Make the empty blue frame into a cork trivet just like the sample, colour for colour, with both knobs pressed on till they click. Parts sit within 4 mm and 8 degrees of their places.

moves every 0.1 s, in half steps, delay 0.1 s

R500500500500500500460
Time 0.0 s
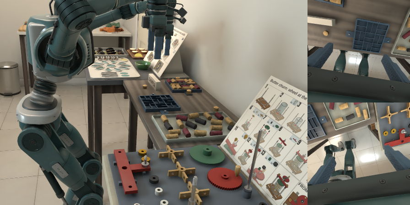C522 R505561502499600500520500402110e453522450 L517578592501600500521500402110e468539648

R494508489500504500460 L490500510
R483520473500510500460 L474500528
R469536455500516500460 L456500549
R460548438500520500460 L438500566
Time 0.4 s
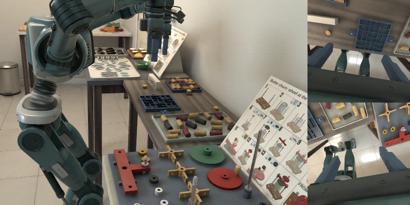C522 R501565497499600500514500401079e450528445 L512578598501600500520499402110e464539655

R452556428500524500460 L427500576
R450558425500526500465 L426498578
R461546441500522500500 L443500563501500502500
R479528466498514501500e489564483 L465500537
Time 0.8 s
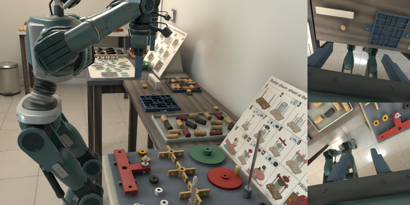C522 R491576482500600501496501400043e444553434 L498578613501600499521499402110e453542672

R490514482e489524492 L483500518
R492508486498504501500e488512495 L487500514
R491510487498504501500e483508493 L487500514
R491510487500504500500e478504494 L487500514
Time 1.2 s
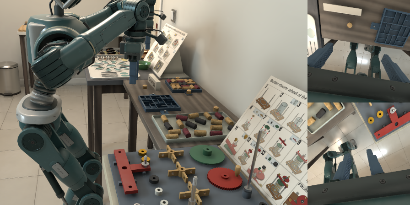C522 R490578479500600500493500400035e442557433 L495578617501600500521500402110e450542675

R492510489500504500500e470486496 L487500514
R492510489500504500500e460470497 L487500514
R491510487500504500500e454462500 L487500514
R490510485500504500500e457468500 L487500514
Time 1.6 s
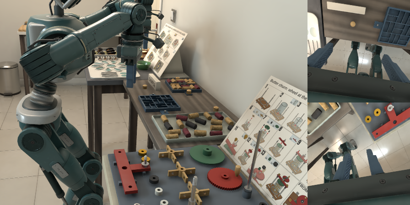C522 R488581476500600500489500401035e433552432 L492578620501600500521500402110e446543678

R492510486500504500500e465472503 L487500514
R490514481500508500500e456472503 L481500519
R473532458500516500500e419462510 L460500544
R457550437500522500500 L437500568e423516551
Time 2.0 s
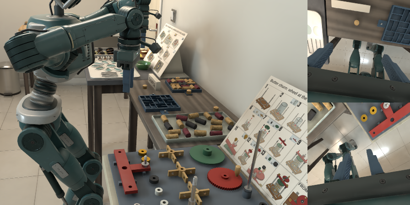C522 R485585471499600500482500402035e421545433 L487578626500600500521500402110e441544683

R446558429499528498500 L425500579e408520552
R453558446500530500500 L425500579e406524544
R474542507500528500500 L426500578501500502500
R496520568500524500500 L426500578
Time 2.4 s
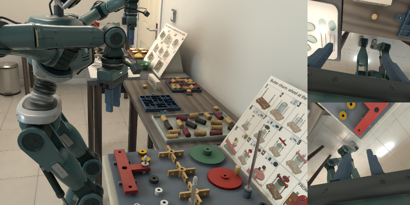C522 R475596461500600501464501407035e405541437 L473578641501600500521499402110e425548691

R510504599498518501500 L428500577
R516496605500512500500 L435500569
R516494596500510500500 L454500550
R516494589501508502500 L470500532
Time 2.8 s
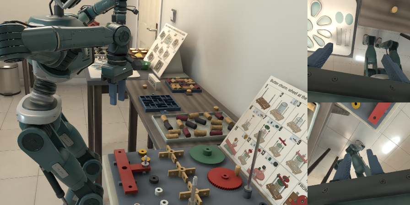C522 R478596484500600499453499412035e423545433 L457578658501600500521499402110e402557697

R516496576501508502500 L483500518
R512498560503508501500e635640511
R510496547504508498500e615618531
R510496547e592564539
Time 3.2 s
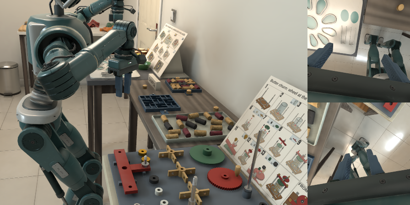C522 R481596497500600501448500415035e450570435 L455578660500600500520500402110e399557697

R510494552500504500500e581522540
R514492572500506500500e591498551
R515494592500508500500e606492570
R517492602500510500500e607486585
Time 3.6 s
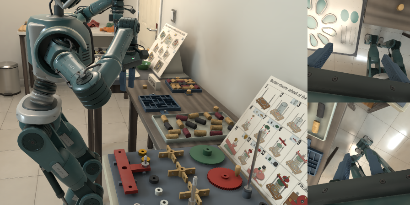C522 R483594512500600500444500417035e471572446 L455578660500600500521500402110e399558697

R519492606500512500500e594472586
R519492606502512499500e578454585
R517492607502510499500e562440585 L498500501
R517492607503510501500e549434583
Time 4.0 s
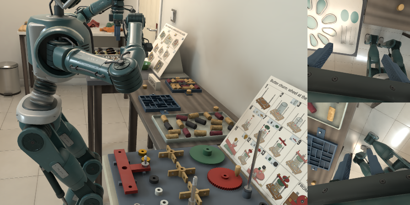C522 R488593535500600499437499422035e489563465 L455578660500600500521500402110e399558697

R520492608503510501500e538430584
R520490608503510501500e530434586
R519490606502510499500e528456594
R519492606502512499500e525476600
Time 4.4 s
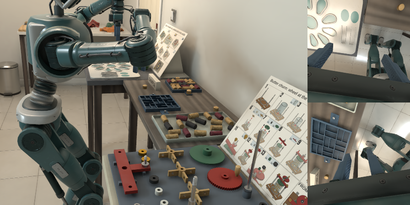C522 R491591554500600499432499426035e495552479 L455578660500600500521500402110e399558697

R520492608503512501500
R520492608503510501500
R520492608503510501500
R519492606502510499500
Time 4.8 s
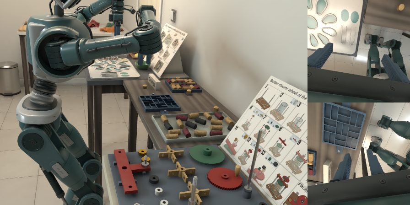C522 R496589580500600499426499433035e500547507 L455578660500600500521500402110e399558697

R519492606504510498500
R518492609504510500500
R520492608503510501500
R519492603503510501500
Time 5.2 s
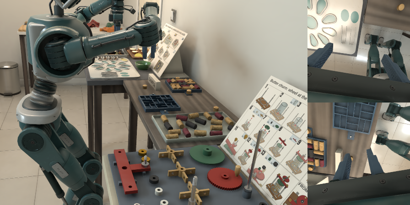C522 R500587603500600499420499439035e496545530 L455578660500600500521500402110e399558697

R517492598503510501500
R514494577503508501500
R511496553
R508498527502502499500
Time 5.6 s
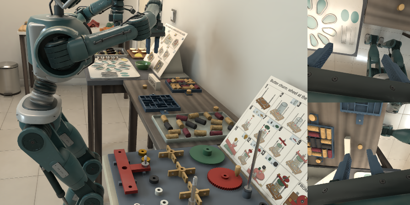C522 R503586619500600499417499444035e487545548 L455578660500600500521500402110e399558697

hold
hold
hold
hold
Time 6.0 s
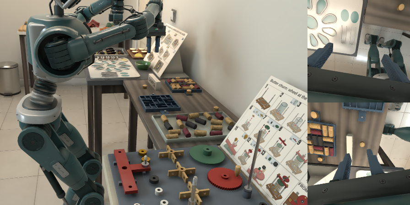C522 R504586621500600500417500445035e486545549 L455578660500600500521500402110e399558697

B501497506
B504490517
B507483529
B509477540
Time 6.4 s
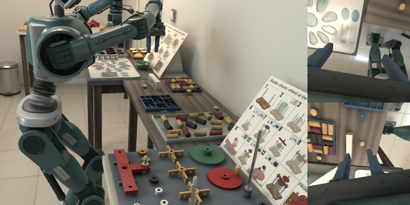C522 R503586622500600500419500442035e488545549 L453578660500600500524500403110e397558695

B511472549
B513468555
B514467558
B514468557
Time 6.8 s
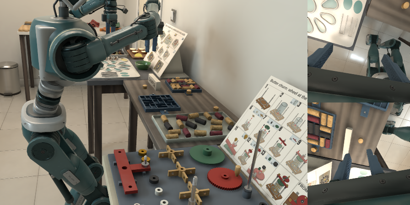C522 R500586626500600500430500429035e498545552 L445578655500600500540500408110e382558679

B513470553
B511474545
B508479536
B505486525
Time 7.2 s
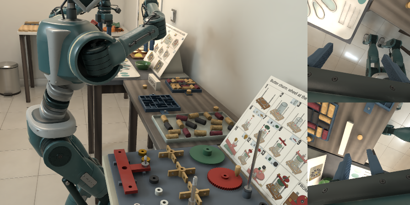C522 R498586629500600500440500420035e506545556 L439578650500600500552500415110e373558665

B503494512
hold
hold
hold
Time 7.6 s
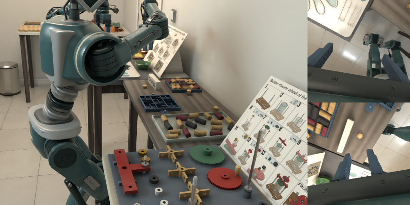C522 R497586630500600500442500418035e507545557 L438578650500600500554500416110e372558664

hold
hold
R500520500
R498540501
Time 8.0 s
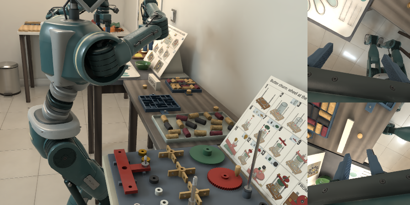C522 R497588630500600500442500419035e507546557 L438578649500600500554500416110e372558664

R498556501
R498560501
R497562499
R499562498
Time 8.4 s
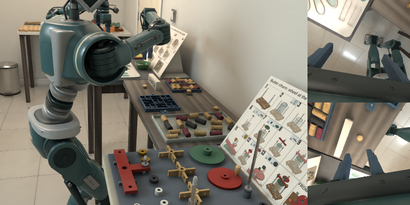C522 R497600630500600500442500418035e510552556 L438578649500600500554500416110e372558664

R500562500
R498562501
R497562499
R497562499
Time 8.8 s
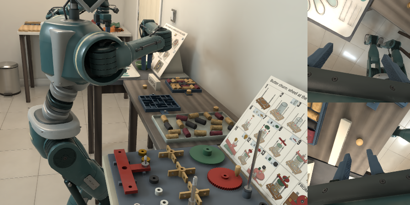C522 R496612630500600500442500418035e511557556 L438578649500600500554500416110e372558664

R498562501
R498560501
R498552501
R500538500
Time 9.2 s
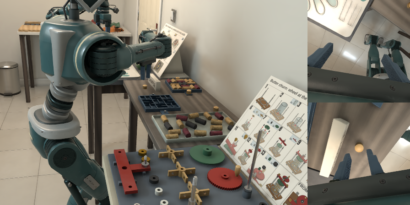C522 R496625630500600500442500418035e512564557 L438578649500600500554500416110e372558664

R500520500
hold
hold
hold
R500510500
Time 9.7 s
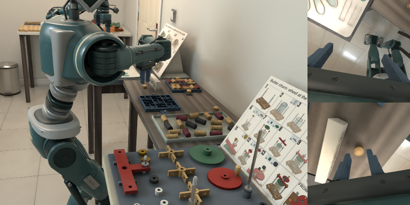C522 R496629630500600500442500418035e512567557 L438578649500600500554500416110e372558664

R500522500
R499526498
R499524498
R500520500
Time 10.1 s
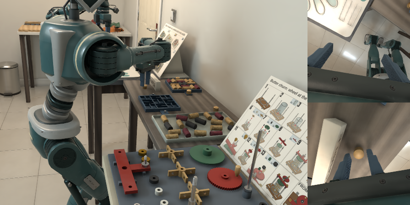C522 R495634629500600500442500418035e511570557 L438578649500600500554500416110e372558664

R501514502
R500508500
R500504500500498500464
hold
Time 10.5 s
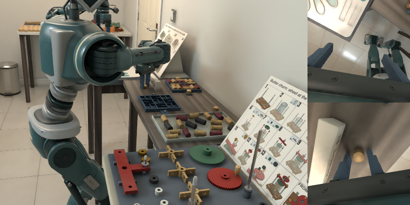C522 R495636630500600500442500418035e511571557 L438578649500600500554500416110e372558664

R500500500500500500500
hold
R500496500
R502478499
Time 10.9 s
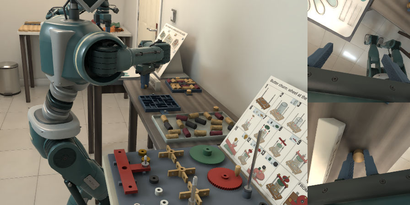C522 R496636630500600500442500418022e511571557 L438578649500600500554500416110e372558664

R503460494500504500500
R512454468500522500500
R523458442500542500500
R533474423501556502500
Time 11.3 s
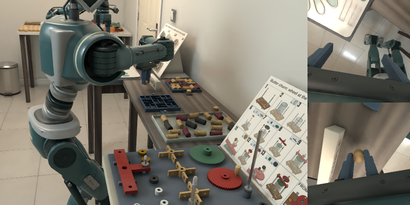C522 R497628625501600500434500425022e515567554 L437578650500600500554500416110e372558664

R535492417501562502500
R534504420498558501500
R529508427498552501500
R521512446498538501500
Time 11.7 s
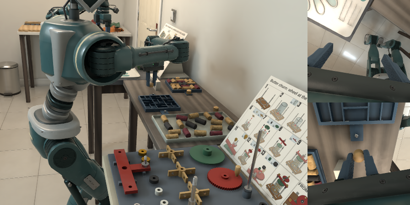C522 R505627606500600500407500464022e530564536 L438578649500600500554500416110e372558664

R514516467500524500500
R506512485500512500500
hold
hold
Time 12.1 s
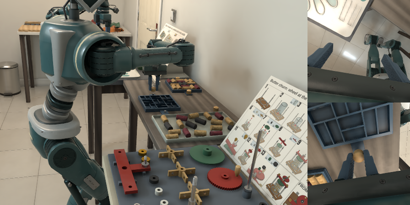C522 R507629602500600500403500475022e532564532 L438578649500600500554500416110e372558664

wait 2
R501510502
R501518502
R501520502
R501516502
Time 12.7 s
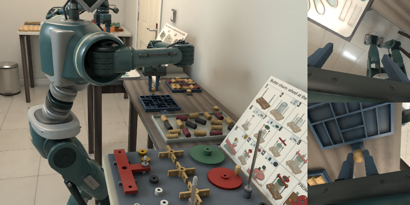C522 R507631602500600500403500474022e532566532 L438578649500600500554500416110e372558664

R500516500
R500516500
R500522500
R501516502
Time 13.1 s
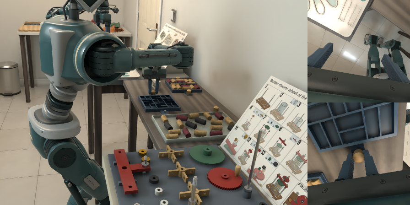C522 R507634602500600500403500474022e532568532 L438578649500600500554500416110e372558664

R500518500
R500522500
hold
hold
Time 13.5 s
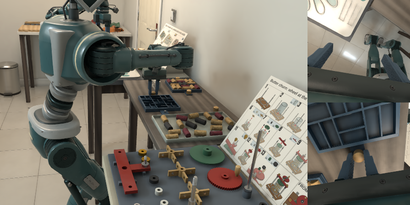C522 R507635602500600501403500474023e532568532 L437578649500600500554500416110e372558664

R500512500
R500500500
R500492500
R500484500
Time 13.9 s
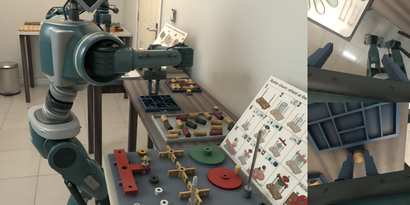C522 R507635602500600500403500474022e532568532 L438578649500600500554500416110e372558664

R500482500
hold
hold
hold
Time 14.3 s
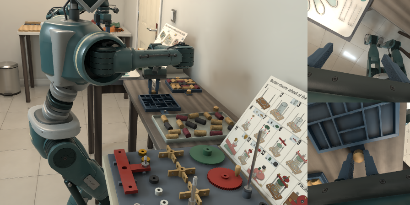C522 R507633602500600500403500474022e532567532 L438578649500600500554500416110e372558664

R500502500
R500510500500500500513
R500508500
R500500500
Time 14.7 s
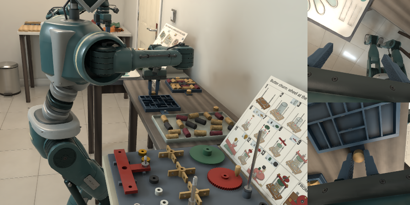C522 R507635602500600500403500474032e532568532 L438578649500600500554500416110e372558664

hold
R500498500
R504480498
R512460493500498500500
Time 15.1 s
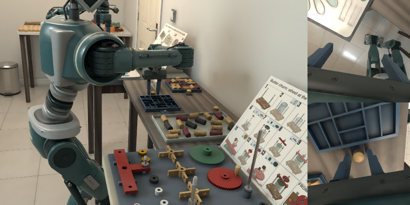C522 R507633602500600500403500474035e532567532 L438578649500600500554500416110e372558664

R543458479500488500500
R577470465497478499500
R601484455500472500500
R609496450500470500500
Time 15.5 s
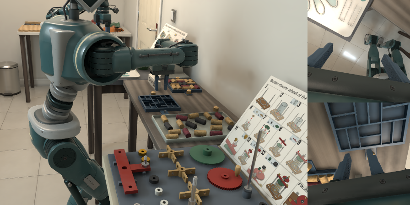C522 R522626596500600500408500461035e536563522 L438578649500600500554500416110e372558664

R613500448500470500500
R613500448497468499500
R612500451497468499500
R614500450500468500500
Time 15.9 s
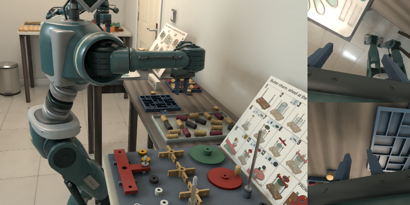C522 R546626584500600500419500441035e540564510 L438578649500600500554500416110e372558664

R613500448500468500500
R611500449499470498500
R603502456499470498500
R592504459500474500500
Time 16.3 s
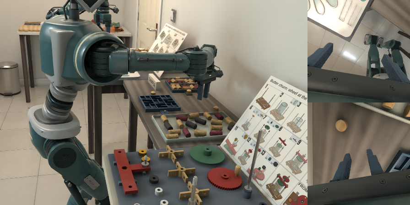C522 R570626573500600500434500425035e541565505 L438578649500600500554500416110e372558664

R568510470500480500500
R542512482499488498500
R519510492499494498500
hold
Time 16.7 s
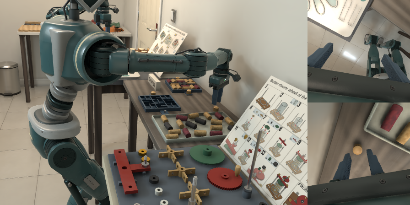C522 R580628569500600500442499419035e541567505 L438578649500600500554500416110e372558664

hold
hold
R499510503
R500524504
R500532504
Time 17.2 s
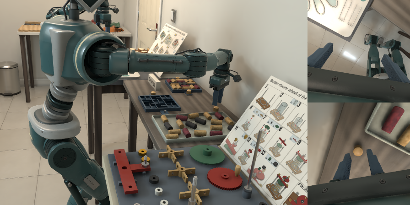C522 R580630569500600500442500418035e540568506 L438578649500600500554500416110e372558664

R501528502
R500522500
R500514500
R500508500
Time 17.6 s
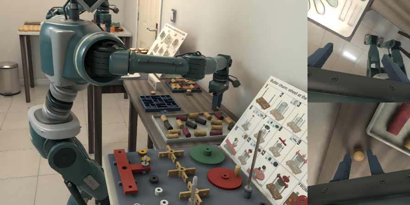C522 R580635569500600500442500418035e540570507 L438578649500600500554500416110e372558664

R500504500500500500464
R500502500
hold
hold
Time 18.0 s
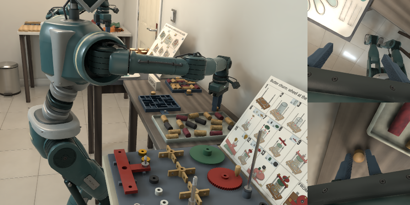C522 R580636569500600500442500418023e540571507 L438578649500600500554500416110e372558664

hold
hold
R500496500
R498480501
R492460498500502500500
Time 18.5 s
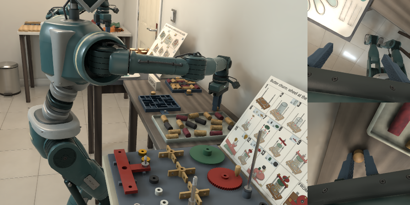C522 R580635569500600500442500418023e540570507 L438578649500600500554500416110e372558664

R464452488502512499500
R431458478502524499500e505468438 Le500500500
R406476469500532500500
R391492463499536503500
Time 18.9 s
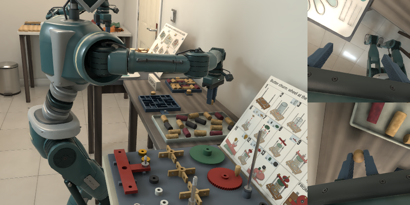C522 R570627566501600500433501426023e541565499 L438578649500600500554500416110e372558664

R386500462499538503500
R384502463501540502500
R384502463501540502500
R387502463499540503500
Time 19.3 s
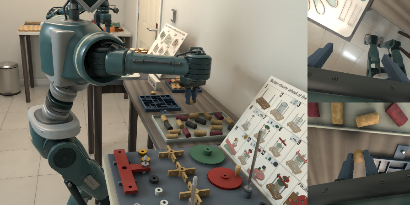C522 R546626558501600501415501447023e540564485 L438578649500600500554500416110e372558664

R392504465499536503500
R406508469498532501500e497496486
R434512479500524500500
R459516488501514502500
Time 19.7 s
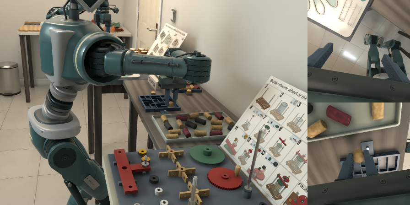C522 R524627552501600500405501470023e539564479 L438578649500600500554500416110e372558664

R481512494
R495504498
hold
hold
R500510500
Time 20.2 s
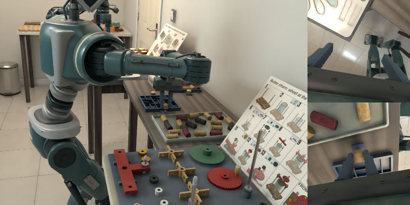C522 R521629551500600500403500474023e539564478 L438578649500600500554500416110e372558664

R502518499
R500520500
R500516500
R500516500
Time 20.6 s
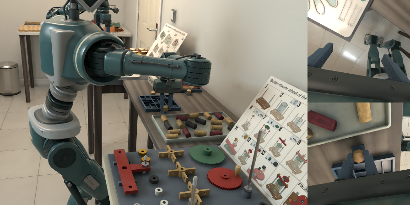C522 R521632551500600500403500474023e539566479 L438578649500600500554500416110e372558664

R500516500
R500516500
R500518500
R500522500
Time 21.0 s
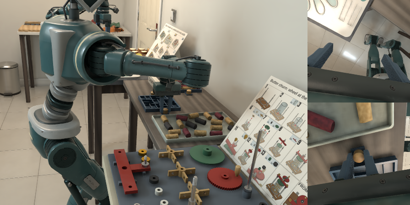C522 R521634551500600500403500474023e539567479 L437578649500600500554500416110e372558663

R502526499
hold
R502520499
R502510499
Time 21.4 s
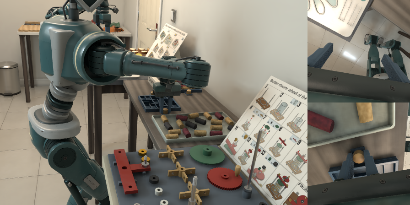C522 R521635551500600501404500474023e539568479 L437578649500600500554500416110e372558663

R501498497
R501490497
R502482499
hold
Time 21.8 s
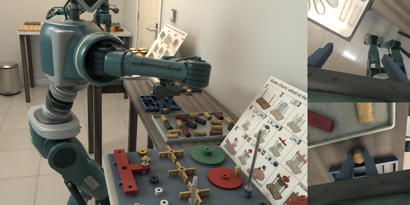C522 R521635551500600501404500474023e539568479 L438578650500600500554500416110e372558664

R502486499
hold
hold
R500504500
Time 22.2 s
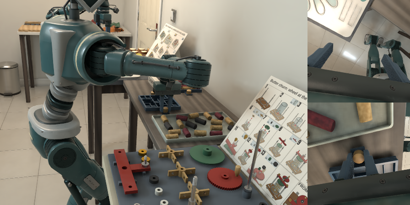C522 R521634551500600500404500474023e539567479 L438578650500600500554500416110e372558664

R502512499499500498513
R502508499
hold
hold
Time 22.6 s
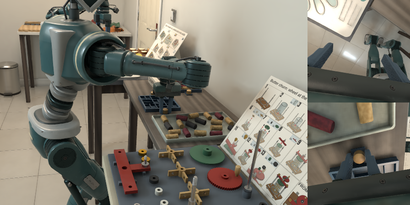C522 R521635550500600500404500474036e539568479 L438578649500600500554500416110e372558663

R500498500
R498482501
R503464501
R526450493500498500500
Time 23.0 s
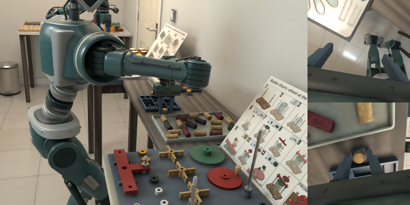C522 R521633551500600500404500474036e539566479 L438578649500600500554500416110e372558664

R552450483500492500500
R581468477500488500500
R597490473500486500517e489490467
R597500473500486500500
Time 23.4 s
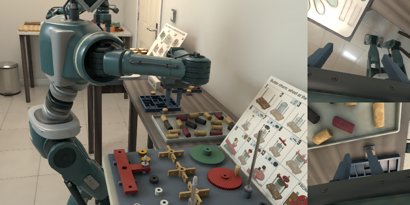C522 R531625548500600500405500469036e538564473 L438578649500600500554500416110e372558663

R582504476500488500500
R558510485500492500500
R535514490500496500500
R516510496
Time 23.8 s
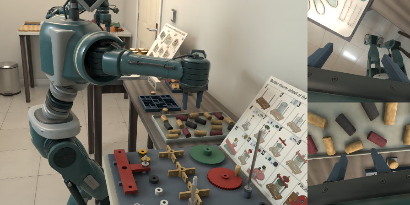C522 R549626543500600500408500461053e536564469 L438578649500600500554500416110e372557663

hold
R500500500
hold
R500502500
R500512500500498500500
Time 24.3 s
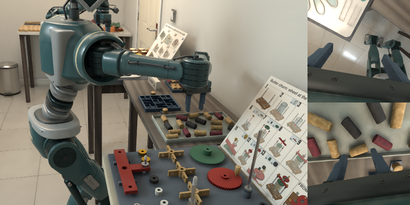C522 R551627542500600500408500460053e536564469 L438578649500600500554500416110e372557663

R502522499
R502524499
R500520500
R500512500
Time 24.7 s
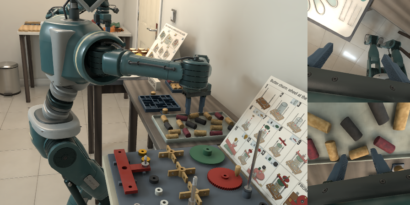C522 R551631542500600500409500459053e536565469 L438578649500600500554500416110e372557663

R501504502500500500487
hold
R500500500
hold
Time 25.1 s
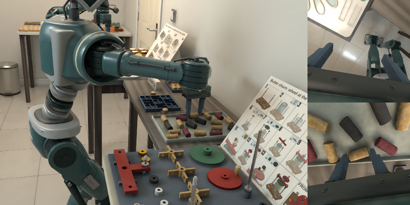C522 R551632542500600500409500459045e536566469 L438578649500600500554500416110e372557663

R500496500
R498478501500500500493
R494460506500500500504
R473454530500502500500
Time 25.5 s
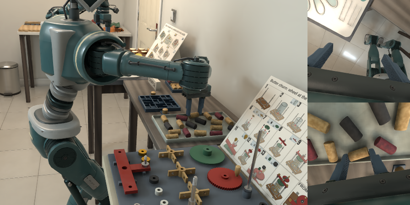C522 R551631542500600500409500459045e536565469 L438578649500600500554500416110e372557663

R448462560500506500500
R433478582500508500500e519482576
R424492591500508500500
R422498595500508500500
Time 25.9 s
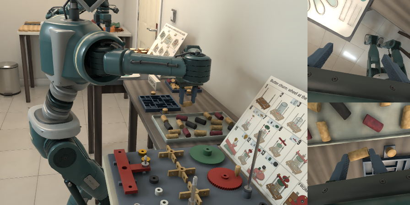C522 R540623556500600500407500463045e540561484 L438578649500600500554500416110e372558664

R422500595500508500500
R421502593500510500500
R422502592503510501500
R428502586503508501500
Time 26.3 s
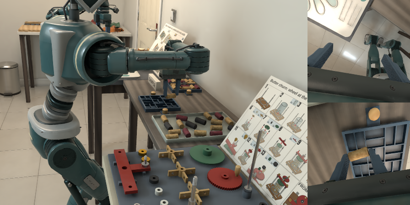C522 R523623576500600499405500470045e540561507 L438578649500600500554500416110e372558664

R436504575500506500500
R453510555500504500500
R471512534
R488508516503502501500
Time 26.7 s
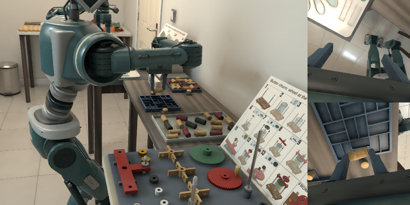C522 R511624590500600499404500474045e537562520 L438578650500600500554500416110e372558664

hold
hold
hold
R502516499
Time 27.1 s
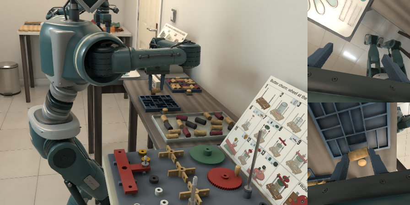C522 R510625592500600500403500474045e537563522 L438578649500600500554500416110e372558664

R502530499500502500500
R502534499e499506503
R500528500e499506503
R500516500
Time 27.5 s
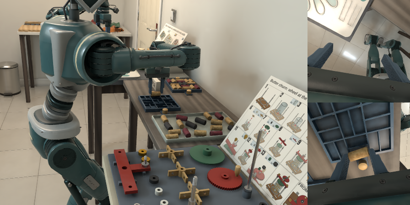C522 R510630592500600500403500475045e537565522 L438578649500600500554500416110e372558664

R500510500500500500510
R500504500500500500508
hold
hold
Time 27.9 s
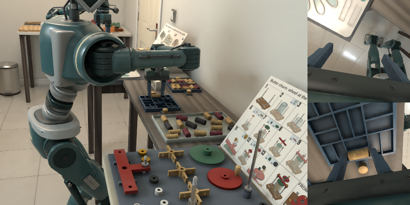C522 R510632591500600500403500476053e537566522 L438578649500600500554500416110e372558664

R500496500
R503480496500502500500
R509464486500504500500
R522466456500512500500
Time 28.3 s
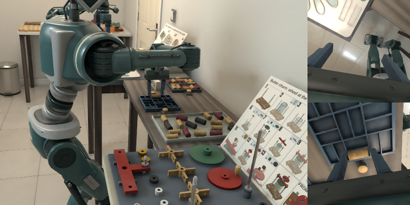C522 R510629591500600500403500476053e537564520 L438578649500600500554500416110e372558664

R537476425500522500500
R549486405500528500500
R553496396498530501500
R552502395498532501500
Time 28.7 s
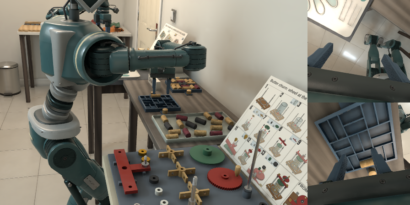C522 R517625577500600501401500490053e540562506 L438578649500600500554500416110e372558664

R553500396500532500500
R552500395500532500500
R551500397498530501500e478498387
R548504404498528501500e471498400
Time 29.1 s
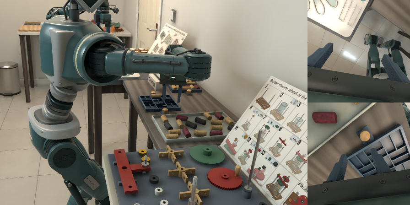C522 R529625552500600501401500517053e538562474 L438578649500600500554500416110e372558663

R541506416500524500500e469502417
R529510441499518498500
R519510464497512499500
R509508484
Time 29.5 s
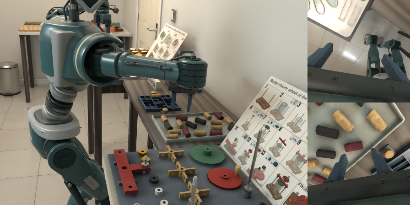C522 R537626537500600501405500531053e533563462 L438578649500600500554500416110e372558664

hold
R500502500500500500500
hold
R500502500
R500512500
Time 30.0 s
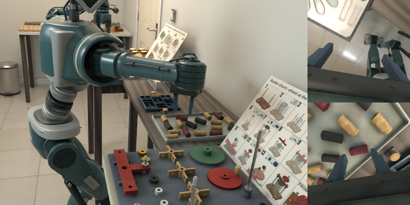C522 R538627535500600500406500534053e532564460 L438578649500600500554500416110e372558664

R500522500
R500524500
R500520500
R500512500
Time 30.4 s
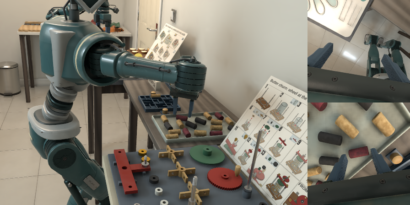C522 R538631535500600500406500534053e533565461 L438578649500600500554500416110e372558664

R500506500
hold
hold
R500500500500500500487
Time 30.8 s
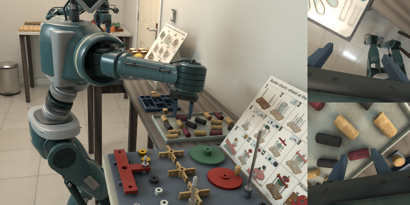C522 R538632534500600500406500534053e533565461 L438578649500600500554500416110e372558664

hold
hold
hold
R500496500
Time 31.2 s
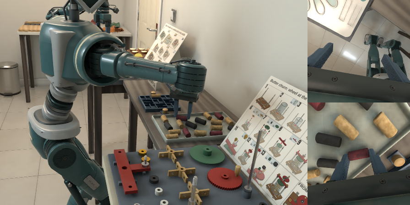C522 R538632534500600500406500534044e533565461 L438578649500600500554500416110e372558664

R499480503500498500495
R497464506
R484458529500490500500
R470460557500480500500
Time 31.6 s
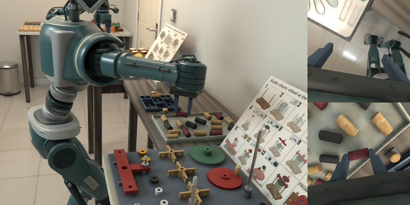C522 R537627536500600500405500532044e533564461 L438578649500600500554500416110e372558664

R458474582500472500500
R451492595500468500500e530486602
R447500599500466500500
R447500599500468500500
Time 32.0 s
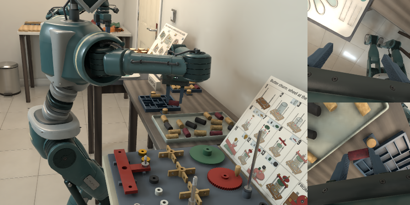C522 R527623556500600499400500508044e540561483 L438578649500600500554500416110e372558663

R447500599500468500500
R448502597503468501500
R452504587503470501500
R459504576500474500500
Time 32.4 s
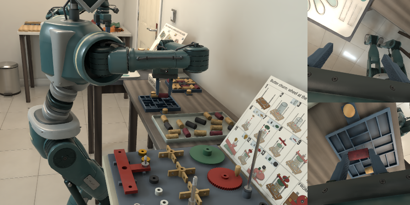C522 R516623577500600500401500485044e540561506 L438578649500600500554500416110e372558663

R470508555500480500500
R481512533502488499500
R494510515
hold
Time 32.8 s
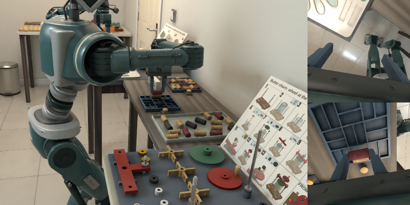C522 R512625585500600500403500475044e538563516 L438578649500600500554500416110e372558663

R500500500
hold
R500502500
R500514500e499500503
R500528500
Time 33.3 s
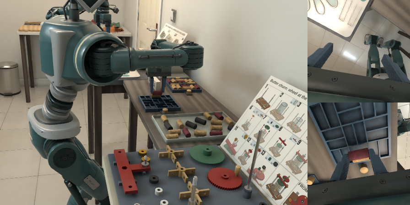C522 R511626585500600500403500475044e538563516 L438578649500600500554500416110e372558663

R500530500
R500526500
R500516500
R500508500500500500510
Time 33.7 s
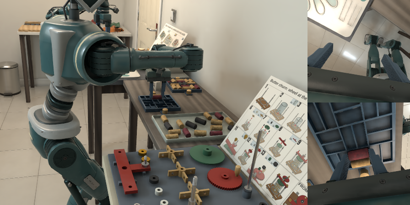C522 R511632585500600500403500475044e538565516 L438578649500600500554500416110e372558663

R500502500500500500509
hold
hold
R500496500
R502480495500498500500
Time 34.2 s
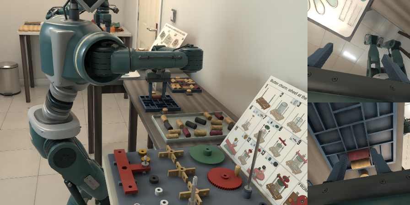C522 R511632585500600500403500475053e538565516 L438578649500600500554500416110e372558663

R505464484500492500500
R516464455500476500500
R527474424498460501500
R535488401498448501500
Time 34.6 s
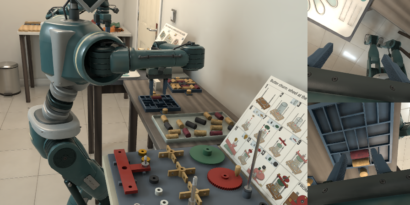C522 R513626581501600500406501467053e540562511 L437578650500600500554500416110e372558663

R537496391500442500500
R538500389500442500500
R540500390497442499500e484500379
R540502390497442499500e473498378
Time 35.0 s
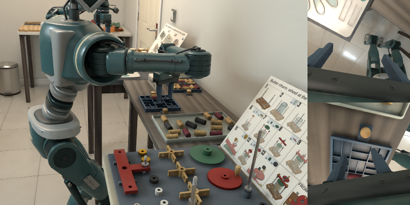C522 R521625556500600501430501429053e539562480 L438578649500600500554500416110e372557663

R539502388497442499500e461500378
R538500389498440501500
R538500389498440501500
R540500390497442499500
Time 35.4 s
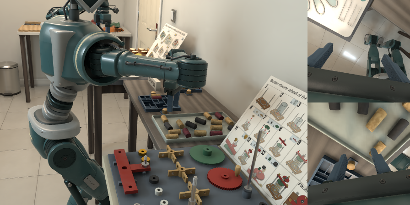C522 R530625532500600501467500406053e528564453 L438578649500600500554500416110e372558663

R539500390497442499500
R536502399497446499500
R532506412500452500500
R523510438500466500500
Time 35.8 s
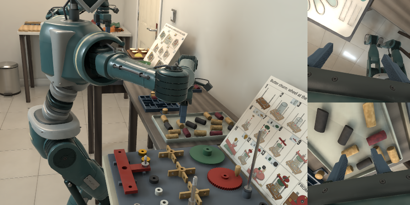C522 R537625509500600500507500400053e513566436 L438578649500600500554500416110e372558663

R513512461497478499500
R507510483
hold
R500500500500500500500
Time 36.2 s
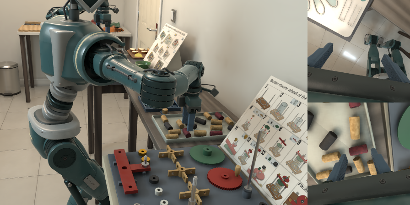C522 R540627502500600500521500402053e509567433 L438578649500600500554500416110e372558663

hold
hold
R501512502
R501524502
R501526502
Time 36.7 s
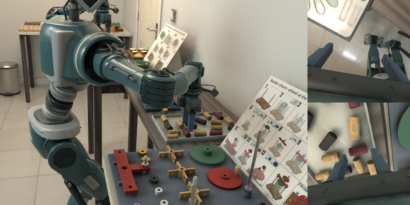C522 R540629502500600500521500402053e510567434 L438578649500600500554500416110e372558663

R500520500
R500510500
R500504500500500500487
hold
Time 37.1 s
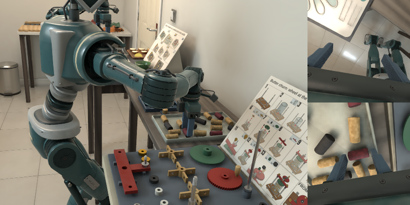C522 R540632502500600500521500402052e510567434 L438578649500600500554500416110e372558663

hold
hold
R500496500
R499478503500500500495
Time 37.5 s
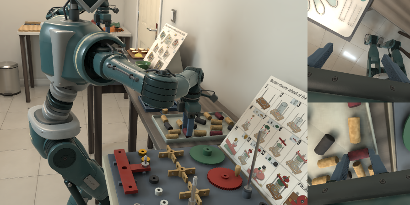C522 R540632502500600500521500402044e510567434 L438578649500600500554500416110e372558663

R496458509500506500500
R486456537500526500500
R474466569500546500500
R467482591500560500500e563484562
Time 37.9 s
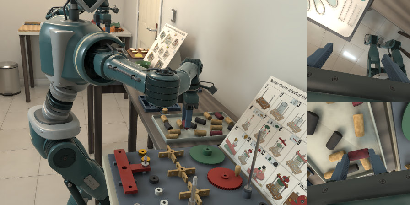C522 R537624510500600499503499400044e515566438 L438578649500600500554500416110e372558663

R465494599503566501500e568480575
R464498601503568501500
R461500601503568501500
R461500601502568499500
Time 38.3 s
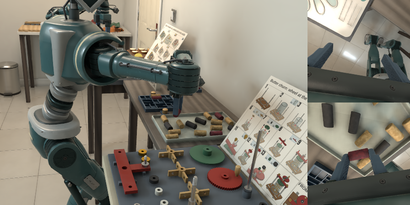C522 R529623531500600500455500411044e530562456 L438578649500600500554500416110e372558663

R463500600502568499500
R463500600503570501500
R464500597503568501500e529488607
R464502592501564502500
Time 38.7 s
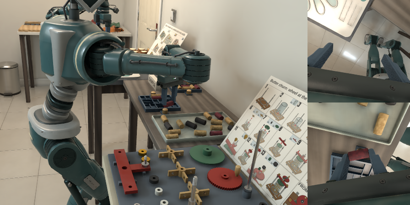C522 R522623550500600500421500438044e538562474 L438578649500600500554500416110e372557663

R468504583500558500500
R477508562502544499500
R487512539502526499500
R495510516503512501500
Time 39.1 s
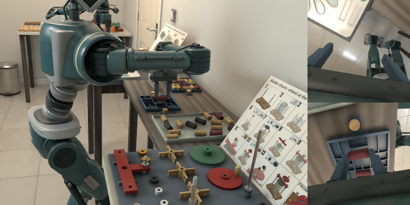C522 R516625566500600499404500473044e541561496 L438578649500600500554500416110e372558663

hold
hold
R500500500500500500500
R500502500
R500514500
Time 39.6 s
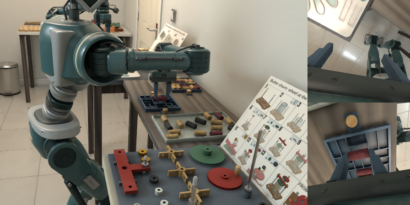C522 R516625567500600500403500474044e541562496 L438578649500600500554500416110e372558663

R500528500
R500532500
R502526499
R500516500
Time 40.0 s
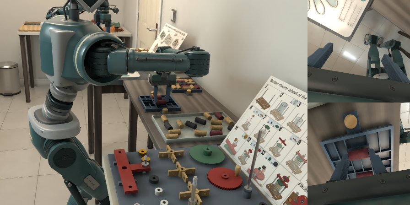C522 R516631567500600500403500474044e541565497 L438578649500600500554500416110e372558663

R500508500500500500510
R500502500500500500509
hold
hold
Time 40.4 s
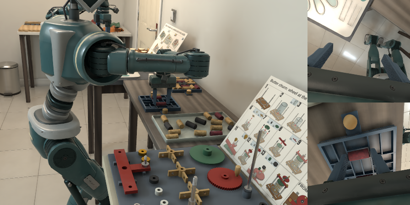C522 R516632567500600500403500474053e541565497 L438578649500600500554500416110e372558663

R499496498
R501480493
R502464483
R510464451500498500500
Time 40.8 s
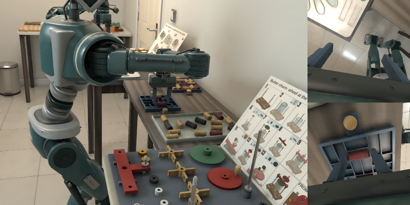C522 R517629566500600500403500474053e541563495 L438578649500600500554500416110e372558663

R518474415
R522486390500498500500e480490379
R522496381500496500500
R522500381498496501500
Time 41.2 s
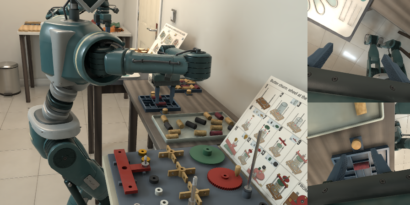C522 R520624547500600501404500473053e537562470 L438578649500600500554500416110e372558663

R522502381497496499500
R524502380
R524500380498496501500
R521502388
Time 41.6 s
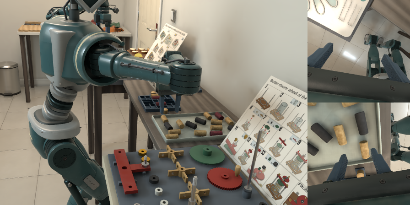C522 R525625521500600501405501470053e520565443 L438578649500600500554500416110e372558663

R517506402498498501500
R512510430
R508512457
R506510481
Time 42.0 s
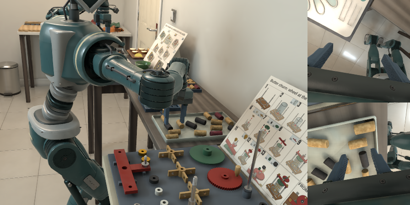C522 R528626503500600500405500469053e506567431 L437578649500600500554500416110e372558663

hold
hold
hold
hold
R500512500500498500500
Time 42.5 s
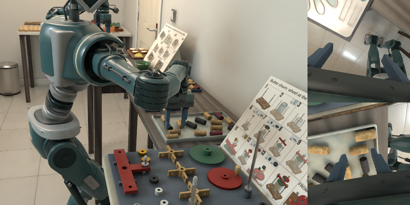C522 R528627502500600500405500469053e505567431 L438578649500600500554500416110e372558663

R500522500
R502524499500498500500
R501520502
R501512502
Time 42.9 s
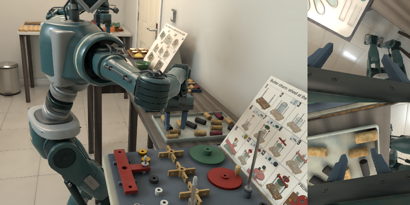C522 R528631502500600500405500467053e506567431 L438578649500600500554500416110e372558663

R500504500500500500487
hold
hold
R500500500
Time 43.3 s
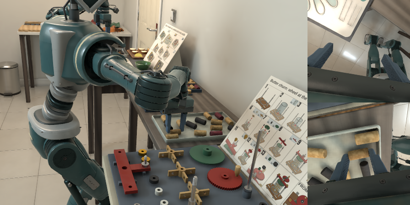C522 R528632502500600500405500467044e506567431 L438578649500600500554500416110e372558663

R500498500
R500480500500500500495
R498462508
R493456538500502500500
R488462570
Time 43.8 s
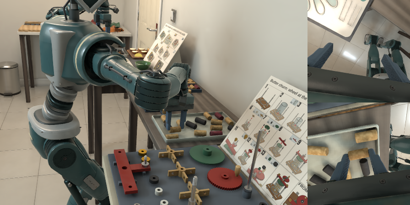C522 R528627503500600500405500468044e508567433 L438578649500600500554500416110e372558663

R483478595500502500500e588478578 Le500500500
R480492611500504500500
R479500616502504499500
R478502614502504499500
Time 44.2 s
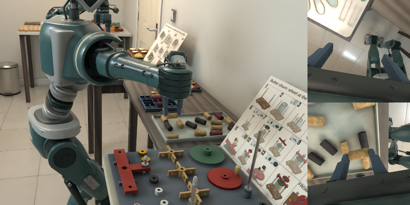C522 R525623524500600499405500470044e528563453 L438578649500600500554500416110e372558664

R478500614502504499500
R479500612501504502500e548484622
R481502604501504502500
R483504591
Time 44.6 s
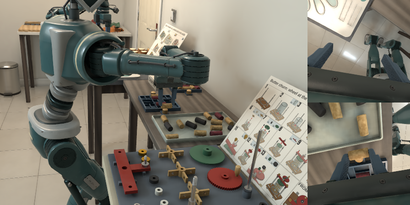C522 R520623548500600499404499473044e539560479 L438578649500600500554500416110e372558664

R487508564502502499500
R493512538
R498508517
R498504505
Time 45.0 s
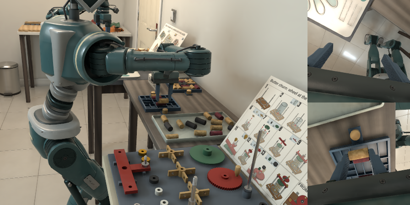C522 R518625560500600500403500474044e541561489 L438578649500600500554500416110e372558664

hold
hold
R500514500
R500528500
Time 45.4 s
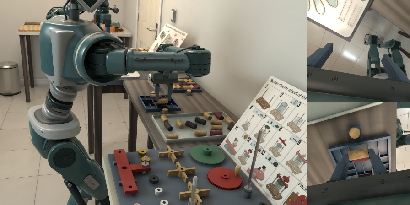C522 R518626561500600500403500474044e541562490 L438578649500600500554500416110e372558664

R500532500
R502526499
R500516500
R500508500500500500510
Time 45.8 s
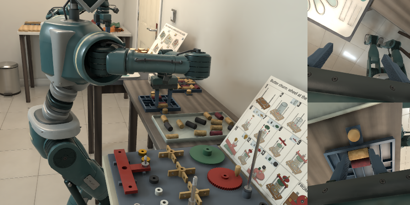C522 R518631561500600500403500474044e541564490 L438578649500600500554500416110e372558664

R500502500500500500509
hold
hold
R500496500
R504478498500498500500
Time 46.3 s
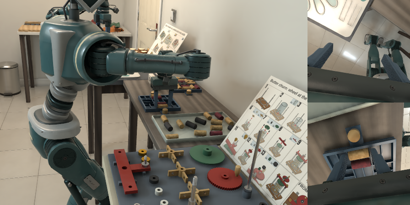C522 R518632561500600500403500474053e541564490 L438578649500600500554500416110e372558664

R514462497500490500500
R543462491500470500500
R570476483500452500500
R586488478500440500500
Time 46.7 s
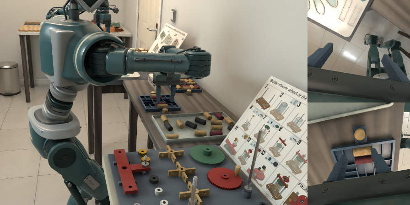C522 R522626560500600500407500464053e540562488 L437578649500600500554500416110e372558664

R591496476499434498500
R591500476497432499500
R592500477497432499500e496494480
R592500477500434500500
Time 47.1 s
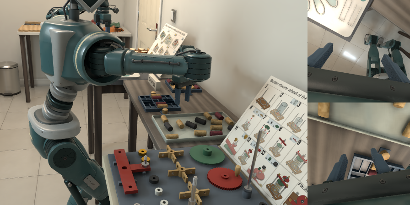C522 R541624555500600500433500426053e539562480 L438578649500600500554500416110e372558664

R592498477500432500500
R592500477499432498500
R592500477499434498500
R584502479499438498500
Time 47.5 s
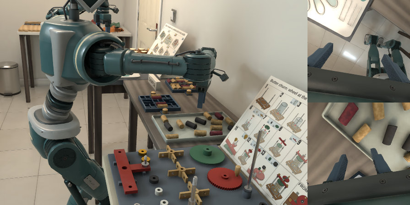C522 R564624549500600500481500402053e539563479 L438578649500600500554500416110e372558664

R576504481500444500500
R557510487500458500500
R535514493499472498500
R516508496
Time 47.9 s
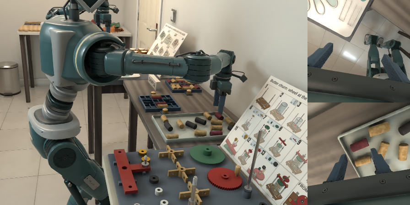C522 R578626545499600500517500401053e540564482 L438578649500600500554500416110e372558664

hold
R500500500
R500500500500500500500
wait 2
R498514501
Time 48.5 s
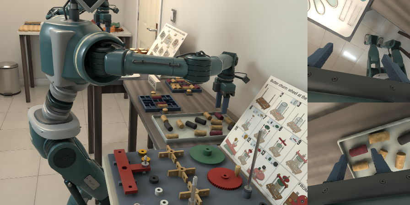C522 R579626545500600500521500402053e540564482 L438578649500600500554500416110e372558664

R498528501
R497530499
R500522500
R500512500
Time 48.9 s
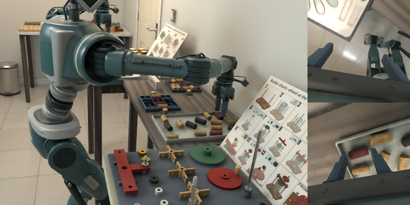C522 R579631545500600500521500402053e540566482 L438578649500600500554500416110e372558664

R500506500500500500487
hold
hold
hold
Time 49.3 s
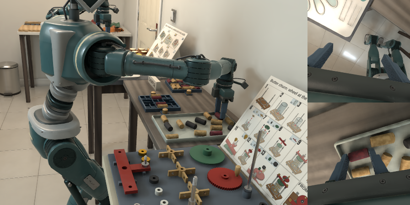C522 R579633545500600500521500402045e540567482 L438578649500600500554500416110e372558664

R498496501
R498478501500500500494
R490458503
R461452516500498500500
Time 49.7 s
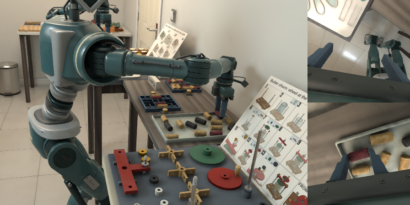C522 R579630545500600500521500402045e540566482 L438578649500600500554500416110e372558664

R429460534
R404478545500498500500e500482504
R391492550e501486511
R389500551501498502500e503492523
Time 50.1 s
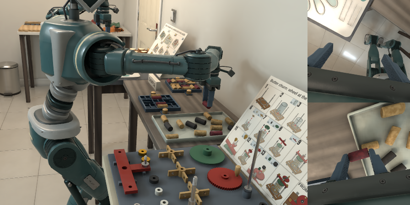C522 R559623554501600500522500402045e540561482 L438578649500600500554500416110e372558664

R387502552
R387502552500498500500
R387500552500498500500
R385500553501498502500
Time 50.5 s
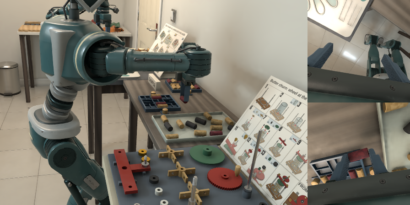C522 R535623565501600500523500403045e541561491 L438578649500600500554500416110e372558664

R387502552501498502500
R388502554
R390500553501498502500e489492588
R394502548
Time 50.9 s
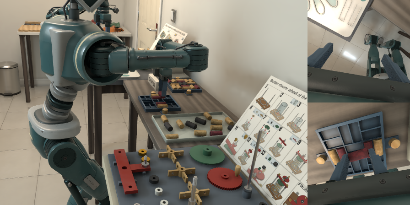C522 R511623577500600500525500403045e540560508 L438578649500600500554500416110e372558664

R406504541500498500500
R433510532
R459512520
R481510508
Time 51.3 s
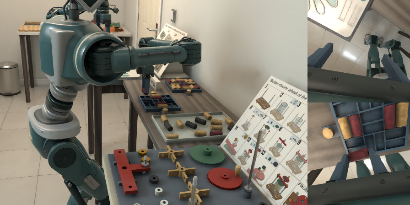C522 R496625584500600500526500403045e536561522 L438578649500600500554500416110e372558664

hold
hold
hold
R503514501500510500500
R504530500500520500500
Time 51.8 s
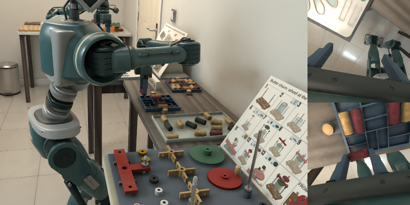C522 R495625584500600500525500403045e536561522 L438578649500600500554500416110e372558664

R504534498500516500500
R502528499
R501516502
R500508500500500500510
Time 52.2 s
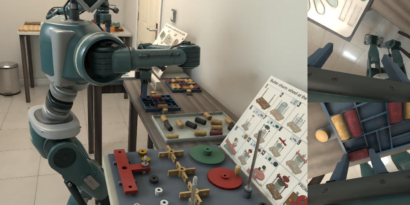C522 R496631584500600500516500401045e536564522 L438578649500600500554500416110e372558664

R500504500500500500508
hold
hold
R500496500
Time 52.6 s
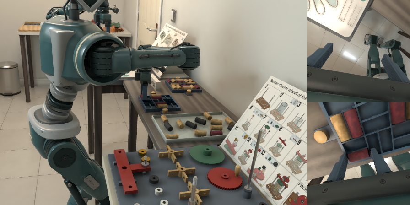C522 R496632584500600500516500401053e536565523 L438578649500600500554500416110e372558664

R502480495
R506466485
R518466458500498500500
R532474428500496500500
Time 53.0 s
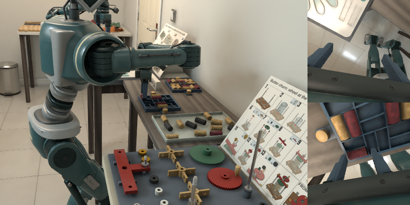C522 R497628582500600500516500401053e538562518 L438578649500600500554500416110e372558664

R541486407500494500500
R545494398500494500500
R547500397500496500500e505492375
R546502396498496501500
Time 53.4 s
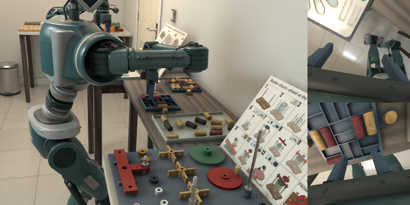C522 R505625562500600501520501402053e541560493 L438578649500600500554500416110e372558664

R544500397498494501500
R547500397497494499500
R543502406499496498500
R536506419500496500500
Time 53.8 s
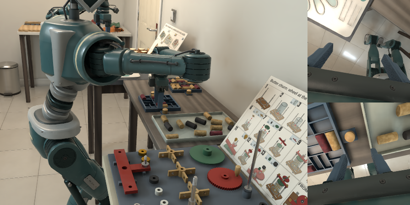C522 R514625542500600500523500403053e537561471 L438578649500600500554500416110e372558664

R525510441
R517512464
R508510485497500499500
hold
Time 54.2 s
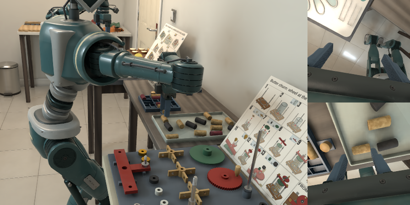C522 R520627529500600501525501403053e529564454 L438578649500600500554500416110e372558664

hold
R500500500
hold
R501510497
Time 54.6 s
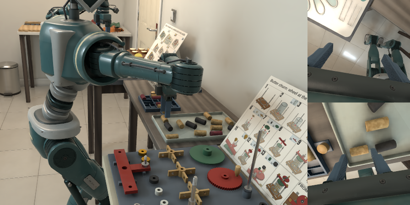C522 R520627529500600500525500403053e529564455 L438578649500600500554500416110e372558664

R501520497
R501524497
R500518500
R500510500
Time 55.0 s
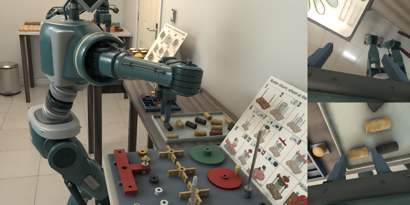C522 R520631528500600500525500403053e529565455 L438578649500600500554500416110e372558664

R500504500500498500487
R500502500
hold
hold
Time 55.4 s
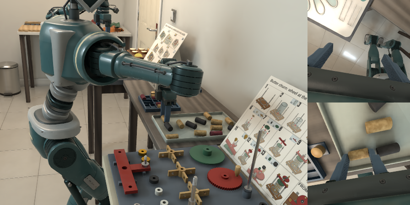C522 R520632528500600500526500403044e529566455 L438578649500600500554500416110e372558664

R501496502
R499480503500500500495
R498462508
R488458536e521476539
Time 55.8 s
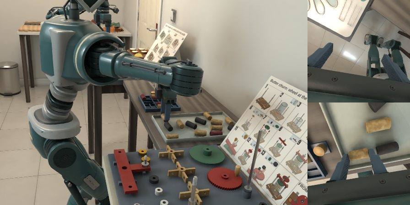C522 R520628529500600500526500403044e529564455 L438578649500600500554500416110e372558664

R476464570e540470578
R469478594
R466492605
R464500610
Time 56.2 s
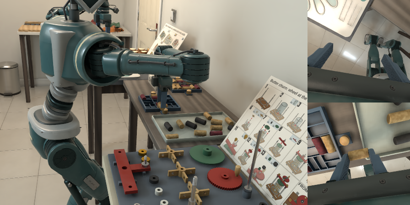C522 R514623547500600499526499403044e538560477 L438578649500600500554500416110e372558664

R464500610
R464500610
R463502609
R466502600e488498604
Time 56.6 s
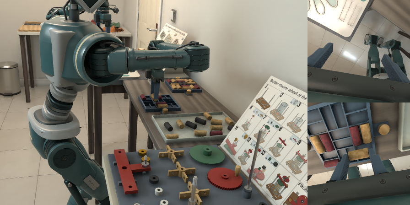C522 R506623571500600499526499403044e540560505 L438578649500600500554500416110e372558664

R472504588e482498589
R481510562
R489514538
R495510516
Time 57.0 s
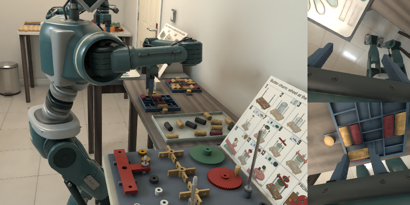C522 R502625585500600499526499403044e537560520 L438578650500600500554500416110e372557663

R500504504502502499500
R500500500
hold
R500502500
R500514500
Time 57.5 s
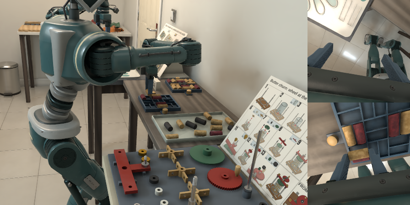C522 R502625586500600500525500403044e537561520 L438578649500600500554500416110e372557663

R500526500
R502530499
R500526500
R500516500
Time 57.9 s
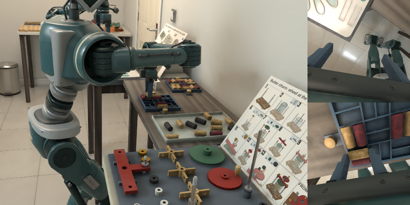C522 R502630586500600500525500403044e537563521 L438578649500600500554500416110e372558663

R500508500500500500510
R500502500500500500509
hold
hold
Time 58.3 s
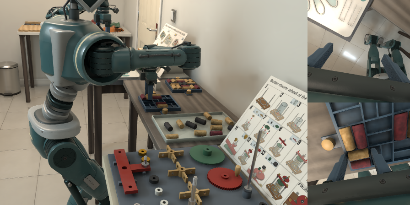C522 R502632586500600500525500403053e537564521 L438578649500600500554500416110e372558663

R502496499
R505480497
R513464491
R540464474
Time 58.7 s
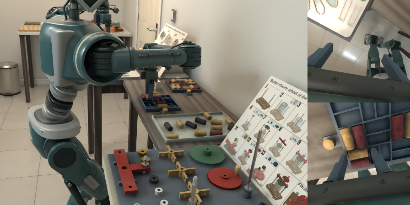C522 R503628585500600500525500403053e537562519 L438578649500600500554500416110e372557663

R571472455
R591486442
R598496438
R601500434
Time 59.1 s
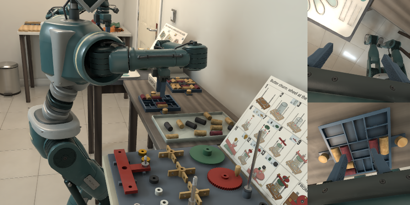C522 R521624573500600500525500403053e541561502 L438578649500600500554500416110e372558663

R599500435e501498418
R602500436e497496422
R600500437
R599500435
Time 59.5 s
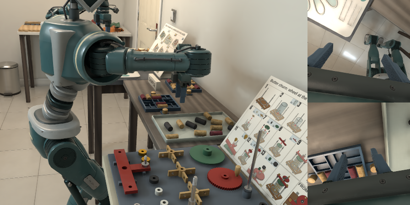C522 R542624559500600500525500403053e540561485 L438578649500600500554500416110e372557663

R599500435
R593502441
R582504449
R558508464
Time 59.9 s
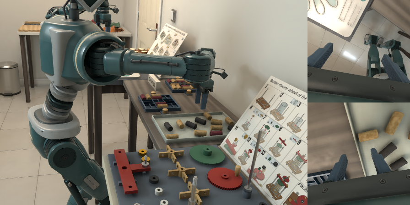C522 R562625546500600500525500403053e538563475 L438578649500600500554500416110e372557663

R535512477
R517510489
hold
hold
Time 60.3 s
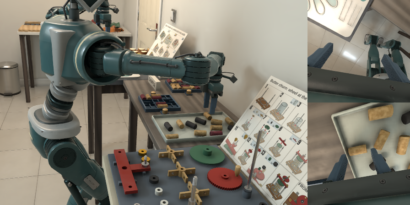C522 R567627543500600500525500403053e538563474 L438578649500600500554500416110e372557663

hold
hold
R499512503
R499524503500498500500
R499528503
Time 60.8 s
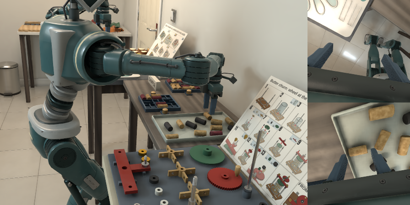C522 R566628543500600500525500403053e538564474 L438578649500600500554500416110e372557663

R501522502
R500514500
R500506500500500500487
hold
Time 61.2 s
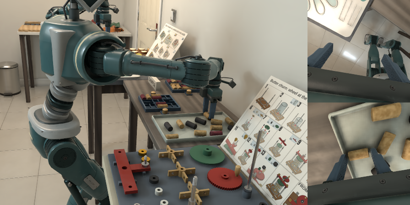C522 R566632544500600500526500403051e538566475 L438578649500600500554500416110e372557663

hold
hold
R500496500
R498478501500500500495
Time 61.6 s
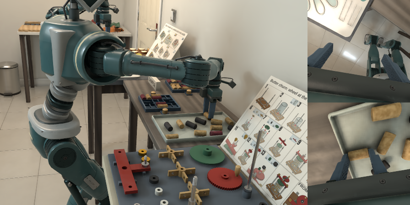C522 R566632544500600500526500403044e538566475 L438578649500600500554500416110e372557663

R492458507e500478504
R469454531
R441462559
R424480578
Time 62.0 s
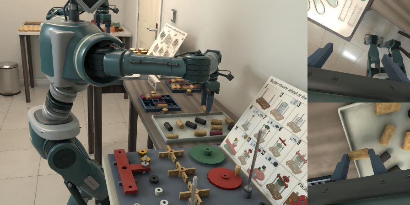C522 R560624550501600500526500403044e539562479 L438578649500600500554500416110e372558663

R416494584
R412500586
R412500589e504492584
R412500589
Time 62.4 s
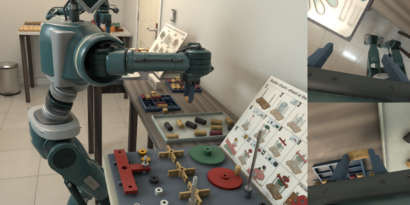C522 R542623569501600500526499403044e541560494 L438578649500600500554500416110e372558663

R412500586
R418502580501502502500
R427506571
R448510551
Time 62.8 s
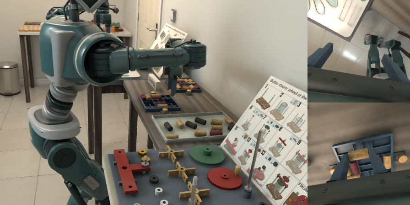C522 R524623586500600500525500403044e539560513 L438578649500600500554500416110e372558663

R470514532
R487510514
hold
R500500500
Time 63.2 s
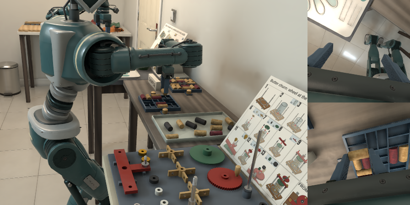C522 R520625591500600500525500403044e538562518 L438578649500600500554500416110e372558663

hold
R500502500
R501514502
R501528502500498500500
R501532502
R500528500
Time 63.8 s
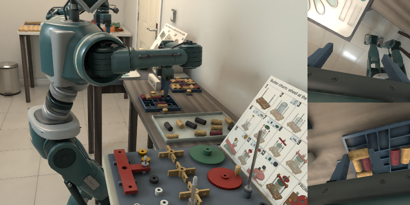C522 R520629591500600500526500403044e538564519 L438578649500600500554500416110e372558663

R500516500
R500508500500500500510
R500502500500500500509
hold
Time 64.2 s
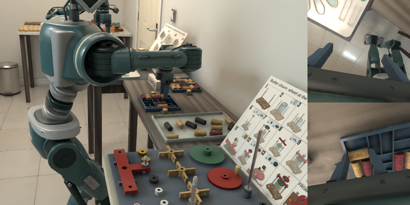C522 R520632591500600500526500403051e538565519 L438578649500600500554500416110e372558663

hold
R502496499
R501478493
R503460480
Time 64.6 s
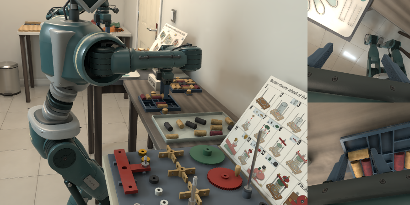C522 R520632591500600500526500403053e538565519 L438578649500600500554500416110e372558663

R512462443
R521476404500502500500e518478404
R527490381
R528498376500502500500
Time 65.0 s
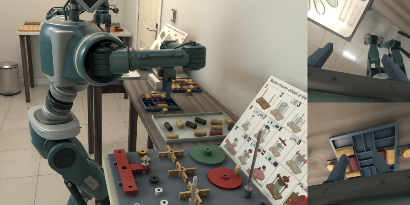C522 R523625576500600500525500403053e541560500 L438578649500600500554500416110e372557663

R529502373
R529500373
R528500371498502501500
R527502374
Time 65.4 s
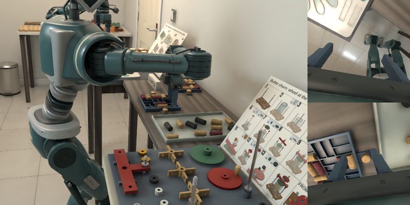C522 R528625552500600501525501403053e539561478 L438578649500600500554500416110e372558663

R527504381e445502382
R525506391497502499500
R518508420
R511514449
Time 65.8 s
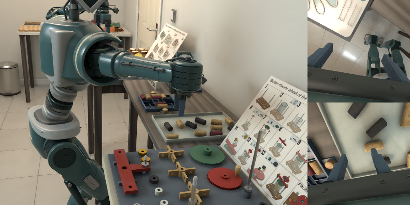C522 R534625524500600501523501403053e525563449 L438578649500600500554500416110e372558663

R506510477
R502504495
hold
hold
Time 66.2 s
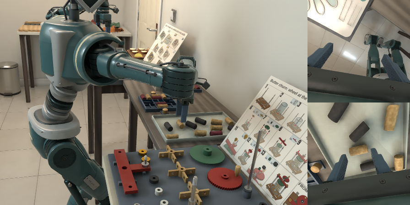C522 R535627520500600500523500403053e523564446 L438578649500600500554500416110e372558663

R500512500
R502522499
R502524499
R501520502
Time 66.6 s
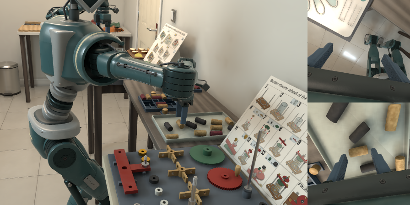C522 R535630520500600500523500403053e523565447 L438578649500600500554500416110e372558663

R501512502
R500506500500500500487
hold
hold
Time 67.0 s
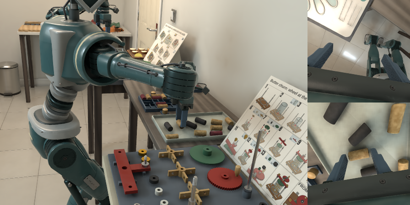C522 R535632520500600500523500403045e524565447 L438578649500600500554500416110e372558663

hold
R500496500
R498480501500500500495
R498462508
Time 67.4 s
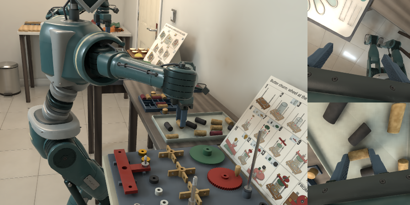C522 R535632520500600500523500403044e524565447 L438578649500600500554500416110e372558663

R496456539
R492460573500498500500
R487476598
R485492611e555480609
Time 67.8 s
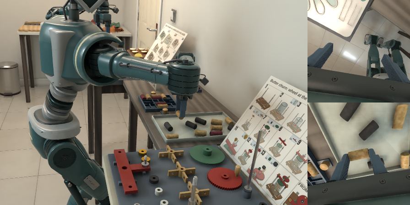C522 R534623530500600500524500403044e532562459 L438578649500600500554500416110e372558663

R485500615
R484500618
R483500616503498501500
R485500615
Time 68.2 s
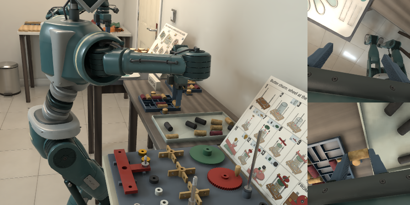C522 R531623555500600499524499403044e540560485 L438578649500600500554500416110e372558663

R485500615
R484500613e496494614
R485502606500498500500
R488504591
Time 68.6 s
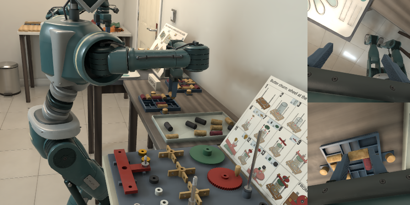C522 R528623580500600499525500403044e540559509 L438578649500600500554500416110e372557663

R492508566502498499500
R496512539
R500510516
hold
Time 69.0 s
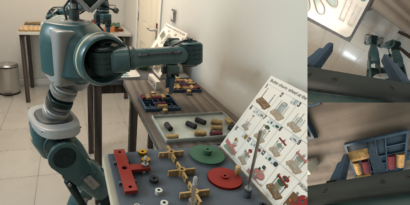C522 R526625592500600500526500403044e537561519 L438578649500600500554500416110e372557663

hold
R500500500
R500502500
R500514500
R502528499
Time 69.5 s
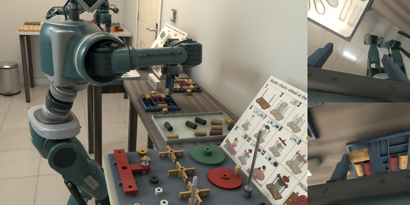C522 R526626592500600500526500403044e537562519 L438578649500600500554500416110e372557663

R502532499
R500528500
R501518502
R500508500500500500510
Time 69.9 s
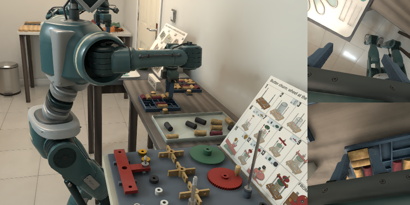C522 R526632592500600500526500403044e537565519 L438578649500600500554500416110e372557663

R500502500500500500509
hold
hold
R502496499
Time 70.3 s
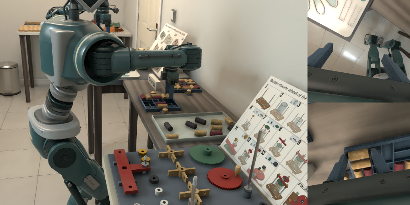C522 R526632592500600500526500403053e537565519 L438578649500600500554500416110e372557663

R504478495
R513460486
R540462460500502500500
R570474435
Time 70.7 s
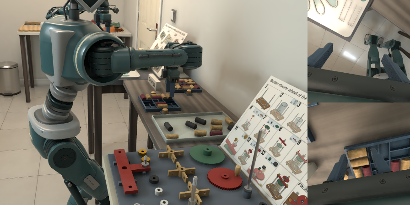C522 R528627590500600500526500403053e539562514 L438578649500600500554500416110e372557663

R587488417500502500500
R593496411500502500500
R593500411500502500500
R591500412498504501500
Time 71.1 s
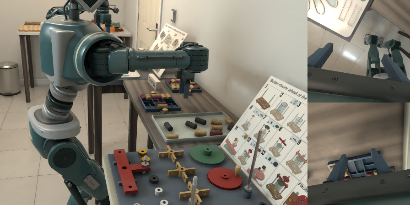C522 R544624575500600500524500403053e541561500 L438578649500600500554500416110e372558663

R593500411e496494434
R593500411500502500500
R593498411
R593500411499502498500
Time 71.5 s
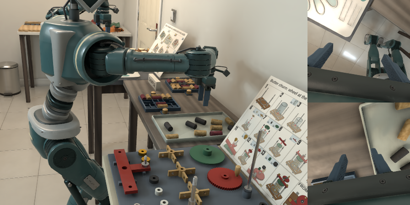C522 R567624553500600501522501402053e540562482 L438578649500600500554500416110e372558663

R587502417499504498500
R577506424
R557510446
R537512467
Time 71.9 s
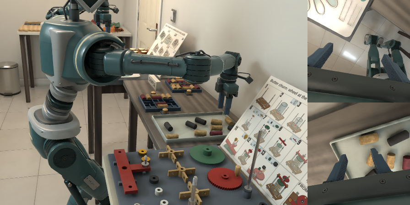C522 R583625537500600501520501402053e539563477 L438578649500600500554500416110e372558663

R515510485
R504504495
hold
hold
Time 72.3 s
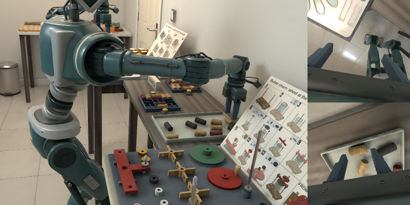C522 R587627533500600500520500402053e538564476 L438578649500600500554500416110e372558663

hold
hold
R499500503
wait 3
R498512501
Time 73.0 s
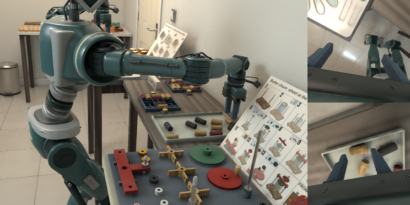C522 R587627533500600500520500402053e539564476 L438578649500600500554500416110e372558663

R499524503500502500500
R499528503
R500522500
R500514500
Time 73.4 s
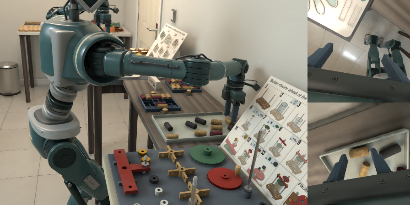C522 R587631533500600500519500402053e539566477 L438578649500600500554500416110e372558663

R500504500500500500487
R500500500
R500500500
hold
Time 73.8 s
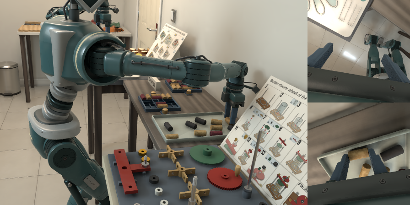C522 R587632533500600500519500402044e539566477 L438578649500600500554500416110e372558663

R500496500
R498478501500500500495
R492460502
R461454512
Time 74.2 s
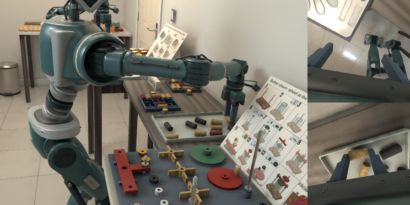C522 R586628534500600500519500402044e539565476 L438578649500600500554500416110e372558663

R427462521500498500500e492474477
R402478528e492480477
R390492532499498503500
R385500535499498503500
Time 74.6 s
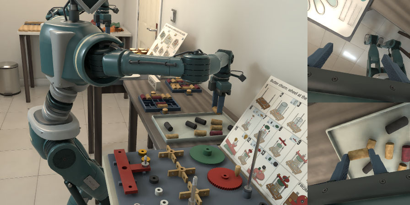C522 R567623540501600500521500402044e537561471 L437578649500600500554500416110e372558663

R385502535501498502500
R383502536501496502500
R383500536
R383502536500498500500
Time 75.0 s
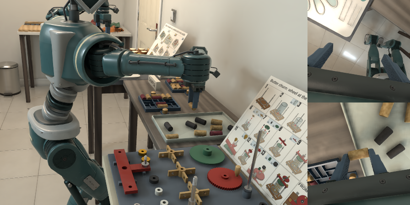C522 R542623547500600500523500403044e537561473 L438578649500600500554500416110e372558663

R385502535500498500500
R385500535
R385500535501498502500e512490564
R393504533501496502500e509492572
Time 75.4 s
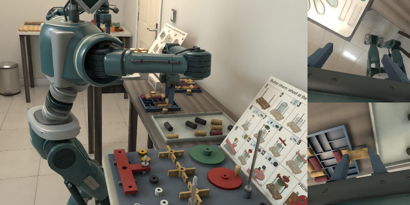C522 R521623554501600500524500403044e539560480 L438578649500600500554500416110e372558663

R406506528e505494572
R432512521
R459512513
R482510505
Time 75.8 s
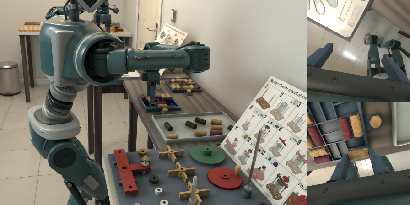C522 R503624559500600500525500403044e541559494 L438578650500600500554500416110e372557663

hold
R500500500
hold
R500502500
R500514500
R500526500
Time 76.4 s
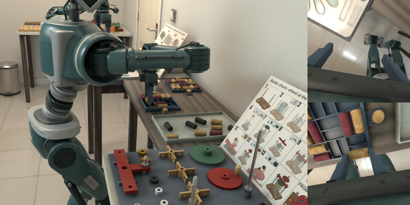C522 R502626560500600500525500403044e541560497 L438578649500600500554500416110e372557663

R501530502
R500526500
R500518500
R500508500500500500510
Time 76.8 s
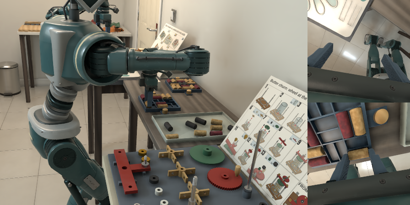C522 R502631560500600500525500403044e541563497 L438578649500600500554500416110e372557663

R500502500500500500509
hold
hold
R502496499
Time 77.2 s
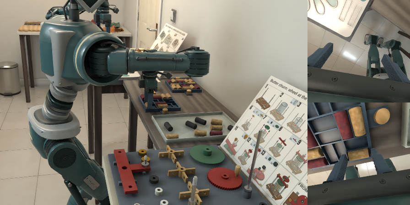C522 R502632560500600500525500403053e541564497 L438578649500600500554500416110e372557663

R506478494500504500500
R512462484500512500500
R530464459500530500500
R550478432500550500500
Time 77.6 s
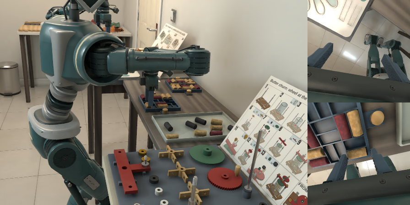C522 R504627557500600500519500402053e541561490 L438578650500600500554500416110e372557663

R561490415500562500500
R564498408500566500500
R564500408500566500500e457504373
R561500406500566500500e446504388
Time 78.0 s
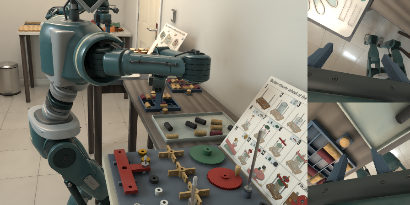C522 R516625539500600500473500404053e534562463 L438578649500600500554500416110e372557663

R553500405500568500500 Le503500501
R544500401500568500500
R530500395498566501500
R517500393498566501500
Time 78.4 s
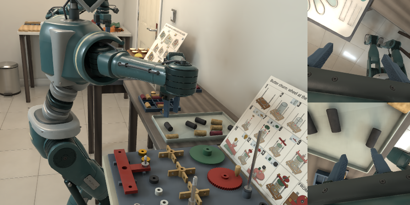C522 R526625521500600501434500425053e523564446 L438578649500600500554500416110e372558663

R499504394500562500500
R486506403499554498500
R485510426497540499500
R491512455498524501500e447514474
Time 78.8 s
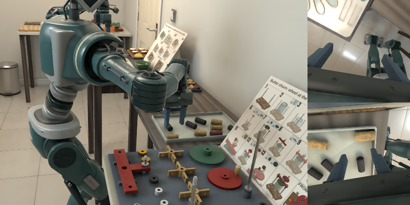C522 R526626497500600500406500465053e497568426 L438578649500600500554500416110e372558663

R496510480500512500500
hold
hold
hold
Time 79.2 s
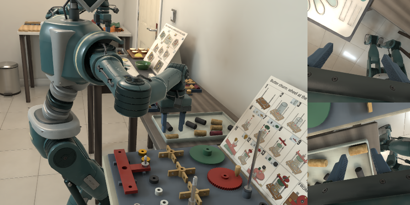C522 R525627493500600500404500473053e493570424 L438578649500600500554500416110e372557663

R502510499500498500500
R504520498500496500500
R503522501
R501518502
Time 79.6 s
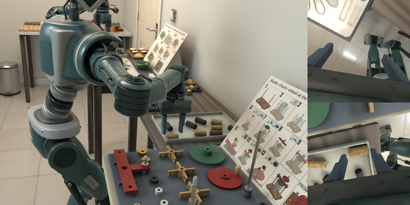C522 R525629492500600500404500471053e494569425 L438578649500600500554500416110e372557663

R500510500
R500504500500500500487
hold
hold
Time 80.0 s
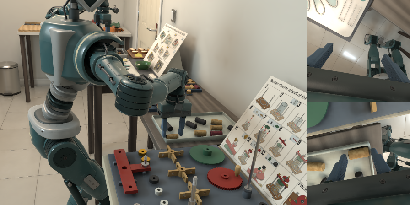C522 R526632493500600500404500471046e494569425 L438578649500600500554500416110e372557663

hold
R500496500
R499478503500498500495
R502460512500494500500
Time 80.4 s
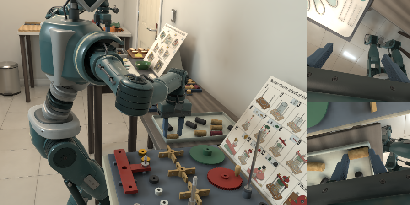C522 R526631493500600500404500471044e494569425 L438578649500600500554500416110e372557663

R512458548500474500500
R521468584500454500500
R514482606498440501500
R498494610500434500500
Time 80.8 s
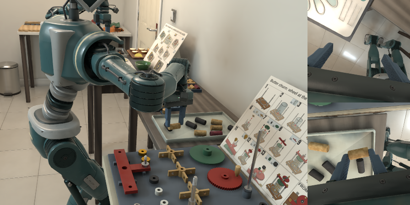C522 R528623505500600500414500449044e512566435 L438578649500600500554500416110e372557663

R479500609502432499500
R468500606502432499500
R460500603500432500500e572480609
R455500602500434500500e562476614
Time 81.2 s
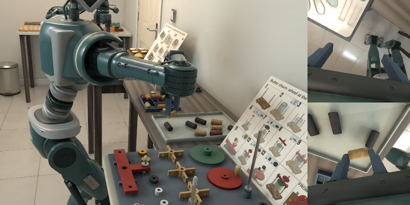C522 R524623528500600500450500413044e530562457 L438578649500600500554500416110e372557663

R452498601500432500500
R450500600500432500500
R452502592500438500500
R458504582501444502500
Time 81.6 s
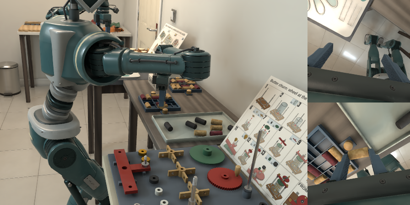C522 R514623550500600499498499400044e540559483 L438578649500600500554500416110e372558663

R469508560503458501500
R480514538502474499500
R492510518500488500500
hold
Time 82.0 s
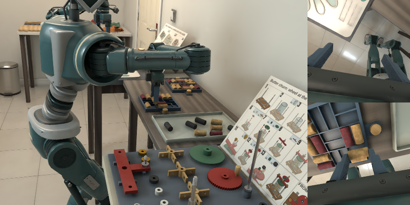C522 R508625561500600500525500403044e541560495 L438578649500600500554500416110e372558663

hold
R499500498
R499502498
R500514500
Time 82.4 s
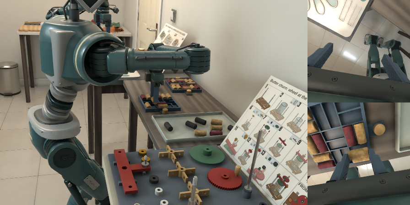C522 R508625561500600500525500403044e541560495 L438578649500600500554500416110e372558663

R499526498
R497530499
R500524500
R501516502
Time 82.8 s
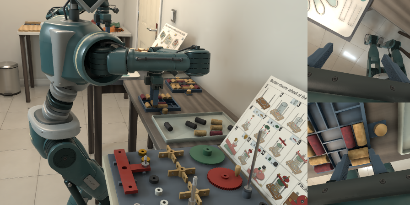C522 R507630561500600499525500403044e541563496 L438578649500600500554500416110e372558663

R500508500502500499510
R500502500500500500509
hold
R500500500500500500500
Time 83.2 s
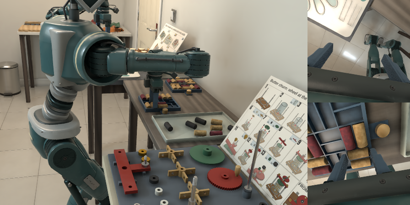C522 R508632561500600500525500403053e541564496 L438578649500600500554500416110e372558663

R500496500
R504478495500504500500
R513462491500510500500e498472483
R537464476500528500500
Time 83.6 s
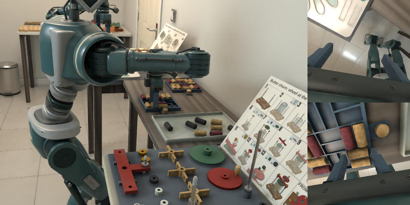C522 R508629561500600500523500403053e541561494 L438578649500600500554500416110e372558663

R560474459500548500500
R576486447500560500500
R582496442500564500500
R584500441500566500500
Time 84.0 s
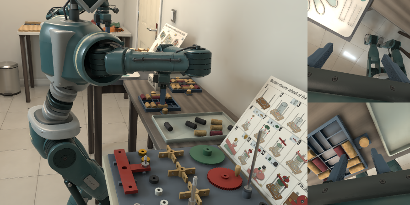C522 R519624553500600500494500400053e539560482 L438578649500600500554500416110e372558663

R582500442500564500500
R582500442500564500500
R583500444500564500500e479500448
R583500444500564500500e479496452
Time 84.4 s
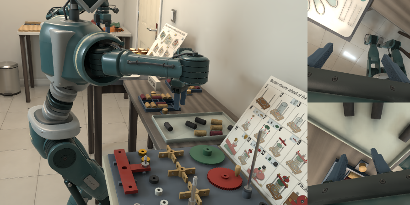C522 R539624539499600500442500418053e534562463 L438578649500600500554500416110e372558663

R583500444499566498500
R582500442499566498500
R580500443500564500500
R576500447502560499500
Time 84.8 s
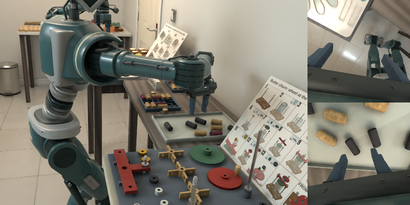C522 R557624526500600500410500455053e530562456 L438578649500600500554500416110e372558663

R567504455501552497500
R550510466499538498500
R532514478500524500500
R515510490500512500500
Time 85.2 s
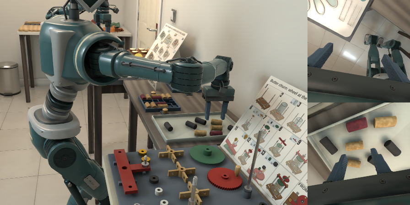C522 R570626517500600500401500488053e529563455 L438578649500600500554500416110e372557663

hold
hold
hold
R498512501500498500500
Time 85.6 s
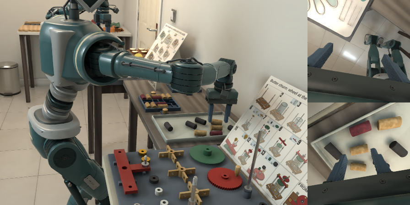C522 R571626517500600500400500492053e529563455 L438578649500600500554500416110e372557663

R496524502
R498528501
R500524500
R500514500
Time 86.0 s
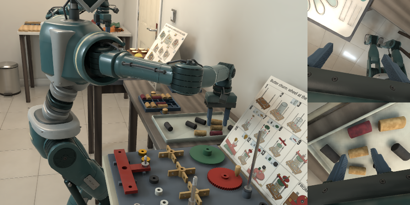C522 R571632517500600500400500491053e529565455 L438578649500600500554500416110e372557663

R500506500500500500487
hold
hold
hold
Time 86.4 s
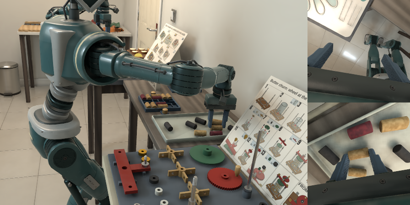C522 R571632517500600500400500491044e529565455 L438578649500600500554500416110e372557663

R500496500
R498478501500498500495
R494458506500494500500
R479454525500476500500
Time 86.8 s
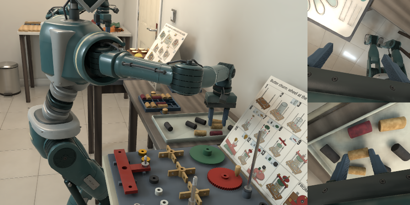C522 R570628517500600500401500489044e529564455 L438578649500600500554500416110e372557663

R460462544500454500500e509484516
R447480558500440500500e512486523
R443494563500436500500e515492528
R440500566498436501500e519492540
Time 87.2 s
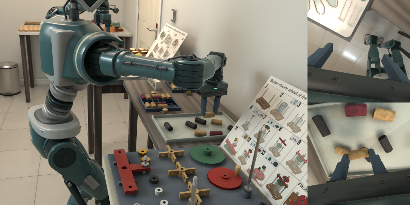C522 R561623527500600500410500456044e531562458 L438578649500600500554500416110e372557663

R440500566500434500500
R440500566500434500500
R440500566500434500500
R442500565500434500500
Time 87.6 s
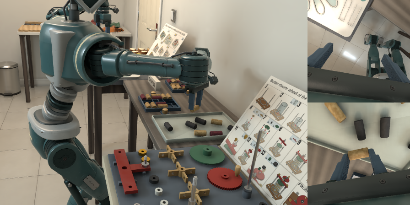C522 R547623543500600500447500415044e536560469 L438578649500600500554500416110e372558663

R441500564500434500500
R441500564500434500500
R442500565500436500500
R445502562500440500500
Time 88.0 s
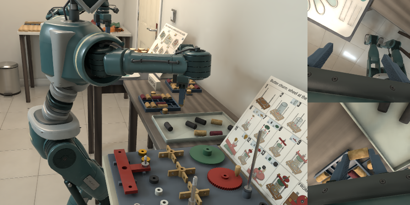C522 R535623557500600500493500400044e540560483 L438578649500600500554500416110e372558663

R452506553500446500500
R464510538500460500500e503498548
R477512524500476500500
R491510512501488502500
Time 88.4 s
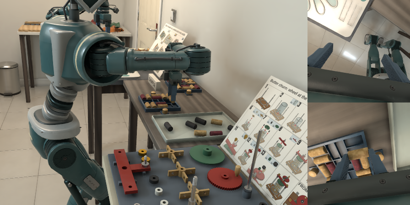C522 R527624566501600500524500403044e541560493 L438578649500600500554500416110e372557663

hold
hold
hold
hold
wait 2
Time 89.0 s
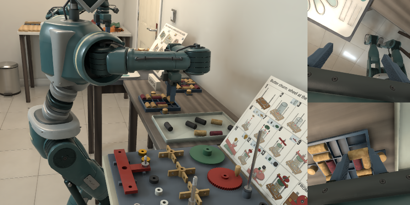C522 R526625566500600500526500403044e541561493 L438578649500600500554500416110e372558663

R501500497
hold
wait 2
R498514501
R496528502500502500500
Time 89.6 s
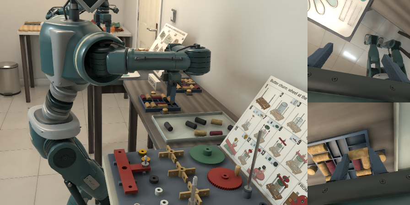C522 R526625566500600500526500403044e541561493 L438578649500600500554500416110e372558663

R498532501
R501526502
R500518500
R500508500500500500510
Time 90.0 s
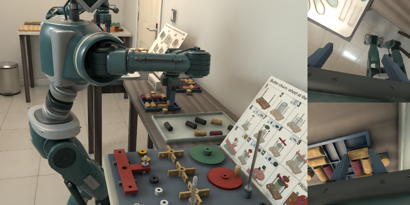C522 R526632566500600500525500403044e541564494 L438578649500600500554500416110e372558663

R500502500500500500509
hold
hold
R500496500
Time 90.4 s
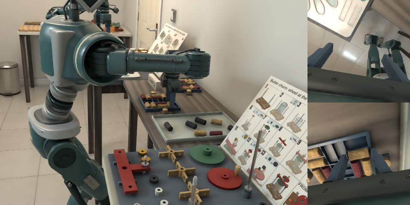C522 R526632566500600500525500403053e541564494 L438578649500600500554500416110e372558663

R503478494500504500500
R509460484500512500500
R531462456500532500500
R551476429500554500500
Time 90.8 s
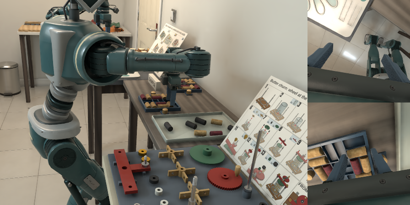C522 R527628565500600500521500402053e541562492 L438578649500600500554500416110e372558663

R560490413500566500500e484492407
R562498409500568500500
R564500408500570500500
R564500408500570500500
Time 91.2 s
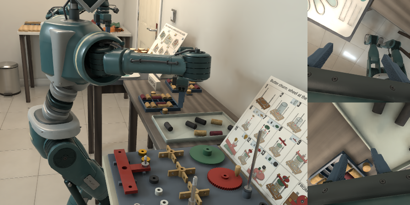C522 R540625545500600500470500405053e536561468 L438578649500600500554500416110e372558663

R564500408500570500500
R564500408500568500500
R565500406500570500500
R562500409500568500500
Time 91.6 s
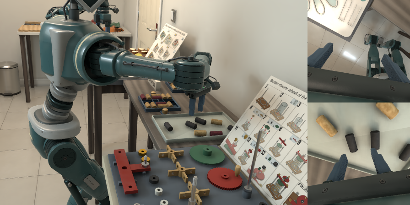C522 R554625525500600501426500432053e528563453 L438578649500600500554500416110e372558663

R561502415500564500500
R554504423498558501500
R539510442497544499500
R526514463499528498500
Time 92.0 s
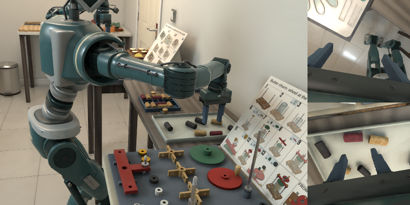C522 R566625507499600500404499472053e523565446 L438578649500600500554500416110e372558663

R512510484500512500500
R504504495500504500500
hold
hold
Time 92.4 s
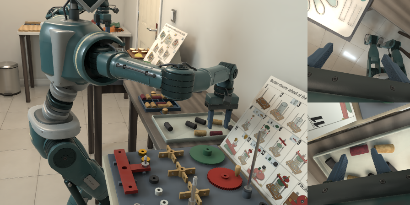C522 R569627504500600500402500481053e522565445 L438578649500600500554500416110e372557663

hold
hold
R500512500500498500500e499496503
R501522502500496500500e502496504
R501524502
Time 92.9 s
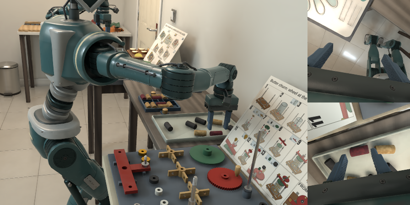C522 R569629504500600500402500480053e523565446 L438578649500600500554500416110e372557663

R500520500
R500512500
R500504500500500500487
hold
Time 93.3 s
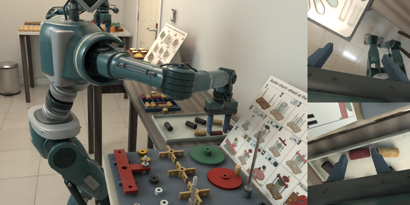C522 R569632504500600500402500479048e523565446 L438578649500600500554500416110e372558663

hold
hold
R500498500
R498480501500500500495
R497462506500496500500
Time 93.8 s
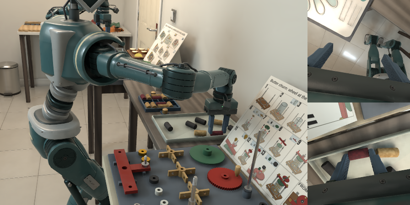C522 R569631504500600500402500479044e523565446 L438578649500600500554500416110e372558663

R484454529500478500500
R468460554500460500500
R458476573500446500500
R453492582500440500500
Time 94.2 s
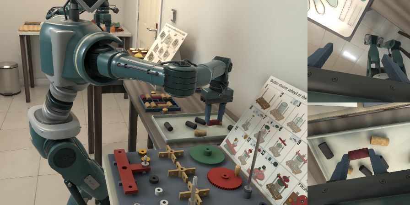C522 R563623514500600500411500455044e526563449 L438578649500600500554500416110e372558663

R451500586500438500500
R449500587500438500500e533488557
R449500587500438500500e531486558
R451500586500438500500
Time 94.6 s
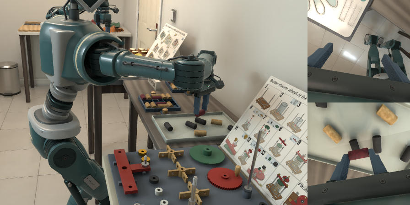C522 R552622533500600500441500419044e533561461 L438578649500600500554500416110e372557663

R451502586500438500500
R449500587500436500500
R451500586500436500500
R452500583500438500500
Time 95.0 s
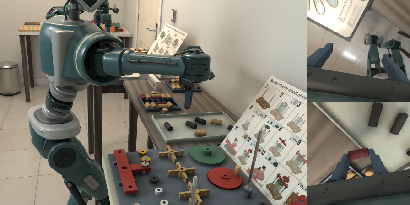C522 R542623552500600500484500401044e539561477 L438578649500600500554500416110e372557663

R454502579501444502500e513494579
R460504569501450502500
R472508549500464500500
R484514529500478500500
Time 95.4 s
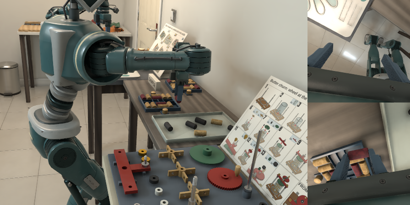C522 R534623565500600500519500402044e541560490 L438578650500600500554500416110e372557663

R491510514502490499500
R497504504
hold
hold
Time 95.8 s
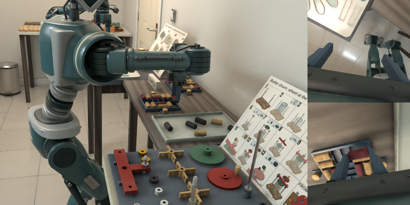C522 R532625568500600500525500403044e541561494 L438578649500600500554500416110e372557663

R500514500
R500528500
R500532500
R500526500
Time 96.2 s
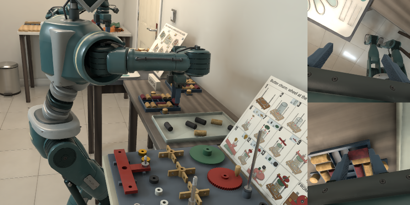C522 R532630568500600500525500403044e541563494 L438578649500600500554500416110e372557663

R500516500
R500506500500500500510
R500502500500500500509
hold
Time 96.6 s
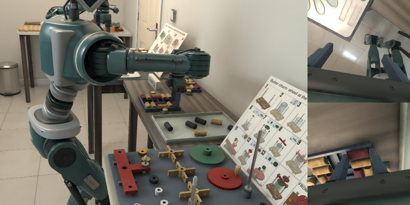C522 R532632568500600500525500403053e541564494 L438578649500600500554500416110e372557663

hold
R499496498
R498480492
R498462479
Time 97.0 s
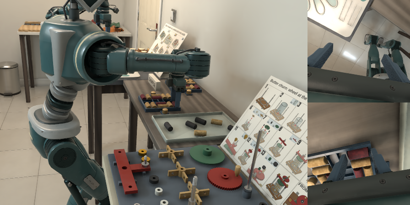C522 R532630567500600500525500403053e541563494 L438578649500600500554500416110e372557663

R493464445500498500500
R487478409498496501500
R482490387498496501500
R481498381500496500500
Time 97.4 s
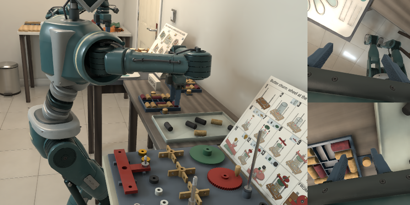C522 R530625554500600500527500404053e540561482 L438578649500600500554500416110e372557663

R481502376500494500500
R481502376498494501500
R480502383498496501500
R483506398498496501500
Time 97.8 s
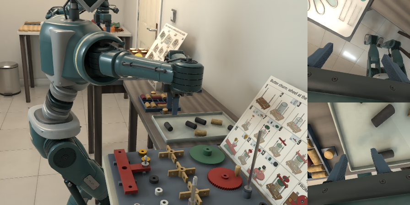C522 R525625525500600501531501405053e526564450 L438578649500600500554500416110e372557663

R490512426
R493514454498498501500
R496510480
R499504494
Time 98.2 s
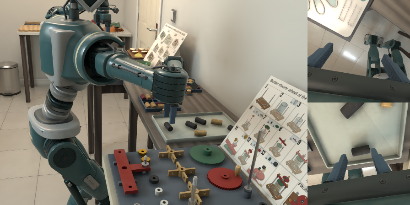C522 R523627513500600500532500405053e516566439 L438578649500600500554500416110e372557663

hold
hold
R501512497
R500522496
R501524497500498500500
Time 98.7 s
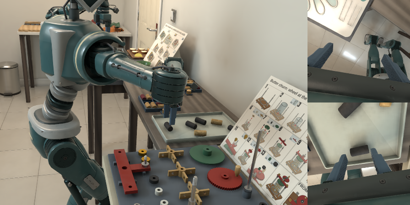C522 R523629513500600500532500405053e516566439 L438578649500600500554500416110e372557663

R500520500
R500512500
R500506500500500500487
hold
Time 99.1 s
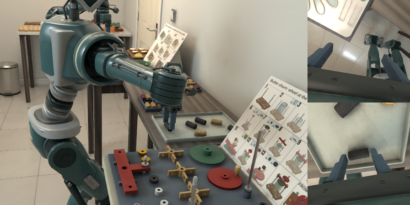C522 R523632513500600500533500406053e516567439 L438578649500600500554500416110e372557663

hold
hold
R500496500
R500478500500502500495
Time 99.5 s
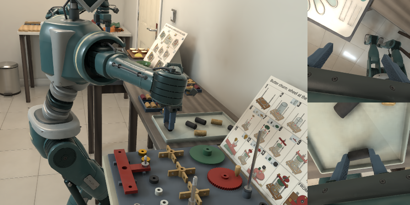C522 R523632513500600500533500406044e516567439 L438578649500600500554500416110e372557663

R497460506500506500500
R487456530500522500500
R480462556500540500500e549478553 Le500502500
R475478575500554500500
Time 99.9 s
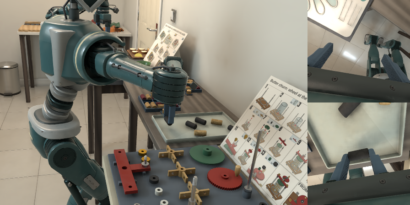C522 R521625517500600500522500402044e521564444 L437578649500600500554500416110e372557663

R472492583502562499500
R469500585503564501500
R469500585503564501500
R469500585501566502500
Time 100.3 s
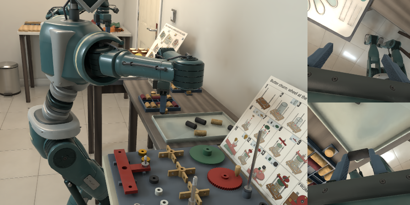C522 R516623532500600500483500401044e532561459 L438578649500600500554500416110e372558663

R467500586503566501500
R469500585502564499500e525486605
R469500585502564499500
R470500584501564502500
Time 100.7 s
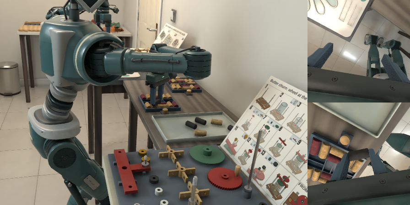C522 R509623553500600500435500424044e540558489 L438578649500600500554500416110e372557663

R470500582501564502500
R471502577503560501500
R475504568502552499500
R483510548502538499500
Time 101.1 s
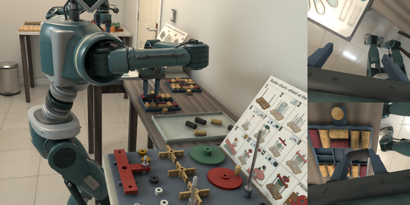C522 R503623570500600500408500460044e540559508 L438578649500600500554500416110e372557663

R489512531502524499500
R496510514
R497504504500504500500
R500500500
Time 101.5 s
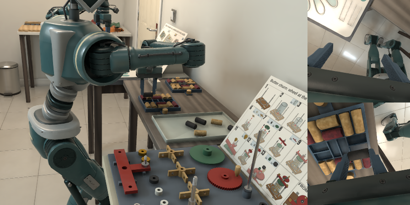C522 R501625576500600500403500474044e539560512 L438578649500600500554500416110e372557663

hold
R502502499
R502514499
R501528497500498500500
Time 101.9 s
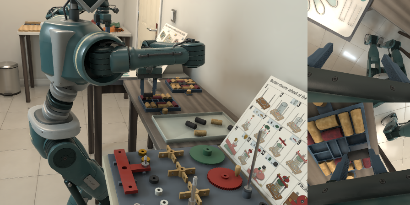C522 R501626576500600500403500475044e539560512 L438578649500600500554500416110e372558663

R500532500
R500528500
R500518500
R500508500500500500510
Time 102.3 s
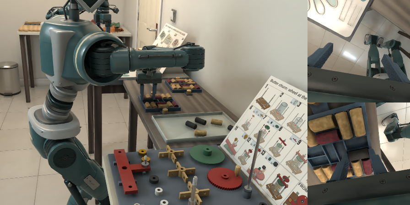C522 R501632576500600500403500474044e539564513 L438578649500600500554500416110e372558663

R500502500500500500509
hold
hold
R502496499
R507478496500502500500
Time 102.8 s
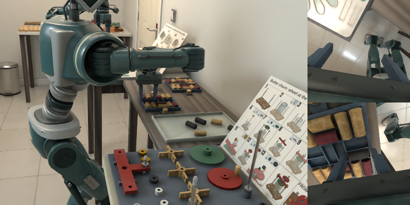C522 R501632576500600500403500474054e539564513 L438578649500600500554500416110e372558663

R517460489500504500500e504474478
R549462469500510500500e507472446
R582476449500518500500
R602490436501522502500
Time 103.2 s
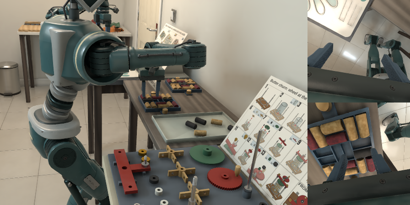C522 R508625571500600500402500480053e541559501 L437578650500600500554500416110e372558663

R607496433500522500500
R609498432500522500500
R611500431500524500500
R611500431500524500500
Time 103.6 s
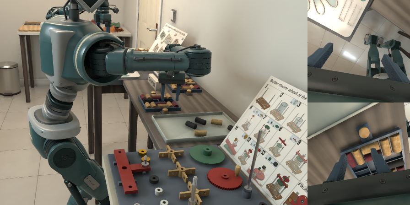C522 R531624557500600501400500496053e539561480 L438578649500600500554500416110e372558663

R609500432497524499500e485500438
R609500432497524499500e485494451
R609500432499522498500
R604502435500522500500
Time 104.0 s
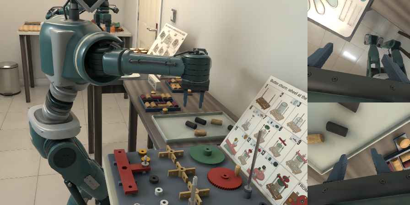C522 R555625542499600500401499514053e536561469 L438578649500600500554500416110e372558663

R592502443500520500500
R567508459499514498500
R542514473499508498500
R518510488
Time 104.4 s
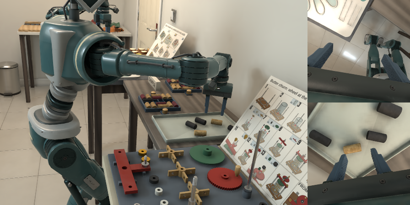C522 R572626531499600500404500527053e535563466 L438578649500600500554500416110e372558663

hold
R501500502
hold
R501502502
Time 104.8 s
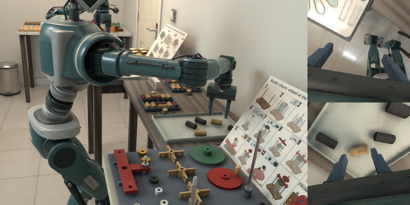C522 R574627530500600500404500527053e535563466 L438578649500600500554500416110e372558663

R499512503
R499524503
R499526503
R501520502
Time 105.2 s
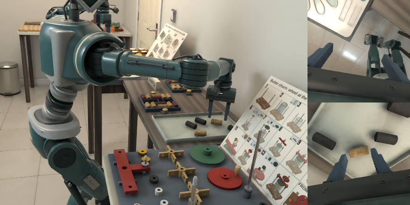C522 R573631530500600500404500527053e535564467 L438578649500600500554500416110e372558663

R500512500
R500506500500500500487
hold
hold
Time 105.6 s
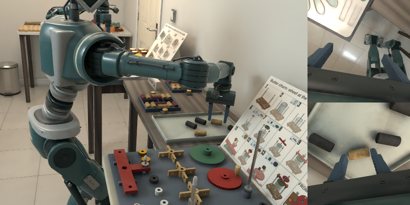C522 R574632530500600500404500527044e535565467 L438578649500600500554500416110e372558663

hold
R498496501
R496478500500498500495
R488458504
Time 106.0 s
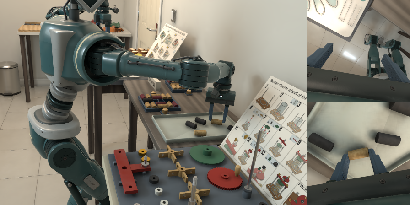C522 R573631530500600500404500527044e535564467 L438578649500600500554500416110e372558663

R460454522500492500500
R426464540500484500500
R404482554500478500500e503484510
R394492560500478500500
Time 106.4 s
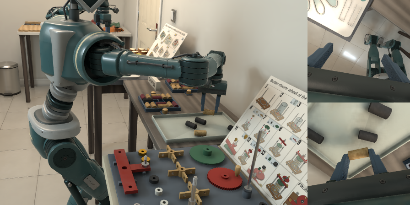C522 R560623538501600500401501517044e535561467 L438578649500600500554500416110e372558663

R389500560500478500500
R391502559501476502500
R390502562499476503500
R390500562499476503500
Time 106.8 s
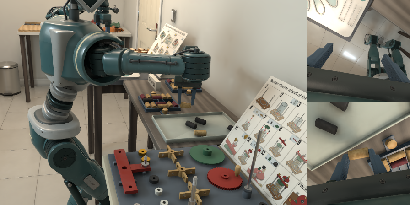C522 R536623551500600500400500499044e538560477 L438578649500600500554500416110e372558663

R389500560500476500500e513490579
R391502559500476500500e510486586
R396502556501478502500
R407504550501482502500
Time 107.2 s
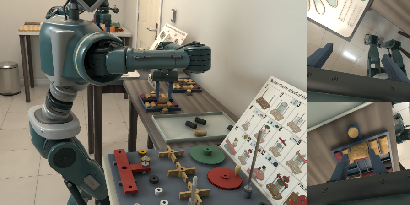C522 R513623564500600500402500482044e541558495 L438578649500600500554500416110e372558663

R433510536501486502500
R460514522500490500500
R482510510
hold
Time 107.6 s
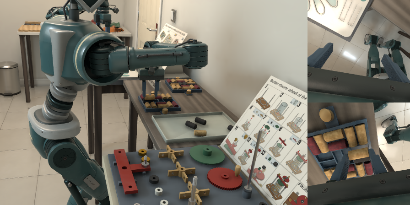C522 R503625570500600500403500475044e540559506 L438578649500600500554500416110e372557663

hold
hold
R501514502
R499528503
R499530503
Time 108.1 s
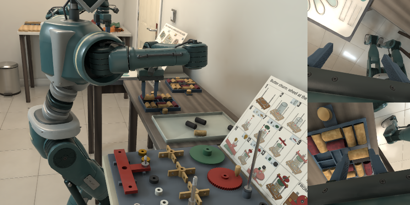C522 R503627570500600500403500475044e540561506 L438578649500600500554500416110e372558663

R500526500
R500516500
R500508500500500500510
R500502500500500500509
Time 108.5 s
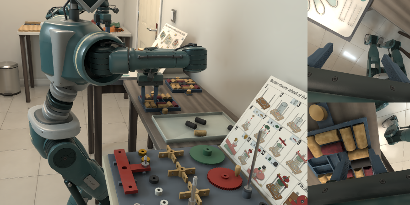C522 R502632570500600500403500475044e540563507 L438578649500600500554500416110e372558663

hold
hold
R502496499
R504478495
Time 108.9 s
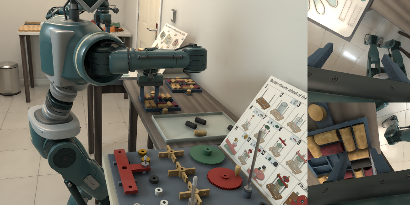C522 R502632570500600500403500475053e540563507 L438578649500600500554500416110e372558663

R512462484500502500500
R534464454500506500500
R558478426500508500500
R570490407500510500500e494492371
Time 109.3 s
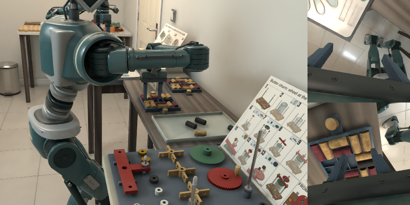C522 R509625561500600500402500478053e541560493 L438578650500600500554500416110e372558663

R576498402500510500500
R576500402500510500500
R578500401498510501500
R577500399498512501500
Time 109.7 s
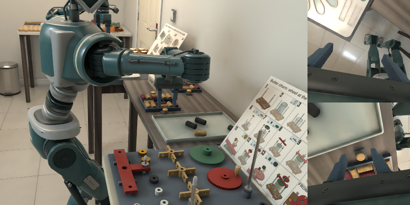C522 R526625539500600500401500486053e534561465 L438578649500600500554500416110e372558663

R576500400499512498500e447508401
R576500402499510498500e445504416
R576500402500510500500
R572502406498510501500
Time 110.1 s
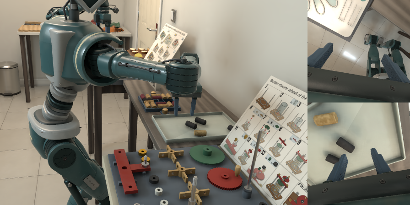C522 R542625518500600501400500494053e522563445 L438578649500600500554500416110e372558663

R564504417497510499500
R546510441499506498500
R528512464499504498500
R514508483
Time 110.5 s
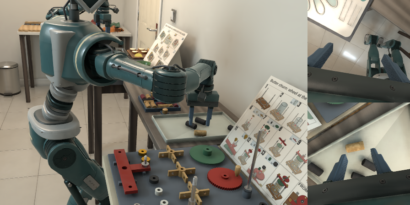C522 R552626504500600500400500499053e516565439 L438578649500600500554500416110e372558663

R504504495
R500502500500500500500
hold
hold
R501510502
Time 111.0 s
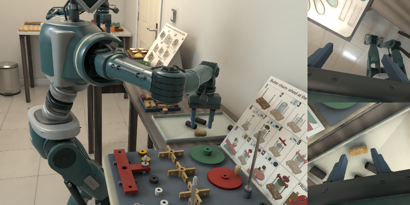C522 R553627504500600500400500499053e516566439 L438578649500600500554500416110e372558663

R501522502500498500500
R502526499
R500520500
R500512500
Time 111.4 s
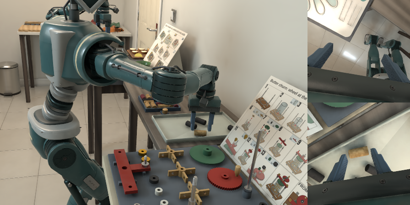C522 R553631504500600500400500498053e516566439 L438578649500600500554500416110e372558663

R500506500500500500487
hold
hold
hold
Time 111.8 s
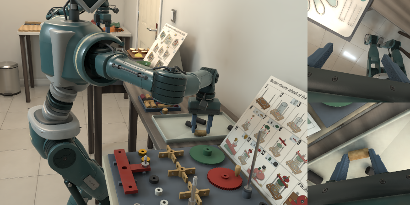C522 R553632504500600500400500498044e516566439 L438578649500600500554500416110e372558663

R500496500
R499476503500500500495
R497456511
R484454545500496500500
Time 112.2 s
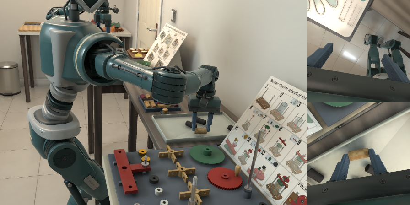C522 R553628505500600500400500498044e517566439 L438578649500600500554500416110e372558663

R470464584500492500500
R461482608500490500500e559478571
R457494619500490500500e564478588
R456500621500490500500e561478601
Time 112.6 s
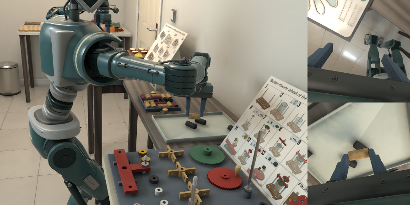C522 R545623526500600500400500492044e528562453 L438578649500600500554500416110e372557663

R456502621500490500500e554486605
R456500621503490501500e545490608
R456500620503488501500
R456500621500488500500
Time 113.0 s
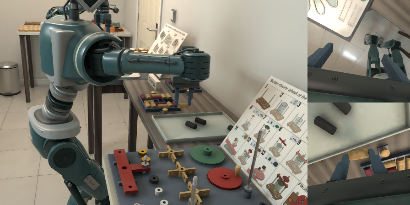C522 R536623552500600500401500484044e539559478 L438578649500600500554500416110e372557663

R456500620500490500500
R459500613502490499500
R463504600502490499500
R474510573e493502576
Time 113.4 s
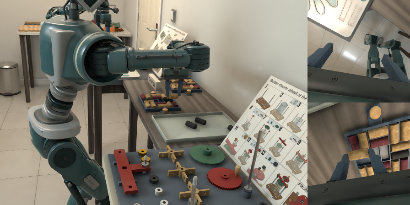C522 R528623574500600499403500477044e541559498 L438578649500600500554500416110e372557663

R484512545503496501500e493500547
R493508520
R498504505
R500500500500500500500
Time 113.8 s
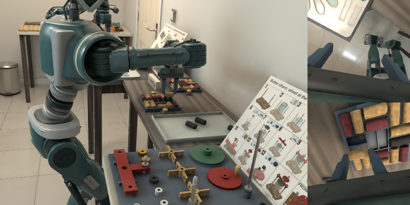C522 R525625582500600500403500475044e540559509 L438578649500600500554500416110e372557663

hold
R500502500
R501516502
R501530502
R500532500
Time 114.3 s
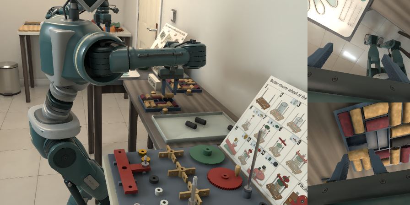C522 R525628583500600500403500474044e540561510 L438578649500600500554500416110e372557663

R500526500
R500518500
R500508500500500500510
R500502500500500500509
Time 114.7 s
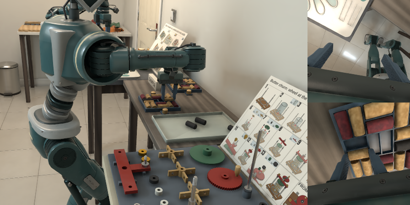C522 R525632582500600500403500475047e540563510 L438578649500600500554500416110e372557663

hold
hold
R502496499
R504478495500496500500
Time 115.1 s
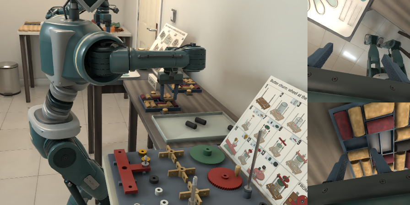C522 R525632582500600500403500475054e540563510 L438578649500600500554500416110e372557663

R512460489500490500500
R536462462500470500500
R561474435500450500500
R575488421500440500500
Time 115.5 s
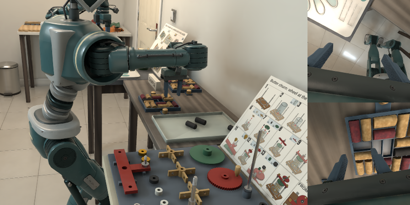C522 R533625575500600500411500455053e541560501 L438578650500600500554500416110e372557663

R580496413497434499500
R580500413497432499500
R580500413500432500500
R582500412500430500500e487502425
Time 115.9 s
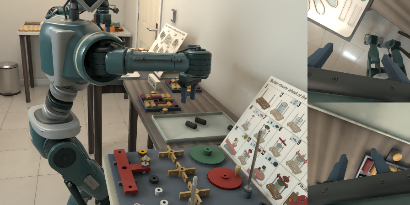C522 R550624556500600500443500418053e540561482 L438578649500600500554500416110e371557663

R582500412499430498500e484500433
R582500412497430499500e485498447
R580500413497432499500
R583500414499432498500
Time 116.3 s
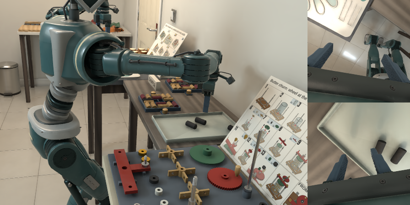C522 R567625537500600500490500401053e536562469 L438578649500600500554500416110e372558663

R581500415500432500500
R576502418498434501500
R566504428499442498500
R549510448499458498500
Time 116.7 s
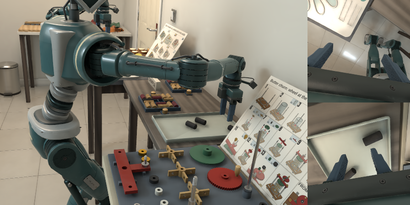C522 R583625520500600500536501407053e534563464 L438578649500600500554500416110e372558663

R530512468499472498500
R513510486
R504502495
hold
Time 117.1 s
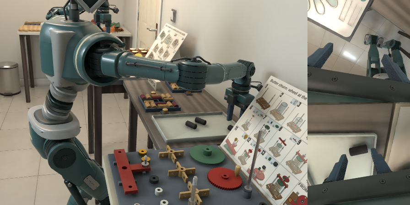C522 R587627515500600500547500412053e534564463 L438578649500600500554500416110e372558663

R501500502500500500500
hold
R500502500
R498512501
R498524501
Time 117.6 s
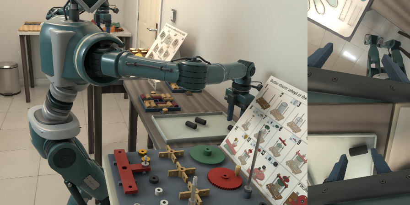C522 R588627515500600500547500412053e534564463 L438578649500600500554500416110e372558663

R498526501500498500500
R500522500
R500512500
R500506500500500500487
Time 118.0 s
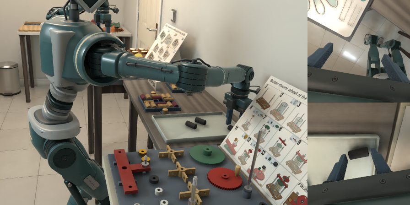C522 R587632515500600500548500412053e534566463 L438578649500600500554500416110e372558663

hold
hold
hold
R500496500
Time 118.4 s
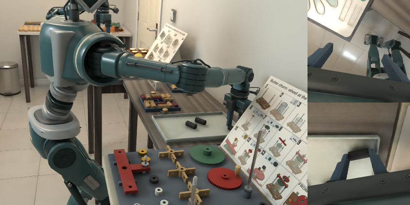C522 R587633515500600500548500412044e534566464 L438578649500600500554500416110e372558663

R498476501500502500495
R492456507500506500500
R471454530500526500500e501480502
R446464556500548500500e500476504
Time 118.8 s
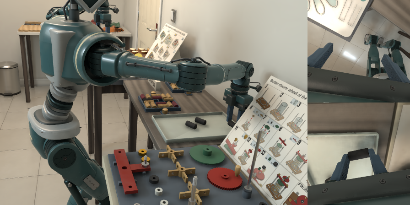C522 R585625518500600500540500408044e534564463 L438578649500600500554500416110e372557663

R428480573500560500500e504484512
R420494580501566502500
R420500580501570502500
R420502580501570502500
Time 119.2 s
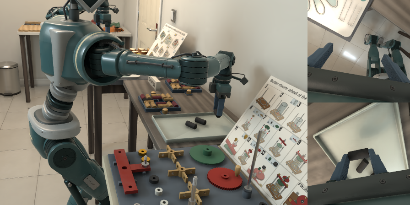C522 R569623534500600500494500400044e535561467 L438578649500600500554500416110e372558663

R420500580501570502500
R420500580503570501500
R418500580502570499500
R420500580500570500500e514490568
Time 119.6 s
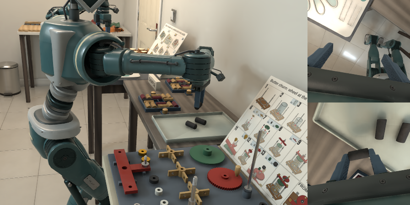C522 R553623550500600500451500413044e538561475 L438578649500600500554500416110e372558663

R420500580501570502500e511488576
R420500580503570501500e508490573
R425502575503566501500e503494578
R434504567500558500500
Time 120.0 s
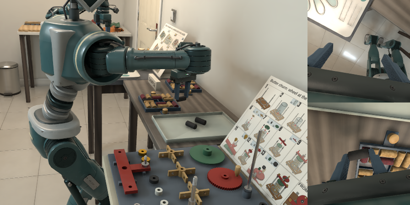C522 R534623569500600500412500453044e541559495 L438578649500600500554500416110e372557663

R451510549500544500500
R469514531503528501500
R485510515503514501500
hold
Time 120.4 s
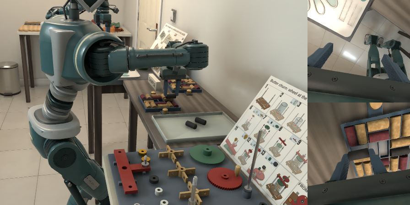C522 R527625576500600500403500474044e540559503 L438578649500600500554500416110e372557663

hold
hold
R502514499
R502528499
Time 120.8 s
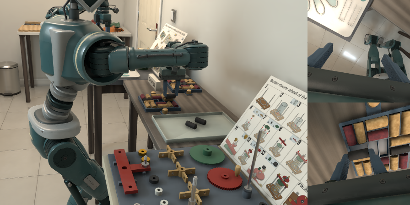C522 R527625577500600500403500474044e540559503 L438578649500600500554500416110e372557663

R500532500
R499526498
R500516500
R500508500500500500510
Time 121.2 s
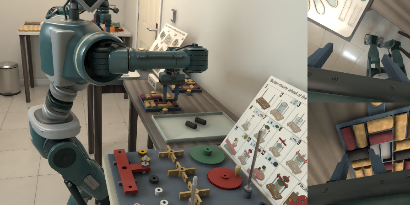C522 R527632576500600500403500474044e541563504 L438578649500600500554500416110e372557663

R500502500500500500509
hold
hold
R500496500
R502478495500494500500
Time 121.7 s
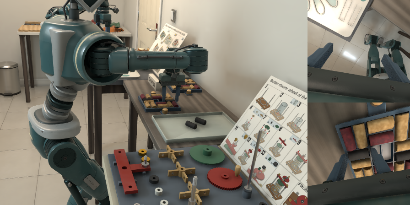C522 R527632576500600500403500474053e541563504 L438578649500600500554500416110e372557663

R504460486500486500500
R511464469500468500500
R517480452498450501500
R520492441498438501500
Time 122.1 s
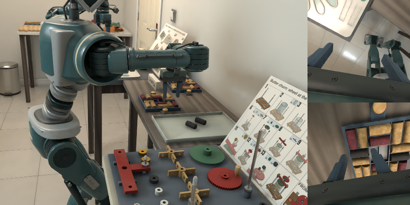C522 R529625572500600500409500458053e541560497 L437578649500600500554500416110e372557663

R523498438499434498500
R522500436499432498500
R522500436498432501500e492498434
R523500438498432501500e488494436
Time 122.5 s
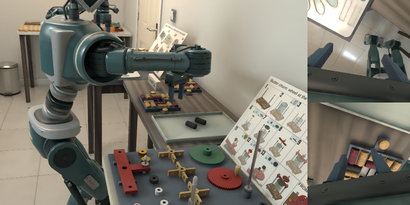C522 R532625560500600500435500424053e540560486 L438578649500600500554500416110e372557663

R523500438500432500500
R520500437499432498500
R522500436499432498500
R522500436498432501500
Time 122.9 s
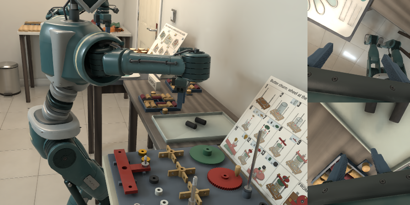C522 R538625545500600501486501401053e536561468 L438578649500600500554500416110e372558663

R523500438498432501500
R523500438497430499500
R522502436497432499500
R520502441500436500500
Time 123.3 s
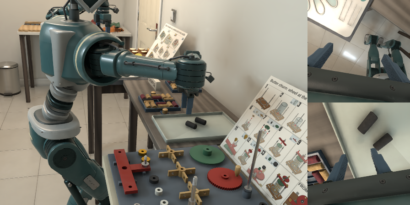C522 R542625531500600500536500407053e530563456 L438578649500600500554500416110e372558663

R517504448500444500500
R513510461497458499500
R507514476497472499500
R505510488500486500500
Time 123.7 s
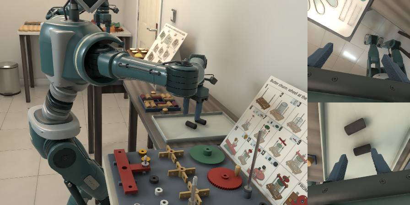C522 R545626521500600500565500424053e526564449 L438578649500600500554500416110e372558663

hold
hold
hold
hold
R500510500e500494500
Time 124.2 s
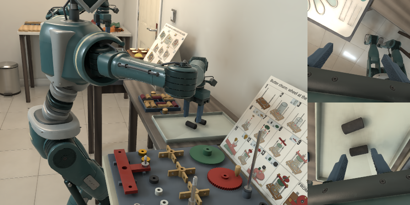C522 R546627520500600500570500428053e525565448 L438578649500600500554500416110e372558663

R501520497
R501522497
R499520498
R501510502
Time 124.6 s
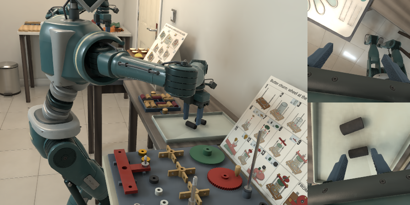C522 R546631519500600500570500428053e525565448 L438578649500600500554500416110e372557663

R501504502500500500487
hold
hold
hold
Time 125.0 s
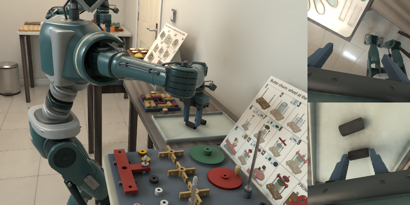C522 R546632520500600500570500428044e525565449 L438578649500600500554500416110e372557663

R500496500
R498478501500500500495
R493458508500502500500
R476454536500510500500
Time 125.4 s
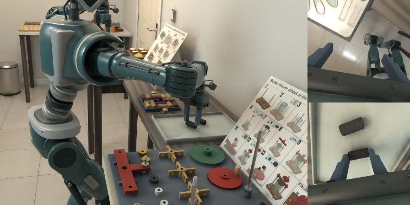C522 R546629520500600500569500428044e525564449 L438578649500600500554500416110e372557663

R456464569500518500500
R443480592500522500500
R436492600500526500500e548480592
R434500604501528502500e544478606
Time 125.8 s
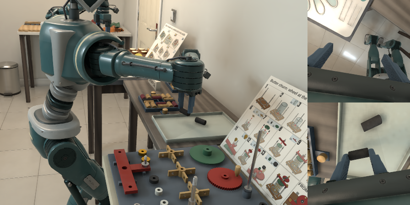C522 R538622533500600500561500421044e531562458 L438578649500600500554500416110e372557663

R432500605503528501500e536484613
R431500603501528502500
R433500602502528499500
R439502597502526499500
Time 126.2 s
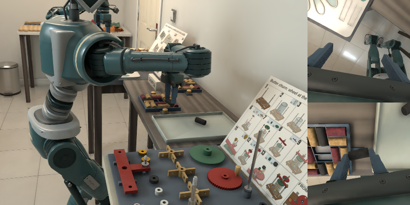C522 R524622555500600499544499410044e539558483 L438578649500600500554500416110e372558663

R445504587503524501500
R459510563501518502500
R475514538501510502500
R489510517
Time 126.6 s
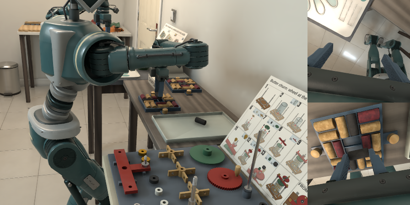C522 R512624574500600499527499404044e540559506 L438578650500600500554500416110e372558663

R497502504502502499500
hold
R502500499
R500502500
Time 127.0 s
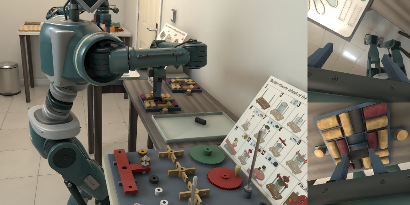C522 R511624575500600500525500403044e540559507 L438578649500600500554500416110e372558663

R499512498
R501524497
R501528497
R500524500
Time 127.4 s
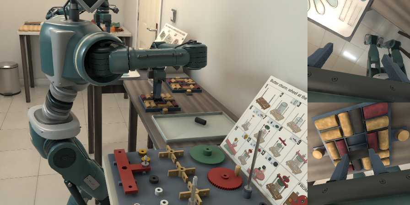C522 R511627575500600500525500403044e540561507 L438578649500600500554500416110e372558663

R500514500
R500506500500500500510
R500502500500500500504
R502498499
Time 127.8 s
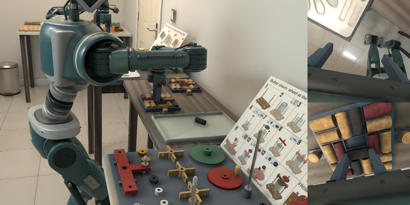C522 R511630575500600500525500403052e540562507 L438578649500600500554500416110e372558663

R507484492500498500500
R516468484500494500505e501476477
R539470463500484500500
R562482439500476500500
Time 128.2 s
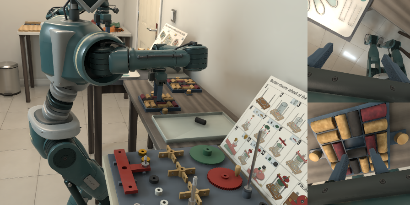C522 R513626573500600500529500404053e541559501 L438578649500600500554500416110e372558663

R577494424498470501500
R582498421498468501500
R583500419500468500500
R585500418499468498500e482504412
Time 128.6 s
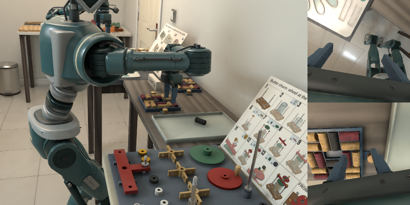C522 R528625559500600500546500411053e540560485 L438578649500600500554500416110e372558663

R585500418499468498500e478500421
R584500420499468498500e476502431
R576504427498470501500e478504442
R568504436498472501500
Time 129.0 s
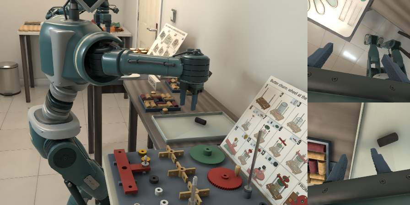C522 R546625541500600500566500425053e535561467 L438578649500600500554500416110e372558663

R548508454499480498500
R528512471499488498500
R514510488
hold
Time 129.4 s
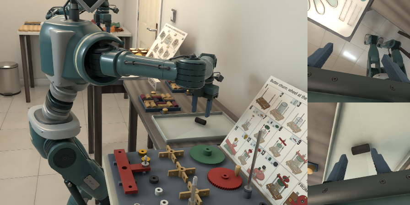C522 R557627530500600500577500436053e532562460 L438578649500600500554500416110e372558663

R500500500
hold
hold
hold
R500512500
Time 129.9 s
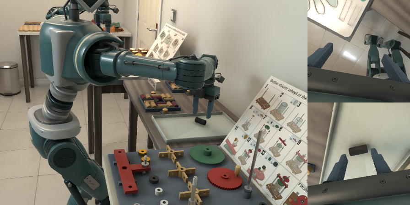C522 R557627530500600500577500436053e532562460 L438578649500600500554500416110e372557663

R498522501
R500524500
R500518500
R500510500
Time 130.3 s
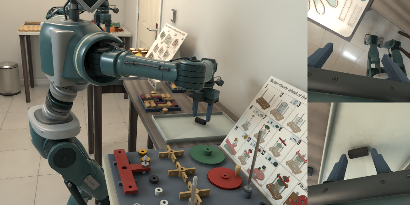C522 R557631530500600500577500436053e532564460 L438578649500600500554500416110e372557663

R500504500500500500487
hold
hold
hold
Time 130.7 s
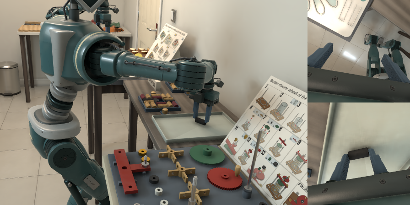C522 R557632530500600500577500436044e532564460 L438578649500600500554500416110e372557663

R500496500
R498480501500500500495
R494462506500502500500
R475454529500510500500
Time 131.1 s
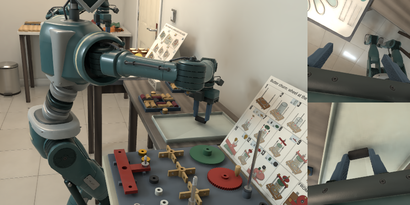C522 R556628530500600500576500435044e532563460 L438578649500600500554500416110e372557663

R453460555500520500500
R434476576500528500500
R426492586500532500500e525484568
R421500590501534502500e525484584
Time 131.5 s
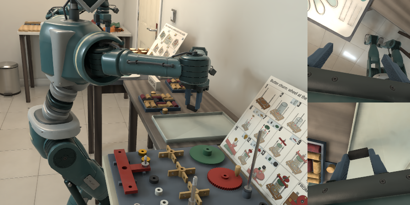C522 R546622543500600499565499424044e535561467 L438578649500600500554500416110e372557663

R421500590503536501500
R421502588503536501500
R424502587500534500500
R429502584500532500500
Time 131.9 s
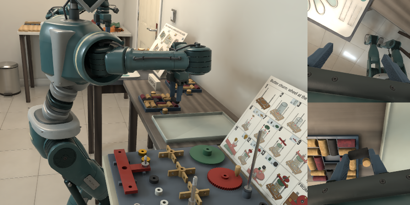C522 R529622562500600500544500410044e540558486 L438578649500600500554500416110e372557663

R437504573503528501500
R455510552503520501500
R473512530501512502500e496500539
R487510514500506500500
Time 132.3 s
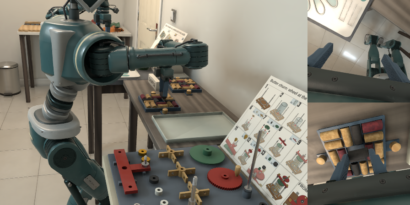C522 R517624576500600500527500404044e540558505 L438578649500600500554500416110e372557663

hold
R500500500
hold
hold
hold
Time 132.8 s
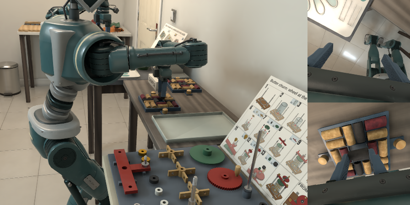C522 R517624577500600500526500403044e540558506 L438578649500600500554500416110e372557663

R501512502
R501524502
R501528502
R500524500
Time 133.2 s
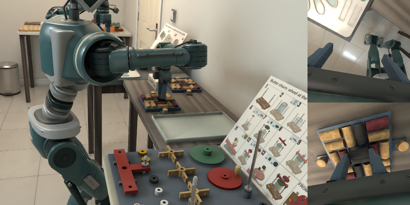C522 R517628577500600500526500403044e540560507 L438578649500600500554500416110e372557663

R499516498
R500506500500500500510
R500502500500500500504
R500496500
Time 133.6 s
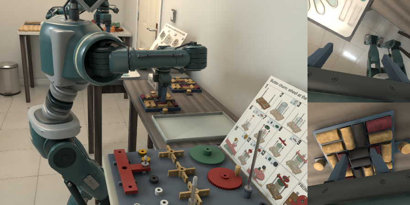C522 R517630577500600500526500403053e540561507 L438578649500600500554500416110e372557663

R500478500
R500452500500500500505
R500428500
R500410500
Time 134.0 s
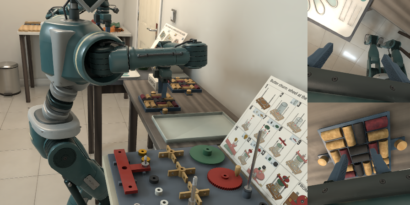C522 R517621577500600500526500403053e540557506 L438578649500600500554500416110e372557663

R500404500
R499404494e492450489
R498414471e493454470
R501430443
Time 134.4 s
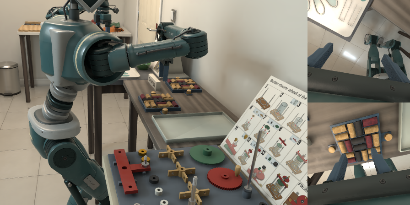C522 R517601574500600500526500403053e538547503 L438578650500600500554500416110e372558663

R502460410
R503486387
R501502384
R500506395
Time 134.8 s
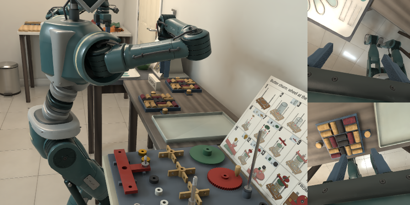C522 R517596553500600500526500403053e537548481 L438578649500600500554500416110e372558663

R500512425
R501514452e486510449
R501510477
hold
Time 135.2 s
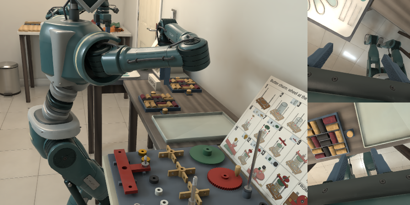C522 R517598541500600500526500403053e534550468 L438578649500600500554500416110e372558663

hold
hold
hold
hold
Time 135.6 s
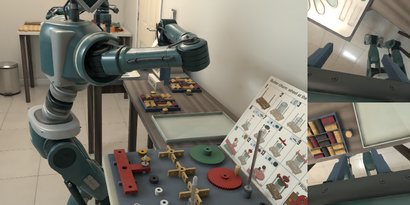C522 R517598541500600500526500403053e534550468 L438578649500600500554500416110e372558663

hold
hold
hold
hold
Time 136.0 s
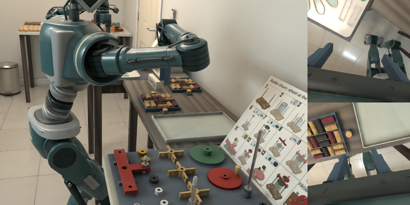C522 R517598541500600500526500403053e534550469 L438578649500600500554500416110e372558663

hold
hold
hold
hold
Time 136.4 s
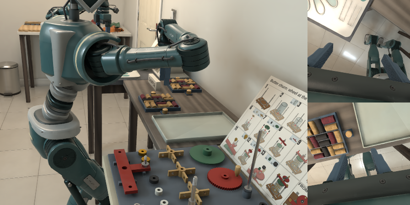C522 R517598541500600500526500403053e534550469 L438578649500600500554500416110e372558663

done
